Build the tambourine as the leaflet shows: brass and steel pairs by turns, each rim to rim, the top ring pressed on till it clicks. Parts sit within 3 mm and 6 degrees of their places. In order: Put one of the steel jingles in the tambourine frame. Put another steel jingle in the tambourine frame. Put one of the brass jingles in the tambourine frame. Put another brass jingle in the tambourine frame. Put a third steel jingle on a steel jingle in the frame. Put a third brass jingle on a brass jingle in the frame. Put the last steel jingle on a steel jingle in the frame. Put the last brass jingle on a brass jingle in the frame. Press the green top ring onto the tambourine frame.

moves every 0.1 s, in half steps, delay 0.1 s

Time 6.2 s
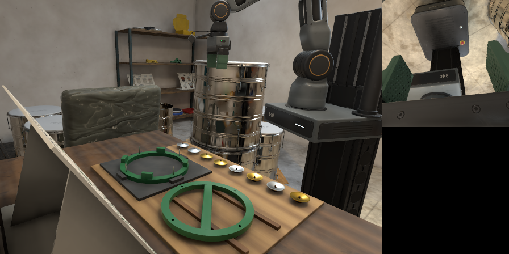C517 R524513492501600499472501596094e602429495

hold
B505500500
B518500500
B533500500
B545500501
B551500501
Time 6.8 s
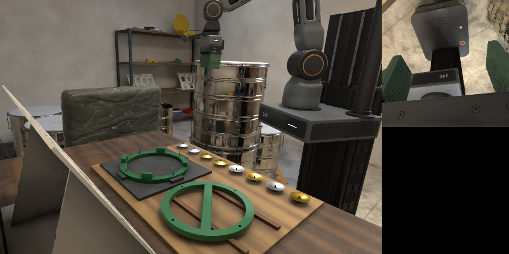C517 R515513490500600499472501596094e595429493

B550500501
B542500501
B528500501
hold
hold
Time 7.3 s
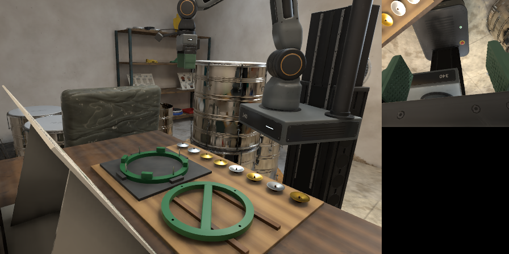C517 R494513483501600499471501596094e573430486

hold
hold
hold
hold
R506508490500492500462
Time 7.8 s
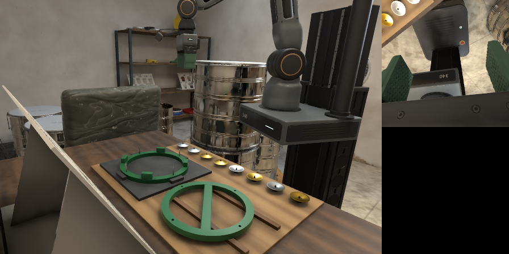C517 R495513483501600499471501596094e573429486

R513518475500482500500
R521526461500472500500
R525530454500466500500
R527534451500464500500
R528536449500464500500
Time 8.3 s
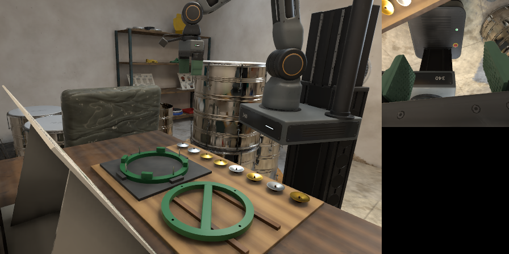C517 R500519475501600500451501587083e574429485

R528536449500462500500
R527534451498462499500
R528536449498462499500
R528536449500464500500
R529536452500464500500
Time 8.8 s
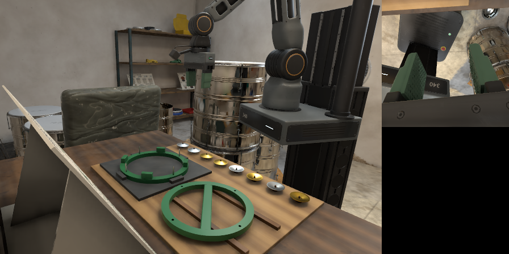C517 R508529461501600500424501565056e573430482

R527534451497462501500
R527534451498462499500
R528534449500464500500
R528536449500464500500
R527534451500464500500
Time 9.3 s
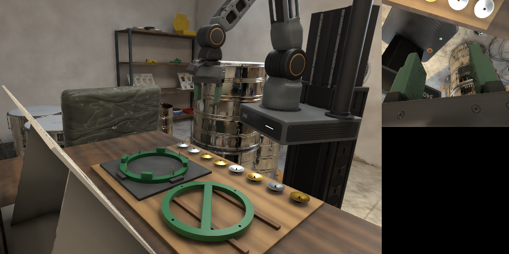C517 R515538447500600500406500535056e570431477

R527534451498462499500
R528536449498462499500
R528536449499464502500
R528534449499464502500
R527534451500462500500
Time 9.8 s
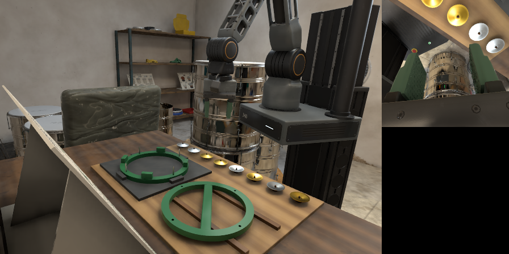C517 R523548434500600500400500500056e566433469

R526536453498462499500
R527538451498462499500
R527538451500464500500
R526540453500464500500
R524544456498464499500
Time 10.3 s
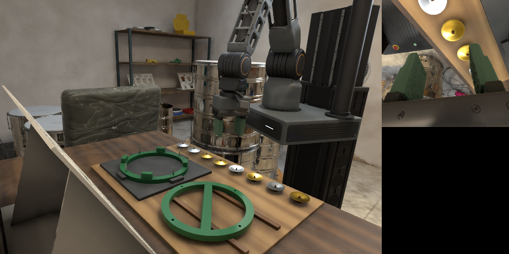C517 R530558421500600501406500466056e562438458

R522548460498462499500
R519550465500464500500
R514546476499470502500
R508540486499476502500
R504526493500486500500
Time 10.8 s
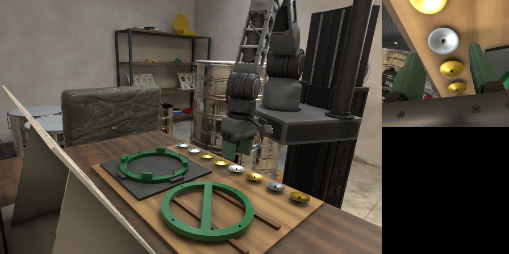C517 R535571412500600500422500438056e559446445

R501512498
R500504500
hold
hold
hold
R500512504
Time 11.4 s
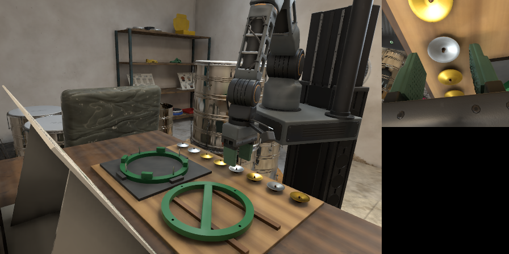C517 R536574411500600501424500435056e558449443

R500524507
R500528504
R501526503498500499481
R500518500
R500510500
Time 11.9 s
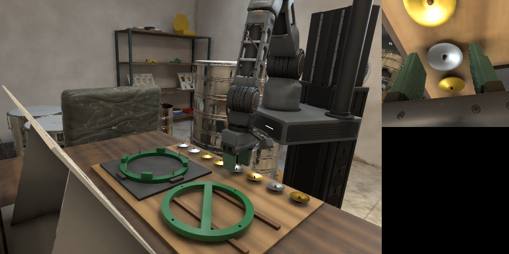C517 R536580412500600500424500435056e555452440

hold
hold
hold
hold
hold
R500488500
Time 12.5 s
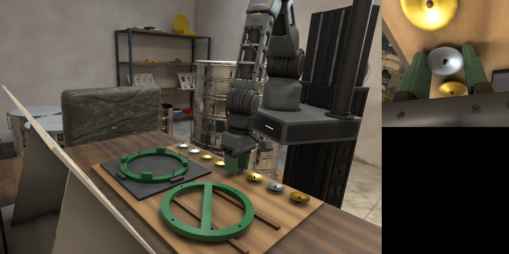C517 R536581412500600500424500435041e555453439

R500476500
R499462502
R492452505
R464450513
R434458524
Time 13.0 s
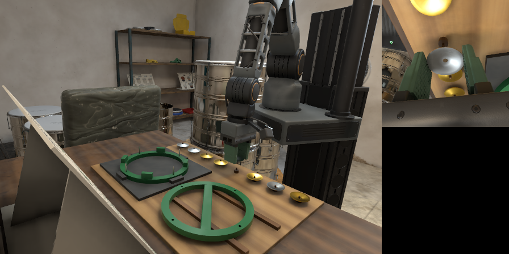C517 R533570413500600499424500435041e557446446

R414476530502500501500
R405492534
R401500536
R404502536
R410502533
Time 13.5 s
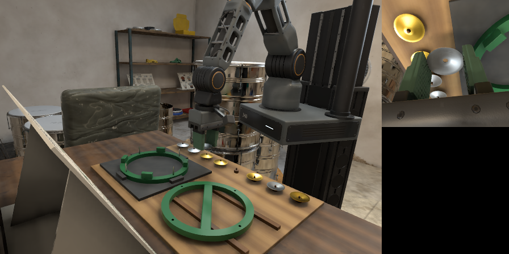C517 R510567421500600500424500435041e549447452

R420504529
R441508521
R462510512
R481510508
R493508503
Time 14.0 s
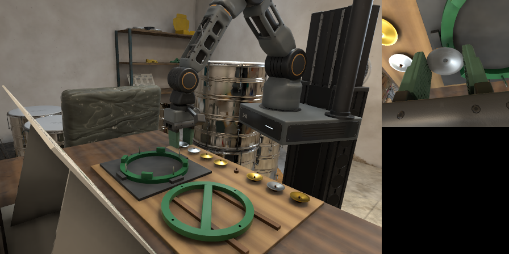C517 R494569427500600500424500435041e539453456

hold
hold
R500500500
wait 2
R498504499
R499508497
R501510498
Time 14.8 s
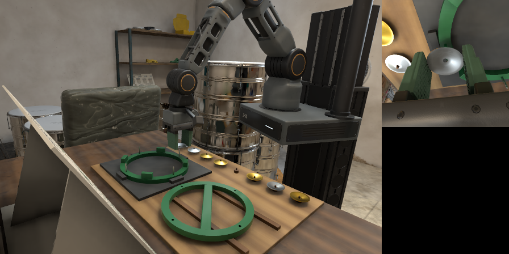C517 R493570427500600500424500435041e539454455

R500512500
R500520500
R500528500
R500526500
R500518500500500500515
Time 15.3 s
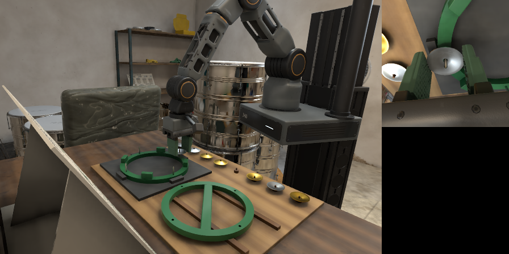C517 R494576427500600500424500435041e536457454

R500510500
R500506500
hold
hold
hold
hold
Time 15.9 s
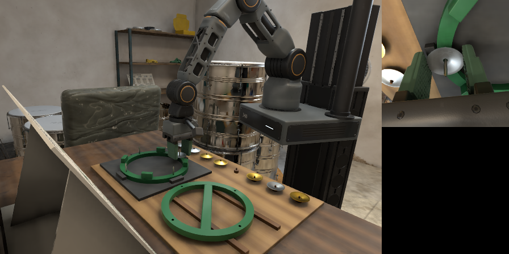C517 R493578427500600500424500435041e535459453

hold
hold
hold
R500486500
R503470499
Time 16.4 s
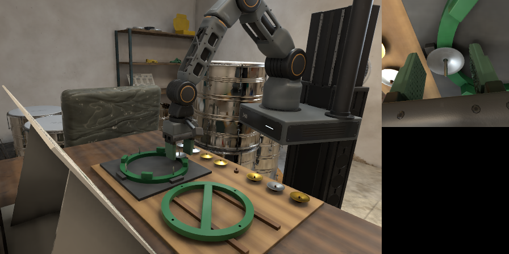C517 R493577427500600500424500435056e536458453

R515456490
R534452478
R560466462
R579488450
R587500445
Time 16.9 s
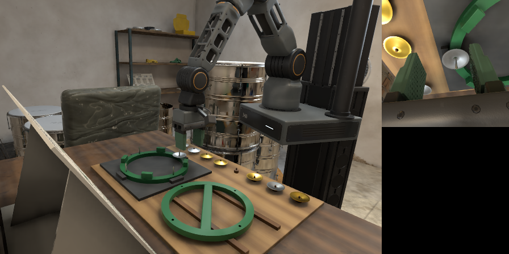C517 R503568421499600500424500435056e543451453

R589502446
R590504444
R591504442
R590504444
R590504444
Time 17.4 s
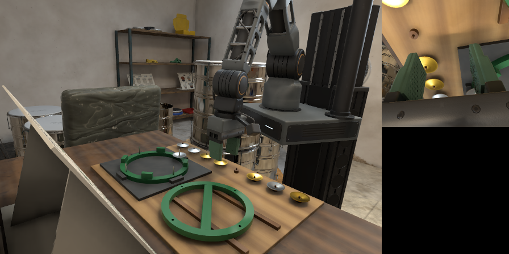C517 R528569406499600501424500435056e555448445

R590504444
R590504444
R582508449
R572514454
R549520469
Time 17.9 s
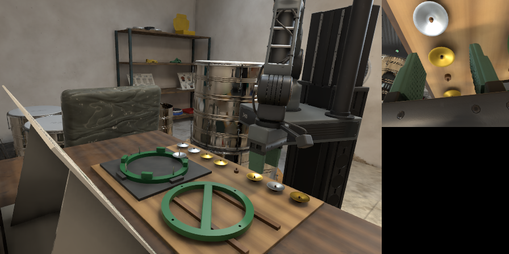C517 R551570392499600501424500435056e567449436

R530522481
R512516491
R504510498498500499500
R500504500
R500502500
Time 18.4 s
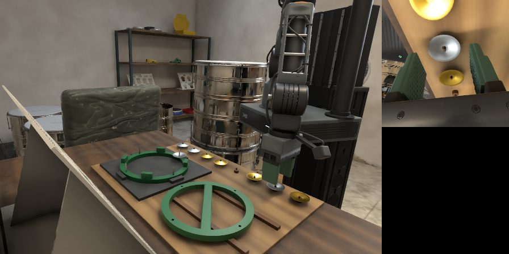C517 R557574388500600500424500435056e571453432

R500502500
hold
hold
hold
R499510502
R501522503
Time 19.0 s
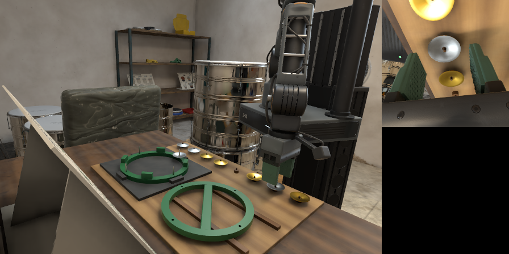C517 R557575388500600500424500435056e570453431

R502528501
R502524501500500500481
R500516500
R500508500
hold
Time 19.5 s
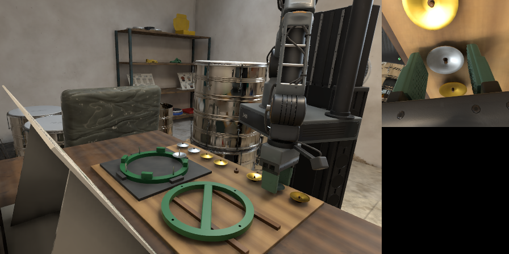C517 R557581388500600500424500435047e570457428

hold
hold
R500500500500500500495
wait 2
R500488500
R500474500
R497458501
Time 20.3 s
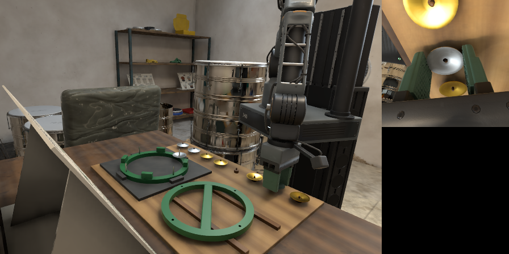C517 R557579388500600500424500435041e570456429

R487448502
R455450505
R420462508
R399480509
R392492510
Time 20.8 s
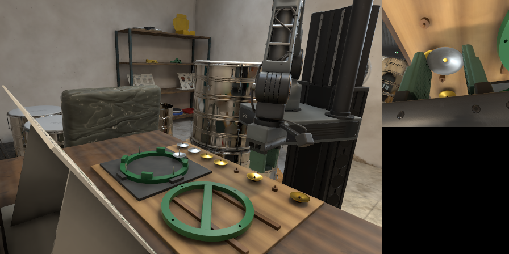C517 R545568390500600500424500435041e567450436

R391500511
R391500511
R389500510
R391502511
R391502511
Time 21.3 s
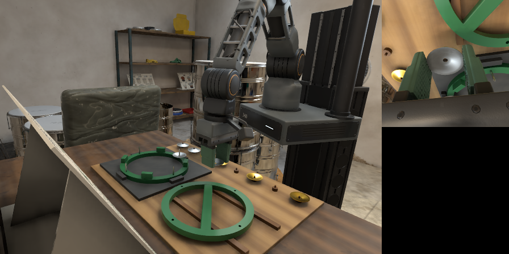C517 R515567392501600500424500435041e552455439

R388500512
R388500512
R389500510
R389500510
R391500511
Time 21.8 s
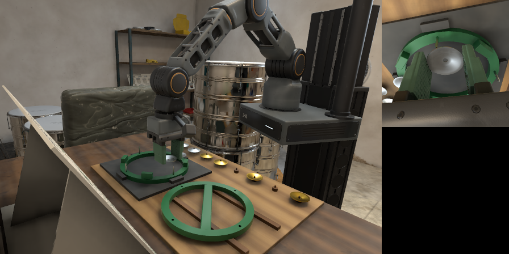C517 R485567395501600500424500435041e538466441

R396502510502502501500
R406504509
R429508506
R453510504
R476510502
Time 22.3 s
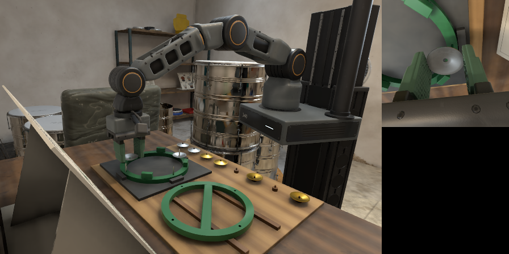C517 R460569398501600500424501435041e525488443

R491508499
R497504501
R500502500
hold
hold
R500500500
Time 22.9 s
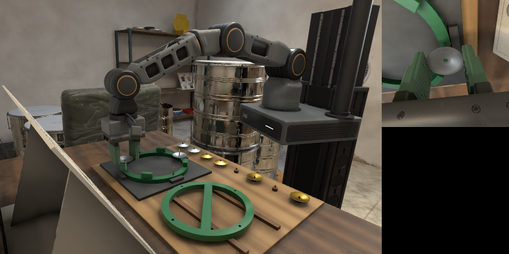C517 R459570398500600500424500435041e525490443

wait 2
R501504498
R504508498
R504510498
R501512498
R500520500
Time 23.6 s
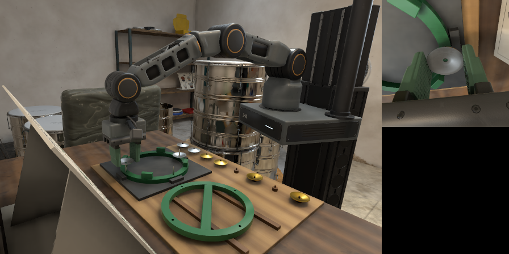C517 R460571397500600500424500435041e525491443

R500526500
R500526500
R500520500500500500515
R500512500
R500504500
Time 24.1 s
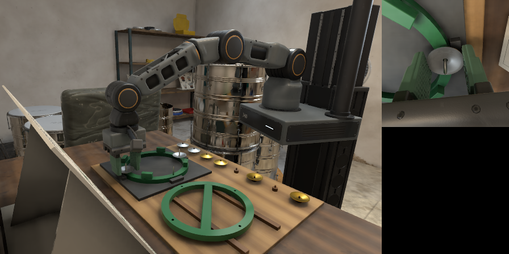C517 R460577397500600500424501435041e524495442

R500500500
hold
hold
hold
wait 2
R499486502
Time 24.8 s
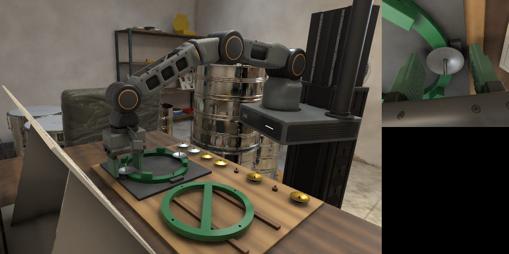C517 R460578397500600500424500435056e524496442

R503470499
R518456497
R542450492
R571464487
R593486481
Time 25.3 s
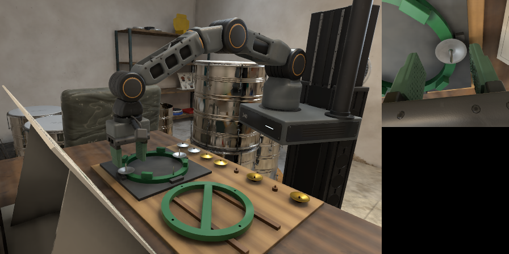C517 R464569397500600500424500435056e527485442

R603500480500498500500
R603502480
R606502480
R604502478
R604502478
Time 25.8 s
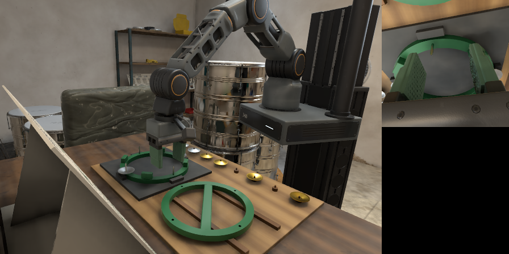C517 R491568391499600500424500435056e539467439

R603502480
R605502481
R606502480
R606502480498500499500
R604502478
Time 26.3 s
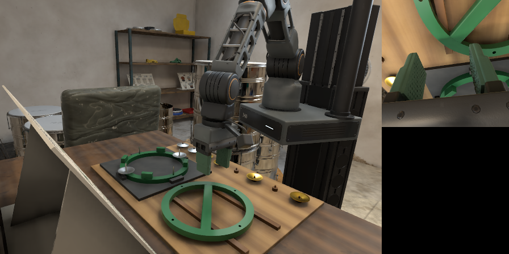C517 R519569386499600501424500435056e553458435

R604502478
R604502478
R601502479
R603502480
R593506481
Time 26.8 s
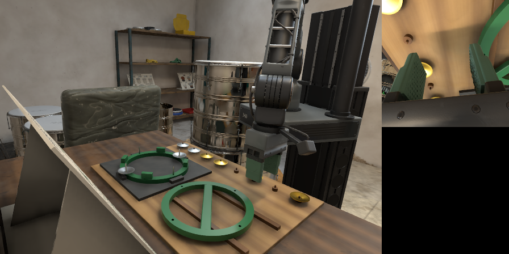C517 R548569380499600500424499435056e567454431

R583512482
R558518488
R535522493
R515518498
R505510499
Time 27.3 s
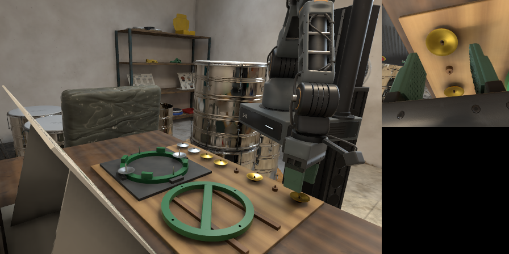C517 R566573377499600500424500435056e576456427

R500504500
hold
hold
R500500500
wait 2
R500512500
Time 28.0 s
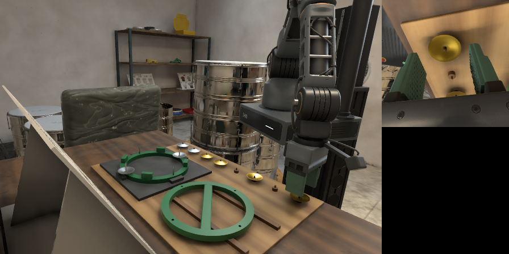C517 R567575376500600500424500435056e577457427

R502522501
R502528501
R500524500500500500481
R500516500
R500508500
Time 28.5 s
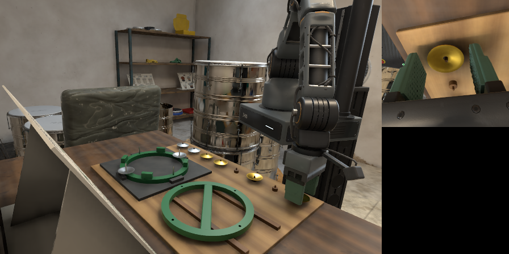C517 R567580376500600500424500435056e576460424

hold
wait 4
R500500500500500500495
hold
hold
R500488500
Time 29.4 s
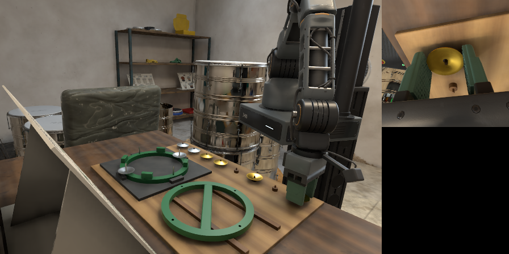C517 R567581377500600500424500435041e576461423

R500476500
R499462502
R492452502
R464448509
R437456516
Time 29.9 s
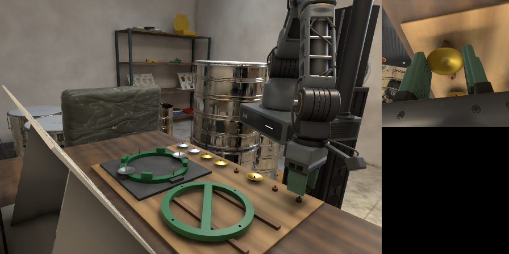C517 R567573377500600500424500435041e576456427

R415474521
R404492524
R398500525
R398500525
R398500525
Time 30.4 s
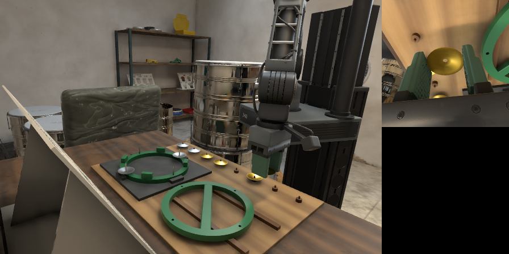C517 R544567382500600500424500435041e566453433

R397500527
R398500525
R397500524
R399500524
R401500525
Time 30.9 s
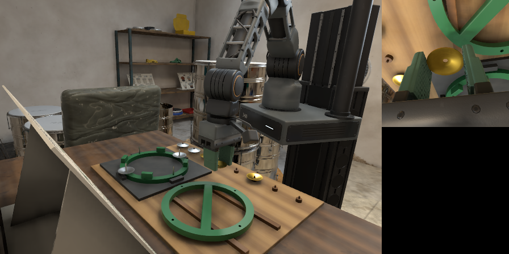C517 R517567389500600500424500435041e552457437

R408502524
R420504520
R441508513
R462510510
R481510505
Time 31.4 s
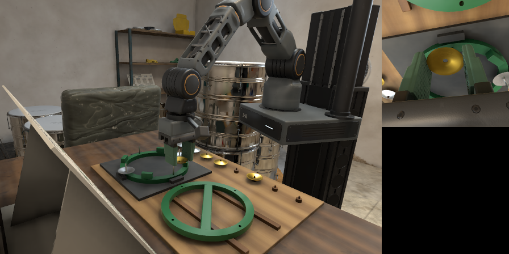C517 R494568394500600500424500435041e541464440

R493506500
R498504499
hold
hold
hold
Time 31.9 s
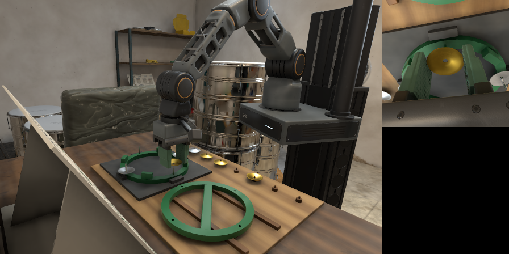C517 R491570395500600500424500435041e539466440

hold
R499504502
R499508502
R499510502
R502512501
R502522501
R500528500
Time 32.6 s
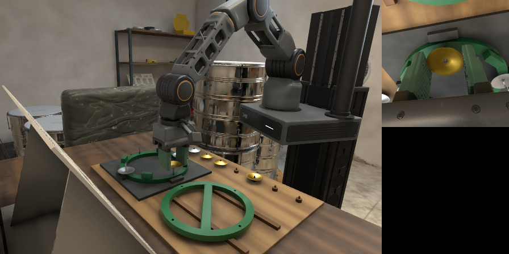C517 R491572395500600500424500435041e538467440

R500526500
R500518500500500500515
R500512500
hold
hold
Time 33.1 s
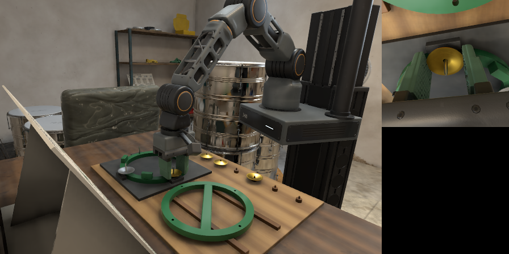C517 R491578395500600500424500435041e537471438

R500500500
hold
hold
hold
hold
R500484500
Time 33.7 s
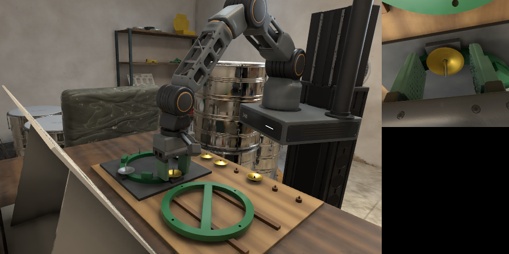C517 R491578395500600500424500435056e537471438

R504468500
R524454503
R548452506
R578468507
R600492509
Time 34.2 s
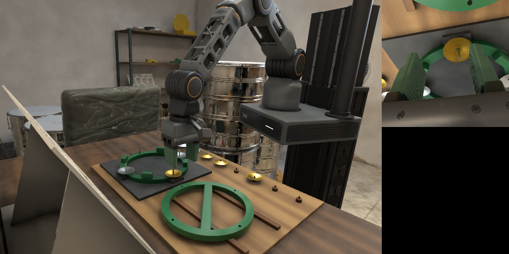C517 R498568396500600500424499435056e542463440

R611504509
R612504511
R612504511
R610504510
R604508509
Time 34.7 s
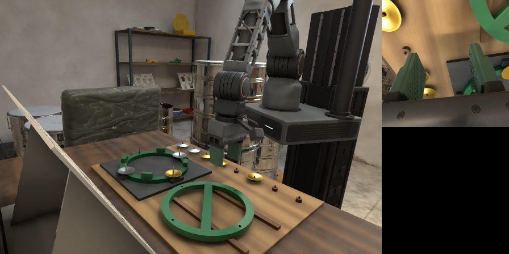C517 R528569399499600500424500435056e555452441

R591514508
R564520506
R540522503
R518518501
R506510501
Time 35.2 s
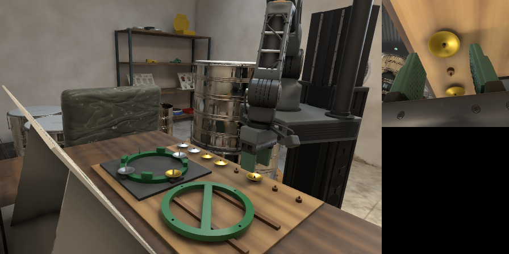C517 R546573400499600500424500435056e564449438

R500506500
hold
hold
hold
R498510499
R498522499
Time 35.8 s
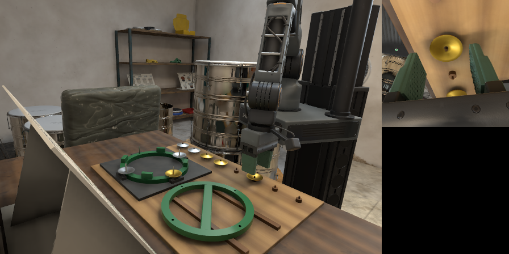C517 R547575400500600500424500435056e564450437

R498528499
R500526500498500499481
R500516500
R500508500500500500500
hold
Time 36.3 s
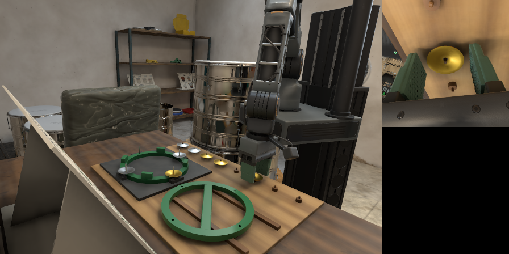C517 R546581400500600500424500435053e562454434

R500502500
hold
hold
R500500500500500500495
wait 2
R499490502
R499478502
R499462502
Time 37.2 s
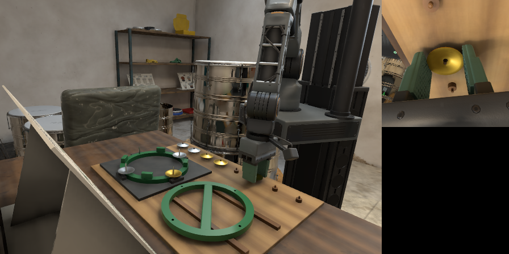C517 R546580400500600500424500435041e562454434

R493452503
R466450510
R438456521
R417474529
R406490532
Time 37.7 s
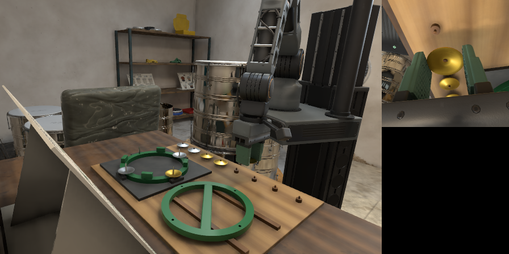C517 R539568403500600500424500435041e562447442

R404500536502500501500
R402502535
R402502535
R400500534
R402500535
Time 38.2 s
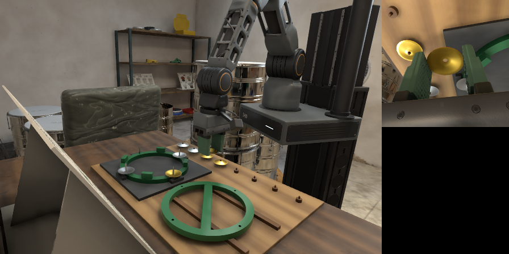C517 R513567412500600500424500435041e549450448

R401500536
R401502536
R402502535
R402500535
R403500533
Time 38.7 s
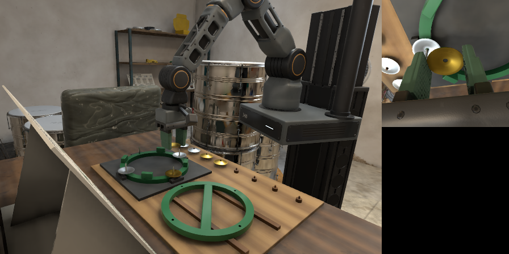C517 R487567421501600500424500435041e537457454

R411502531502500501500
R423504526
R444508520
R461510514
R480510506
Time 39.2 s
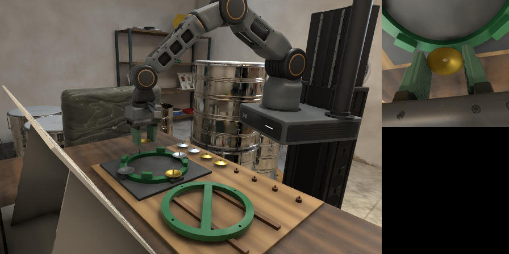C517 R465568429501600500424501435041e526468458

R492506502
hold
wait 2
R500502500
hold
R500500500
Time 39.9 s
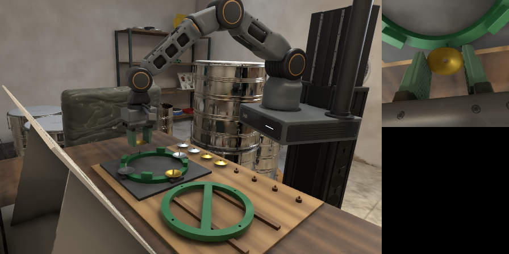C517 R462570429500600500424500435041e525470458

hold
hold
R499502497
R498506496
R499510497
R500512500
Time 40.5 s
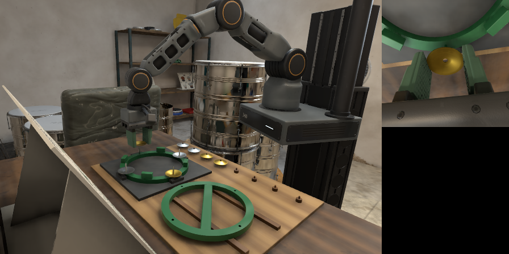C517 R462570429500600500424500435041e524471458

R500520500
R500528500
R500526500
R500518500500500500515
R500510500
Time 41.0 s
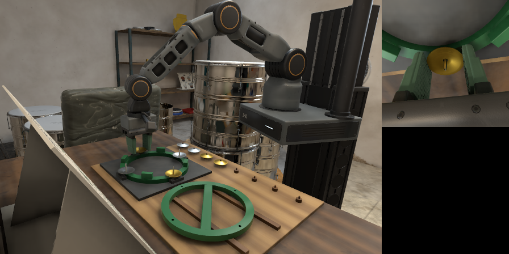C517 R462576429500600500424500435041e523474457

R500506500
hold
hold
hold
hold
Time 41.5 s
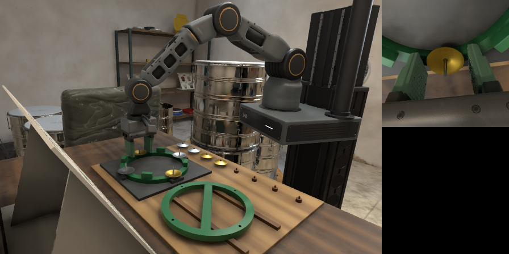C517 R462578429500600500424500435056e522475457

hold
hold
R500486500
R502472501
R515456507
R535452516
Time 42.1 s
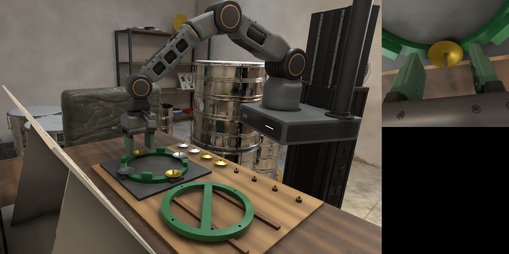C517 R462574429500600500424500435056e523473457

R561466527
R583488536
R595502541
R595504541
R595506541
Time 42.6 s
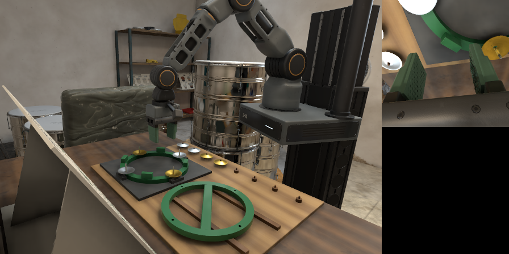C517 R482568438500600500424500435056e533457461

R593506540
R586512535
R571520529
R546526521
R523526512498500499500
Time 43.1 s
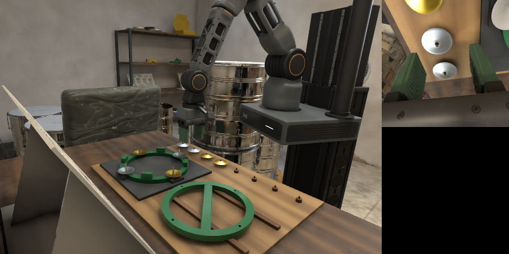C517 R504572447500600500424500435056e541448464

R510518503
R502510501
hold
hold
R500500500
hold
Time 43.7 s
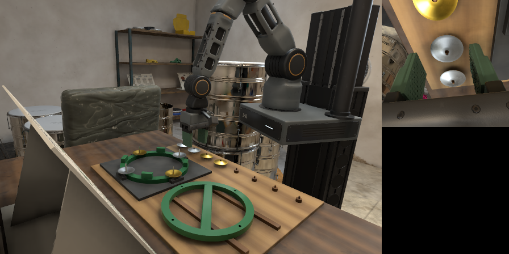C517 R505575448500600500424500435056e539449464

hold
R498510499
R497522498
R498526499
R500522500500500500481
R500514500
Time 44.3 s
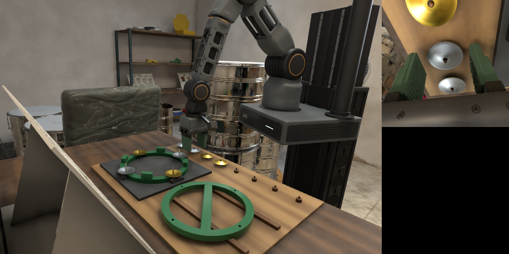C517 R505580448500600500424500435056e537452463

R497508501
hold
R500500500
hold
hold
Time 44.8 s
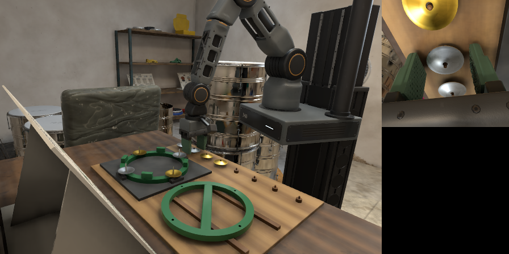C517 R505581448500600500424500435052e535453462

hold
hold
R500488500
R500474500500500500495
R500458500
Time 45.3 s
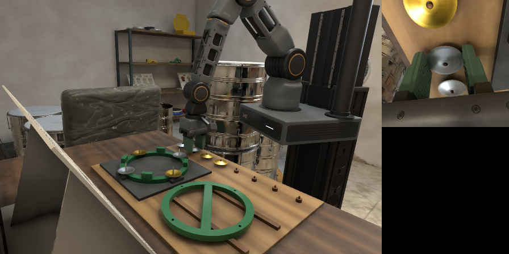C517 R505579448500600500424500435041e536453462

R495448492
R479450464
R464458436
R459476421
R459494424
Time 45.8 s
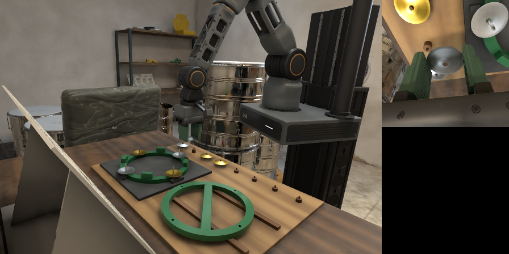C517 R500567438500600500424500435041e542447462

R468508441
R477512461
R489510479
R495506492
hold
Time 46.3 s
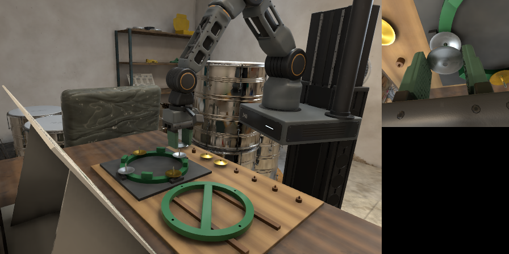C517 R494569427501600500424500435041e539453456

R500502500
hold
hold
hold
R499506502
R501514503
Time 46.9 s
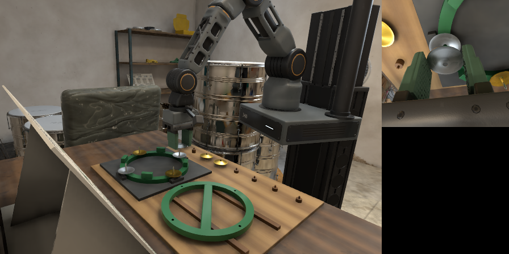C517 R494570426500600500424500435041e539454455

R502520501
R500522500
R500520500
R500516500
R500514500
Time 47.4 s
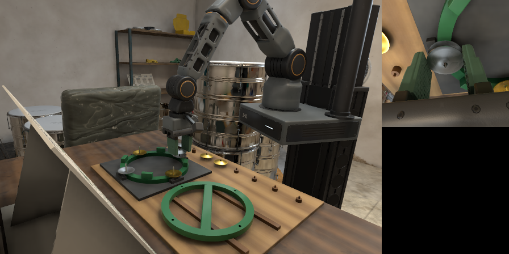C517 R494575427500600500424500435041e537457454

R500510500500500500515
R500506500
hold
hold
hold
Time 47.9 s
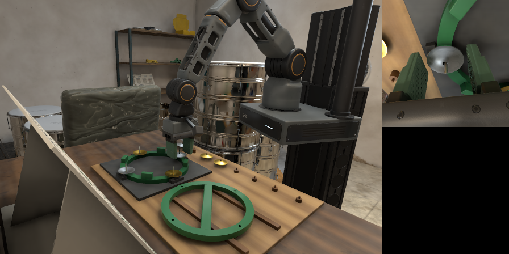C517 R494577427500600500424500435055e536458453

hold
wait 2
R500488500
R502474501
R516462508
R535460516
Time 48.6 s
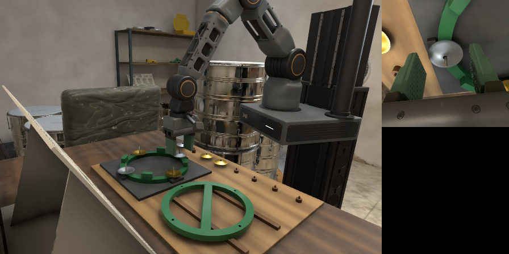C517 R494573427500600500424500435056e537456454

R559476526
R576496532
R575512531
R562520525
R541526518
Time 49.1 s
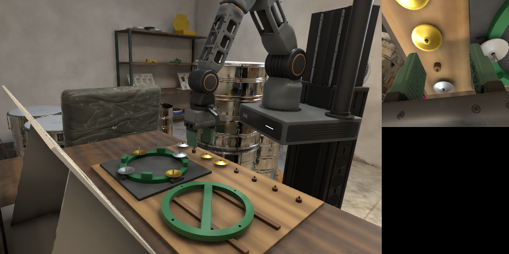C517 R512571435500600500424500435056e546447458

R523524509
R510518503
hold
R500504500
hold
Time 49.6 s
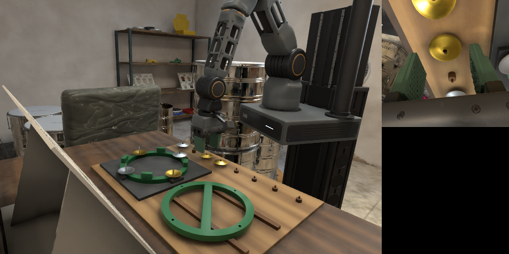C517 R515575436500600500424500435056e545448457

hold
hold
R500510500
R500522500
R500526500
R500524500500500500481
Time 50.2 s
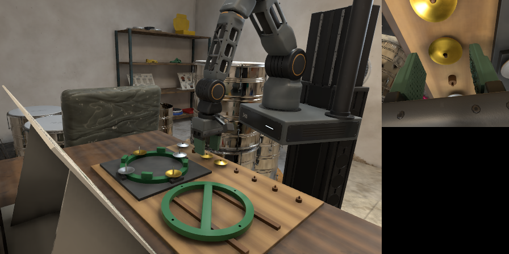C517 R515578436500600500424500435056e543450455

R500514500
R500508500
hold
hold
hold
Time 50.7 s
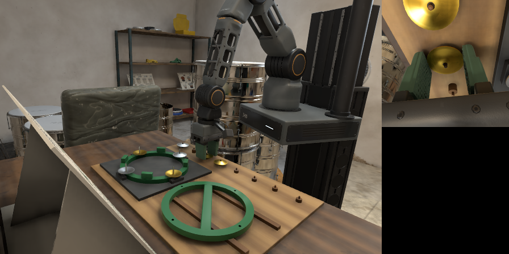C517 R515581436500600500424500435041e541452454

R500500500500500500495
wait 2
R500490500
R500478500
R499462502
R493454500
R467450497
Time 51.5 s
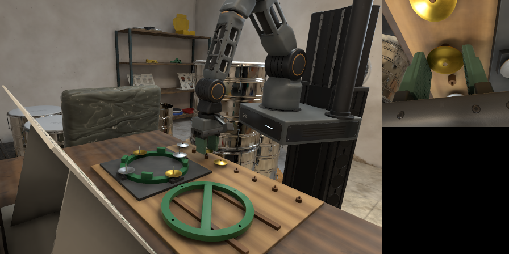C517 R515574436500600500424500435041e545448457

R439454493
R415472491
R404492489
R398500488
R398500488501500503500
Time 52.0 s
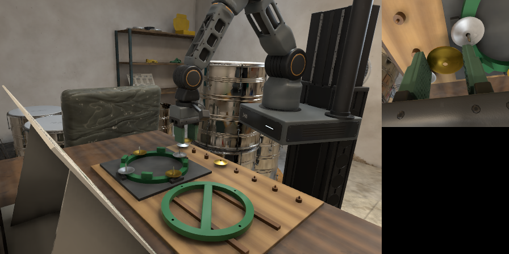C517 R495568434501600500424501435041e541449459

R398500488
R400502489
R406502490
R422504490
R444508492
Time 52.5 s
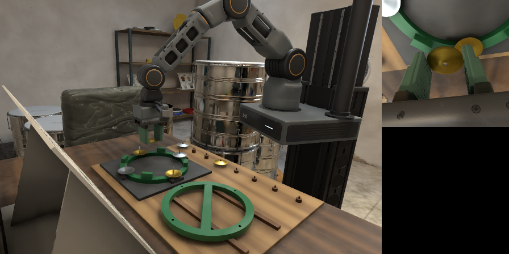C517 R469568430500600500424500435041e529463458

R463510496
R479508499
R493506500
R498504499
hold
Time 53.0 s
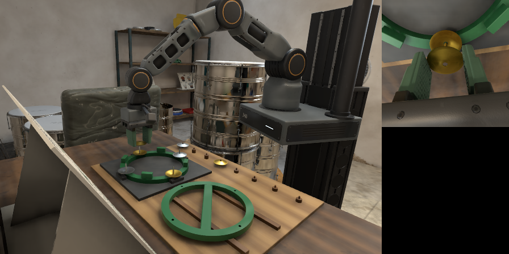C517 R462570430500600500424500435041e525470458

R501500498
hold
hold
hold
R501506498
R501512498
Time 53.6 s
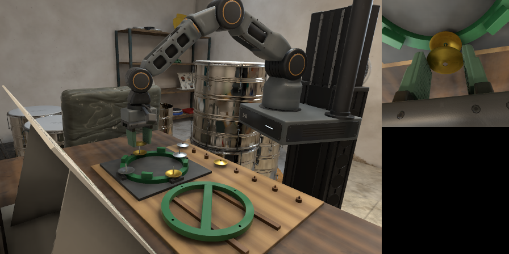C517 R462570429500600500424500435041e525470458

R501516498
R500518500
R500518500
R500518500
R500514500
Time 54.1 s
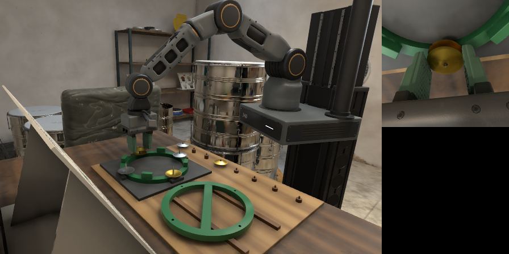C517 R462575429500600500424500435041e523473457

R500510500500500500515
R500506500
hold
hold
R500500500
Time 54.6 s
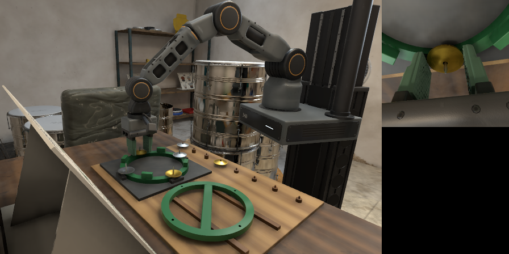C517 R462577429500600500424500435047e523474457

hold
hold
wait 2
R500488500
R502474501
R512460512
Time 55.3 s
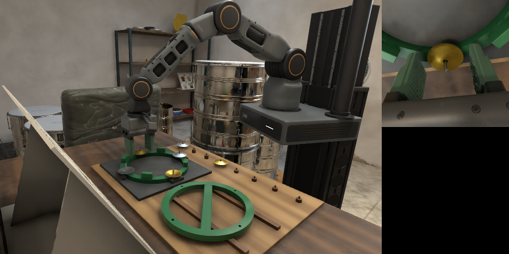C517 R462575429500600500424500435056e523474457

R527458525
R548470545
R564490560
R572502567
R574504568
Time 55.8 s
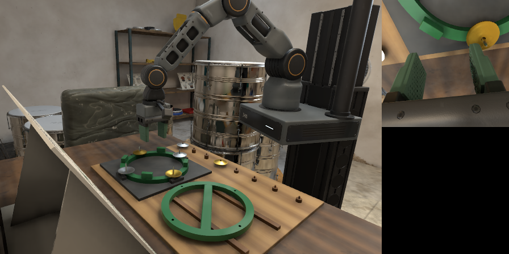C517 R473568440499600500424499435056e529460462

R574506568
R570508566
R563514559
R549520546
R532524528
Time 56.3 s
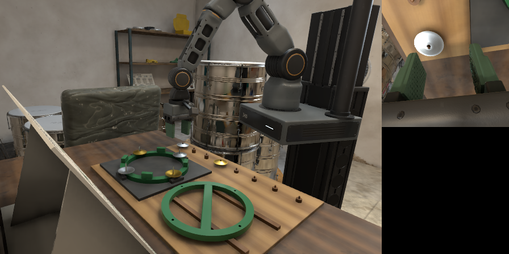C517 R492571457499600500424499435056e536450470

R517524515
R506516506
R502508504
hold
R500502500
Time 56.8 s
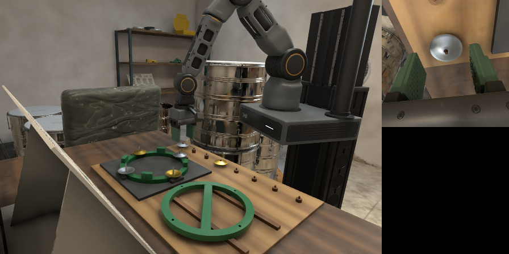C517 R495575460500600500424500435056e535451471

hold
hold
hold
R498510499
R498522499
R500526500
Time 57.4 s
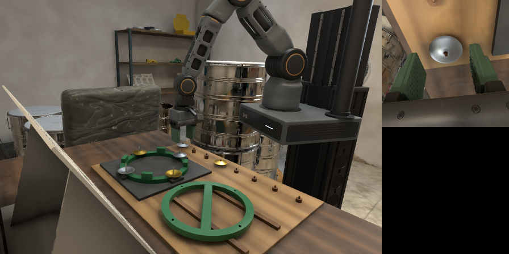C517 R495577460500600500424500435056e534452471

R500522500500500500481
R500516500
R498508499
hold
hold
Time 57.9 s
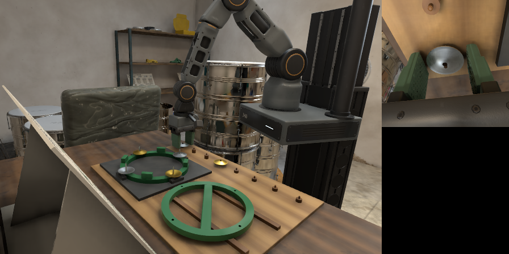C517 R495581460500600500424500435046e531455470

hold
hold
R500500500500500500495
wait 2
R500488500
R500474500
R501458498
R496448491
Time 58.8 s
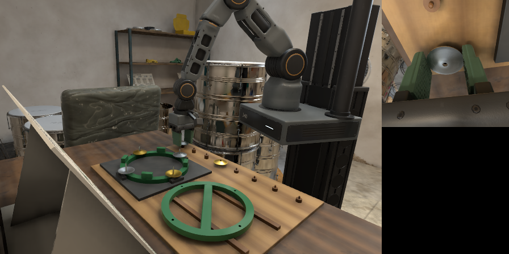C517 R495579460500600500424500435041e532453471

R479448464
R463458438
R450476416
R448492408
R446500404
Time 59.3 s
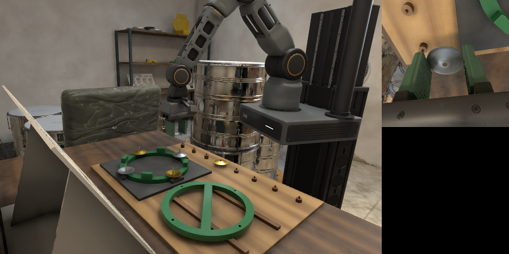C517 R486567445500600500424500435041e536452464

R445502406
R445502406
R444500403
R444500403
R446502407
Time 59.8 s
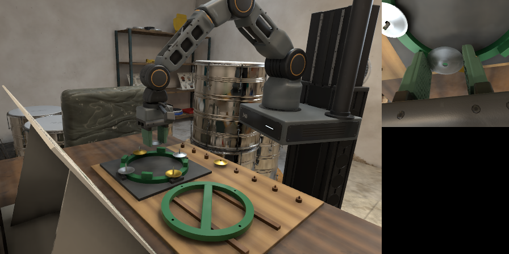C517 R473567422500600501424501435041e531464454

R448502412
R453504423
R465508442
R477512461
R486510480
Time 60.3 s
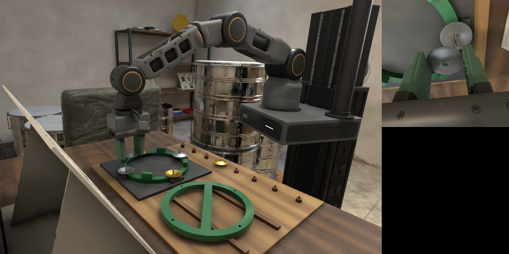C517 R461568400500600500425501434041e525485444

R495506492
R498504499
hold
hold
hold
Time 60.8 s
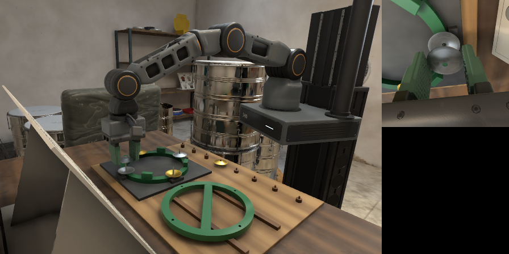C517 R459570397500600500425500434041e525491443

hold
R502506501
R503514502
R503520502
R500520500
R500518500
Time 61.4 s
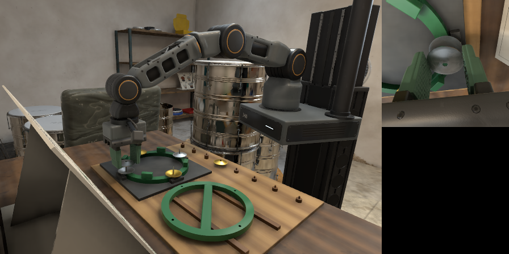C517 R460573398500600500425500434041e525491443

R500516500
R500512500
R500508500500502500515
R500504500
R500504500
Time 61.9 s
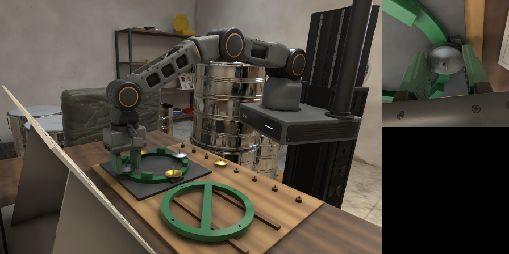C517 R460576398500600500424500435041e524494442

R500502500
hold
hold
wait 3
R500486500
R502472501
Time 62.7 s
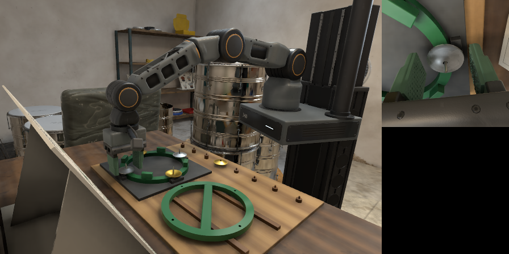C517 R460577398500600500424500435056e524494442

R517460506
R537458515
R566468526
R587488534
R596500539500498500500
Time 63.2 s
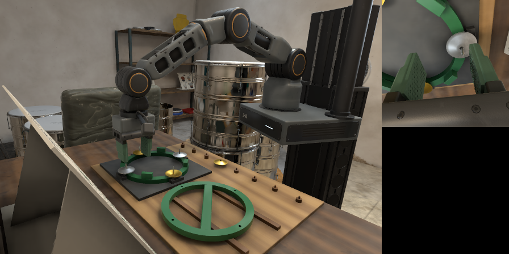C517 R467568401500600500424500435056e528478444

R596504539
R596504539
R597504537
R596504539
R596504539
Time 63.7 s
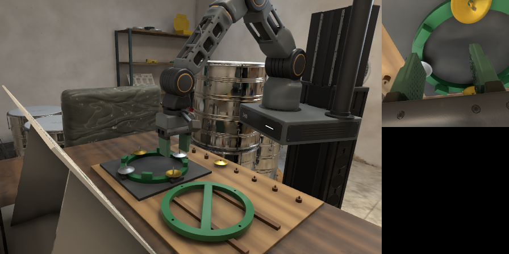C517 R493569411499600500424499435056e540458448

R597504540
R592504537
R583510533
R572518527
R547524519
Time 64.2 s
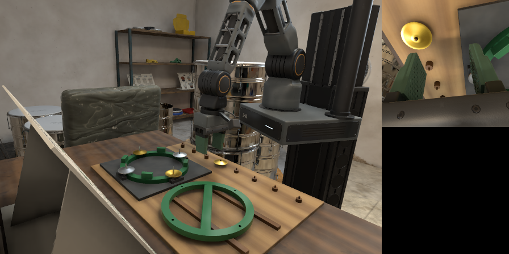C517 R518570421499600500424499435056e550447451

R526524511
R510518503
R504510500
R500504500
hold
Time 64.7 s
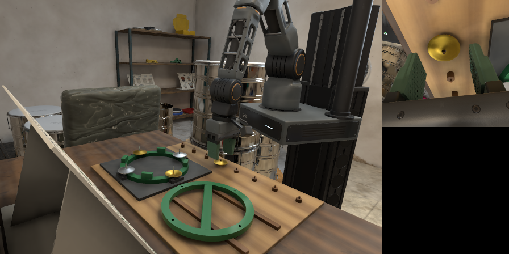C517 R525575424499600500424500435056e551448449

hold
R500500500
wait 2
R502512501
R503522502
R502524501
R500522500498500499481
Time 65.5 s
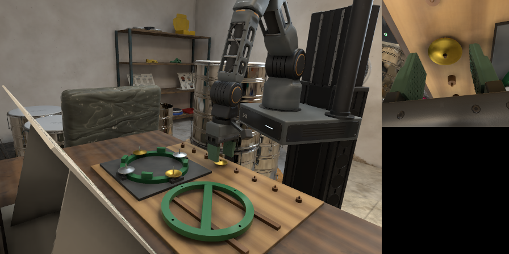C517 R526578424500600500424500435056e550450448

R499516502
R499508502500500500500
R500502500
hold
hold
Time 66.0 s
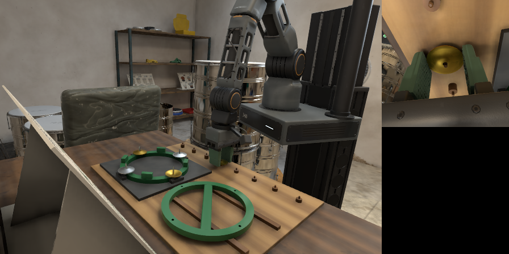C517 R526581424500600500424500435042e548452446

R500500500500500500495
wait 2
R500488500
R500476500
R498460499
R493452496
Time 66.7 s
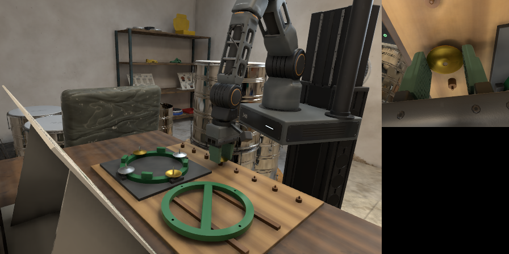C517 R526578424500600500424500435041e549450448

R474448477
R449456457
R430474442
R423492435
R418500430
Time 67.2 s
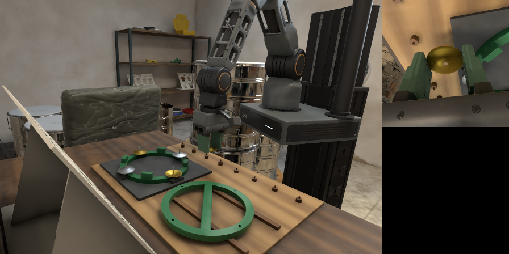C517 R514567414500600500424500435041e551448450

R419500433
R427502440
R435504445
R451508457
R470510473
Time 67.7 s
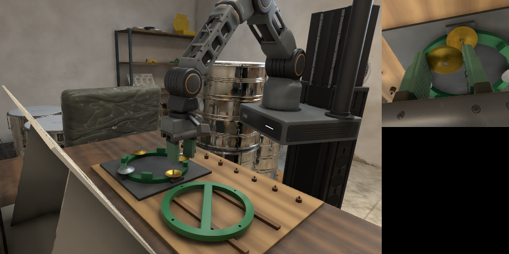C517 R494568397500600500424500435041e541461442

R486510489
R493506496
R498504499
hold
hold
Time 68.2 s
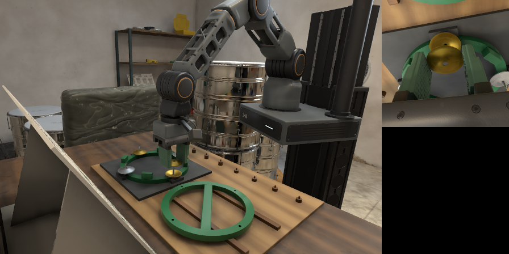C517 R492570395500600500424500435041e539466440

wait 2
R500506500
R497514501
R497518501
R499520502
R502520501
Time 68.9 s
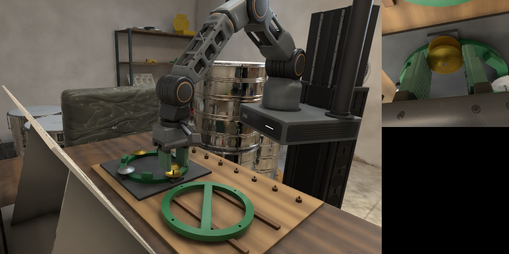C517 R491573395500600500424500435041e538467440

R500516500
R500512500
R500508500500500500515
R500506500
hold
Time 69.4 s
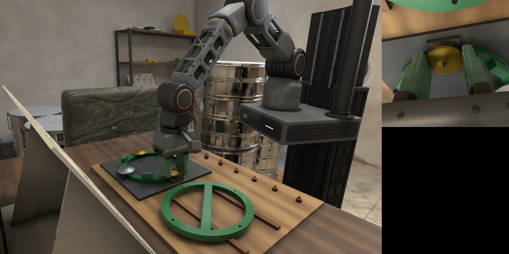C517 R491576395500600500424500435041e537470439

hold
hold
hold
hold
hold
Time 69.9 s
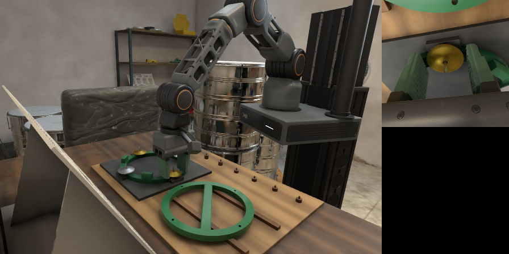C517 R491577395500600500424500435055e537470439

hold
R500488500
R501474498500502500486
R505462491500512500500
R514460480500522500500
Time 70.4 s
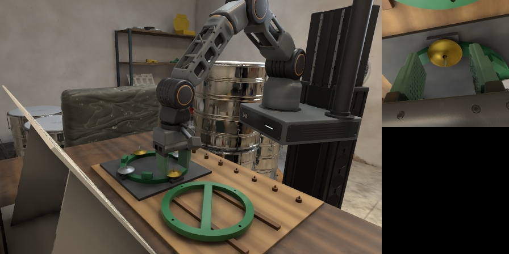C517 R491573395500600500423500436056e538468439

R522470467500530500500
R529484456500532500500
R530494450500534500500
R531498449500534500500
R532500451500534500500
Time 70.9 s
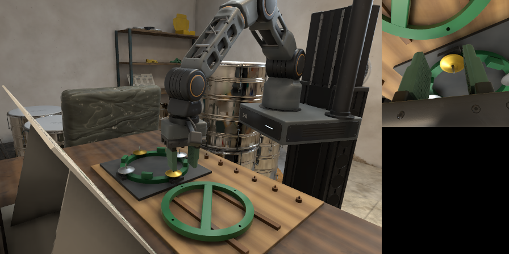C517 R498567384500600500408500461042e543466436

R532500451500534500500
R531500449498534499500
R530502450498532499500
R530506450500534500500
R531508453500532500500
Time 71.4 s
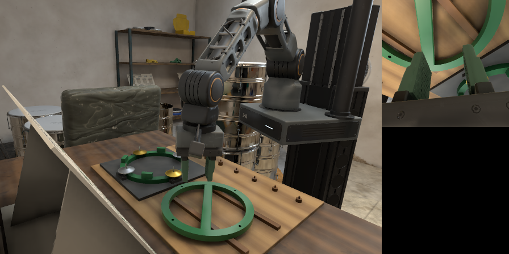C517 R507568371500600500400500491042e547471430

R524512463500526500500
R514514476498518499500
R506512490498510499500
R502508497
hold
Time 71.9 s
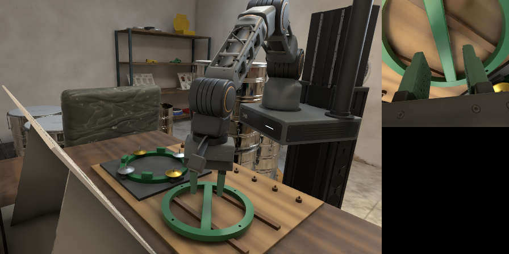C517 R511571364500600500400500510042e549476425

R500502500
hold
hold
hold
R503510499
R504520500
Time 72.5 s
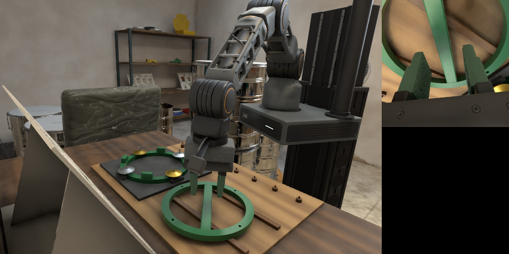C517 R511571363500600500400500510042e549476425

R503530499
R502536501
R502532501
R500522500500500500460
R500512500499500502460
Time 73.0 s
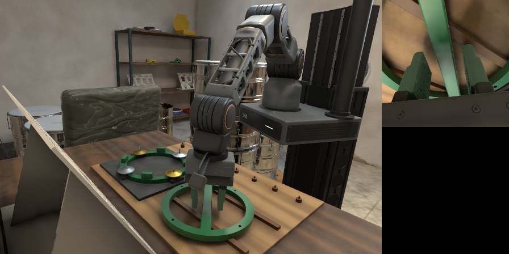C517 R512579364500600500400500510042e549481423

R500506500499500502460
R500500500500500500460
R500500500
hold
hold
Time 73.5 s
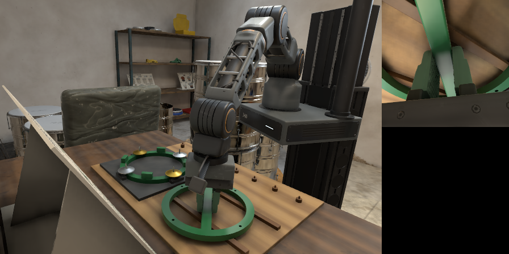C517 R512580363500600500400500510020e549482423

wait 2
R500486500
R500468500500502500500
R497450501500506500500
R496446507500512500500
R487454518500522500500
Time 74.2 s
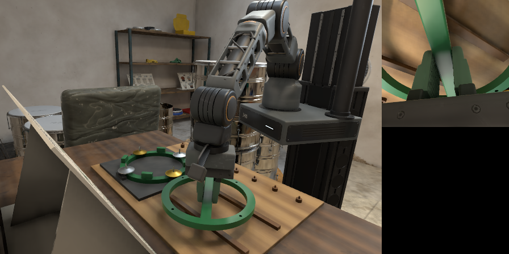C517 R512573364500600500401500513019e549478424

R480468530500532500500
R473482537500536500500
R470490543500538500500
R469496544500538500500
R470498543500536500500
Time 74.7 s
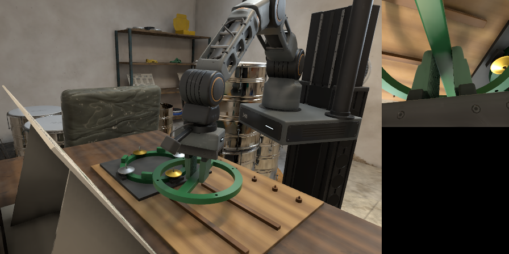C517 R506567373500600500409500542019e547471429

R470498543500536500500
R470498543500536500500
R470498543502538501500
R470498543502538501500
R471498541500536500500
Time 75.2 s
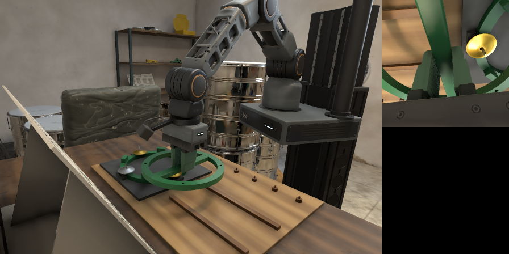C517 R497567384500600501430499571019e543467435

R470498543500536500500
R470498543500536500500
R470498543500536500500
R471498544500536500500
R471498544500538500500
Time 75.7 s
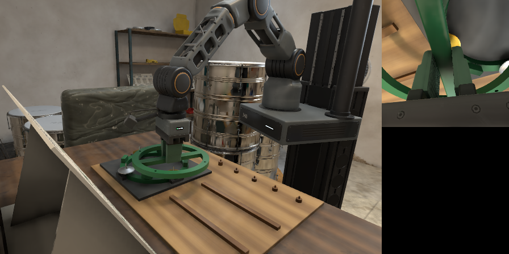C517 R489567395500600500458500591019e539466440

R470498543500538500500
R470498543500536500500
R471498541502536501500
R471500541501536503500
R473506537499534502500
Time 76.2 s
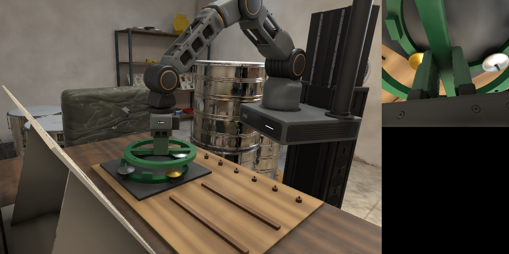C517 R481567407500600501492499600019e535465446

R479508532500528500500
R487508518500516500500
R496506507
R499504502
hold
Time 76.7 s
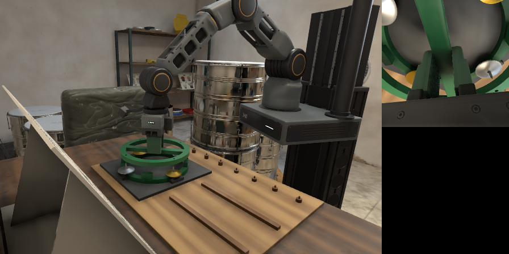C517 R477569412500600501509500600019e532466449

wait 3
R500502500
R498508499
R498510499
R500512500
R500512500
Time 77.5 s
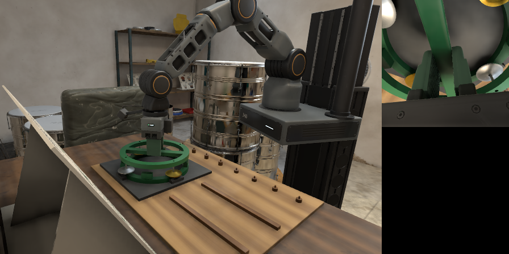C517 R477571412500600501509499600019e532467449

R500512500
R500508500
R500502500
hold
hold
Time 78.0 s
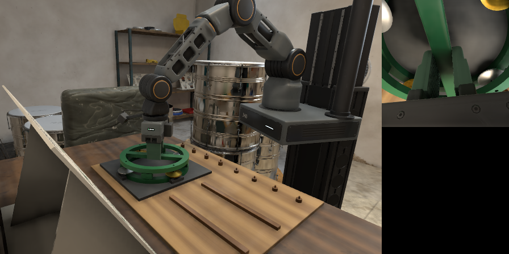C517 R477573412500600501509499600019e531469448

R500508500
R500516500
R500522500
R500526500
R500526500
hold
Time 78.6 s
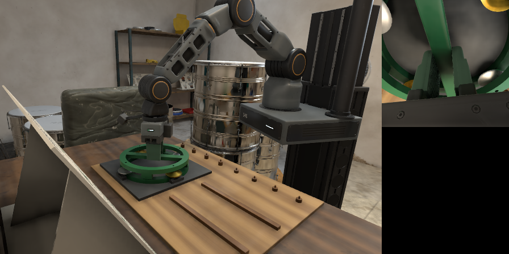C517 R477574412500600500508500600019e530470448

hold
R502514501
R502504501
R502498501
R500494500
hold
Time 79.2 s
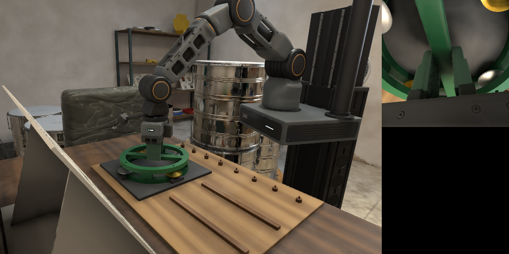C517 R477574412500600500509500600019e531469448

hold
R500496500
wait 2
R500500500
R500504500500500500531
hold
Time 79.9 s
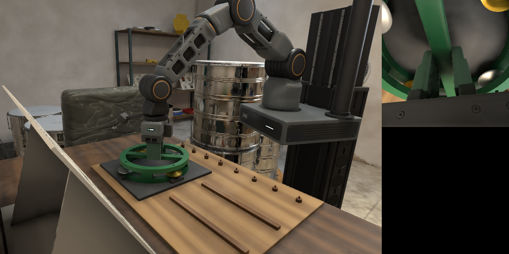C517 R477573412500600501509499600019e531469448

hold
hold
hold
hold
hold
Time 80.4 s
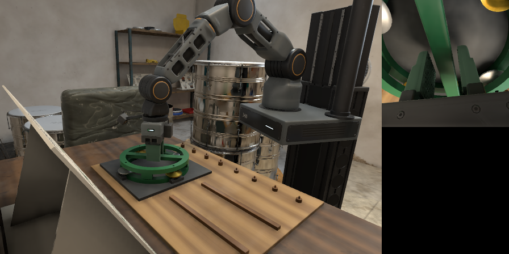C517 R477574412500600501509500600035e531469448

hold
R500498500
R500488500
R502476501
R502456501
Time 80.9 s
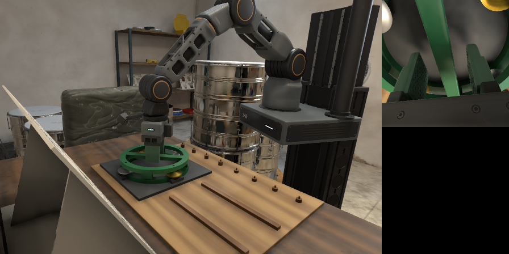C517 R477573412500600501509499600050e531468448

R502440504
R510426511
R520420517
R527430521
R528446524
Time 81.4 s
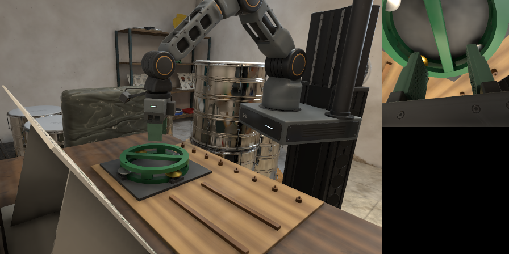C517 R479556414499600500509500600050e537457452

R521464520
R513476513
R508486507
R505494503
R502498501
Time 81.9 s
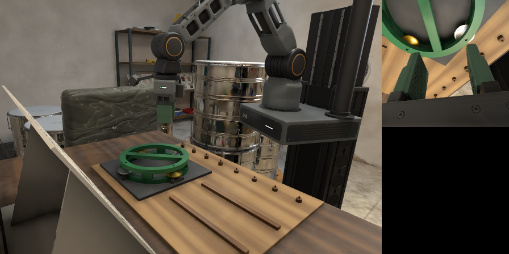C517 R484546418499600500509500600050e543449457

hold
hold
hold
hold
hold
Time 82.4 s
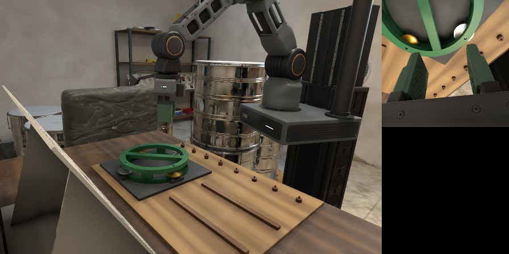C517 R484546418500600501509500600050e543449457

hold
hold
hold
hold
hold
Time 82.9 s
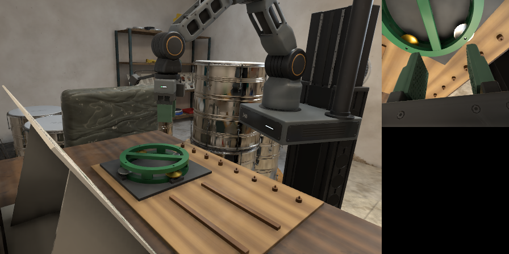C517 R484546418500600501509500600050e543449457

done
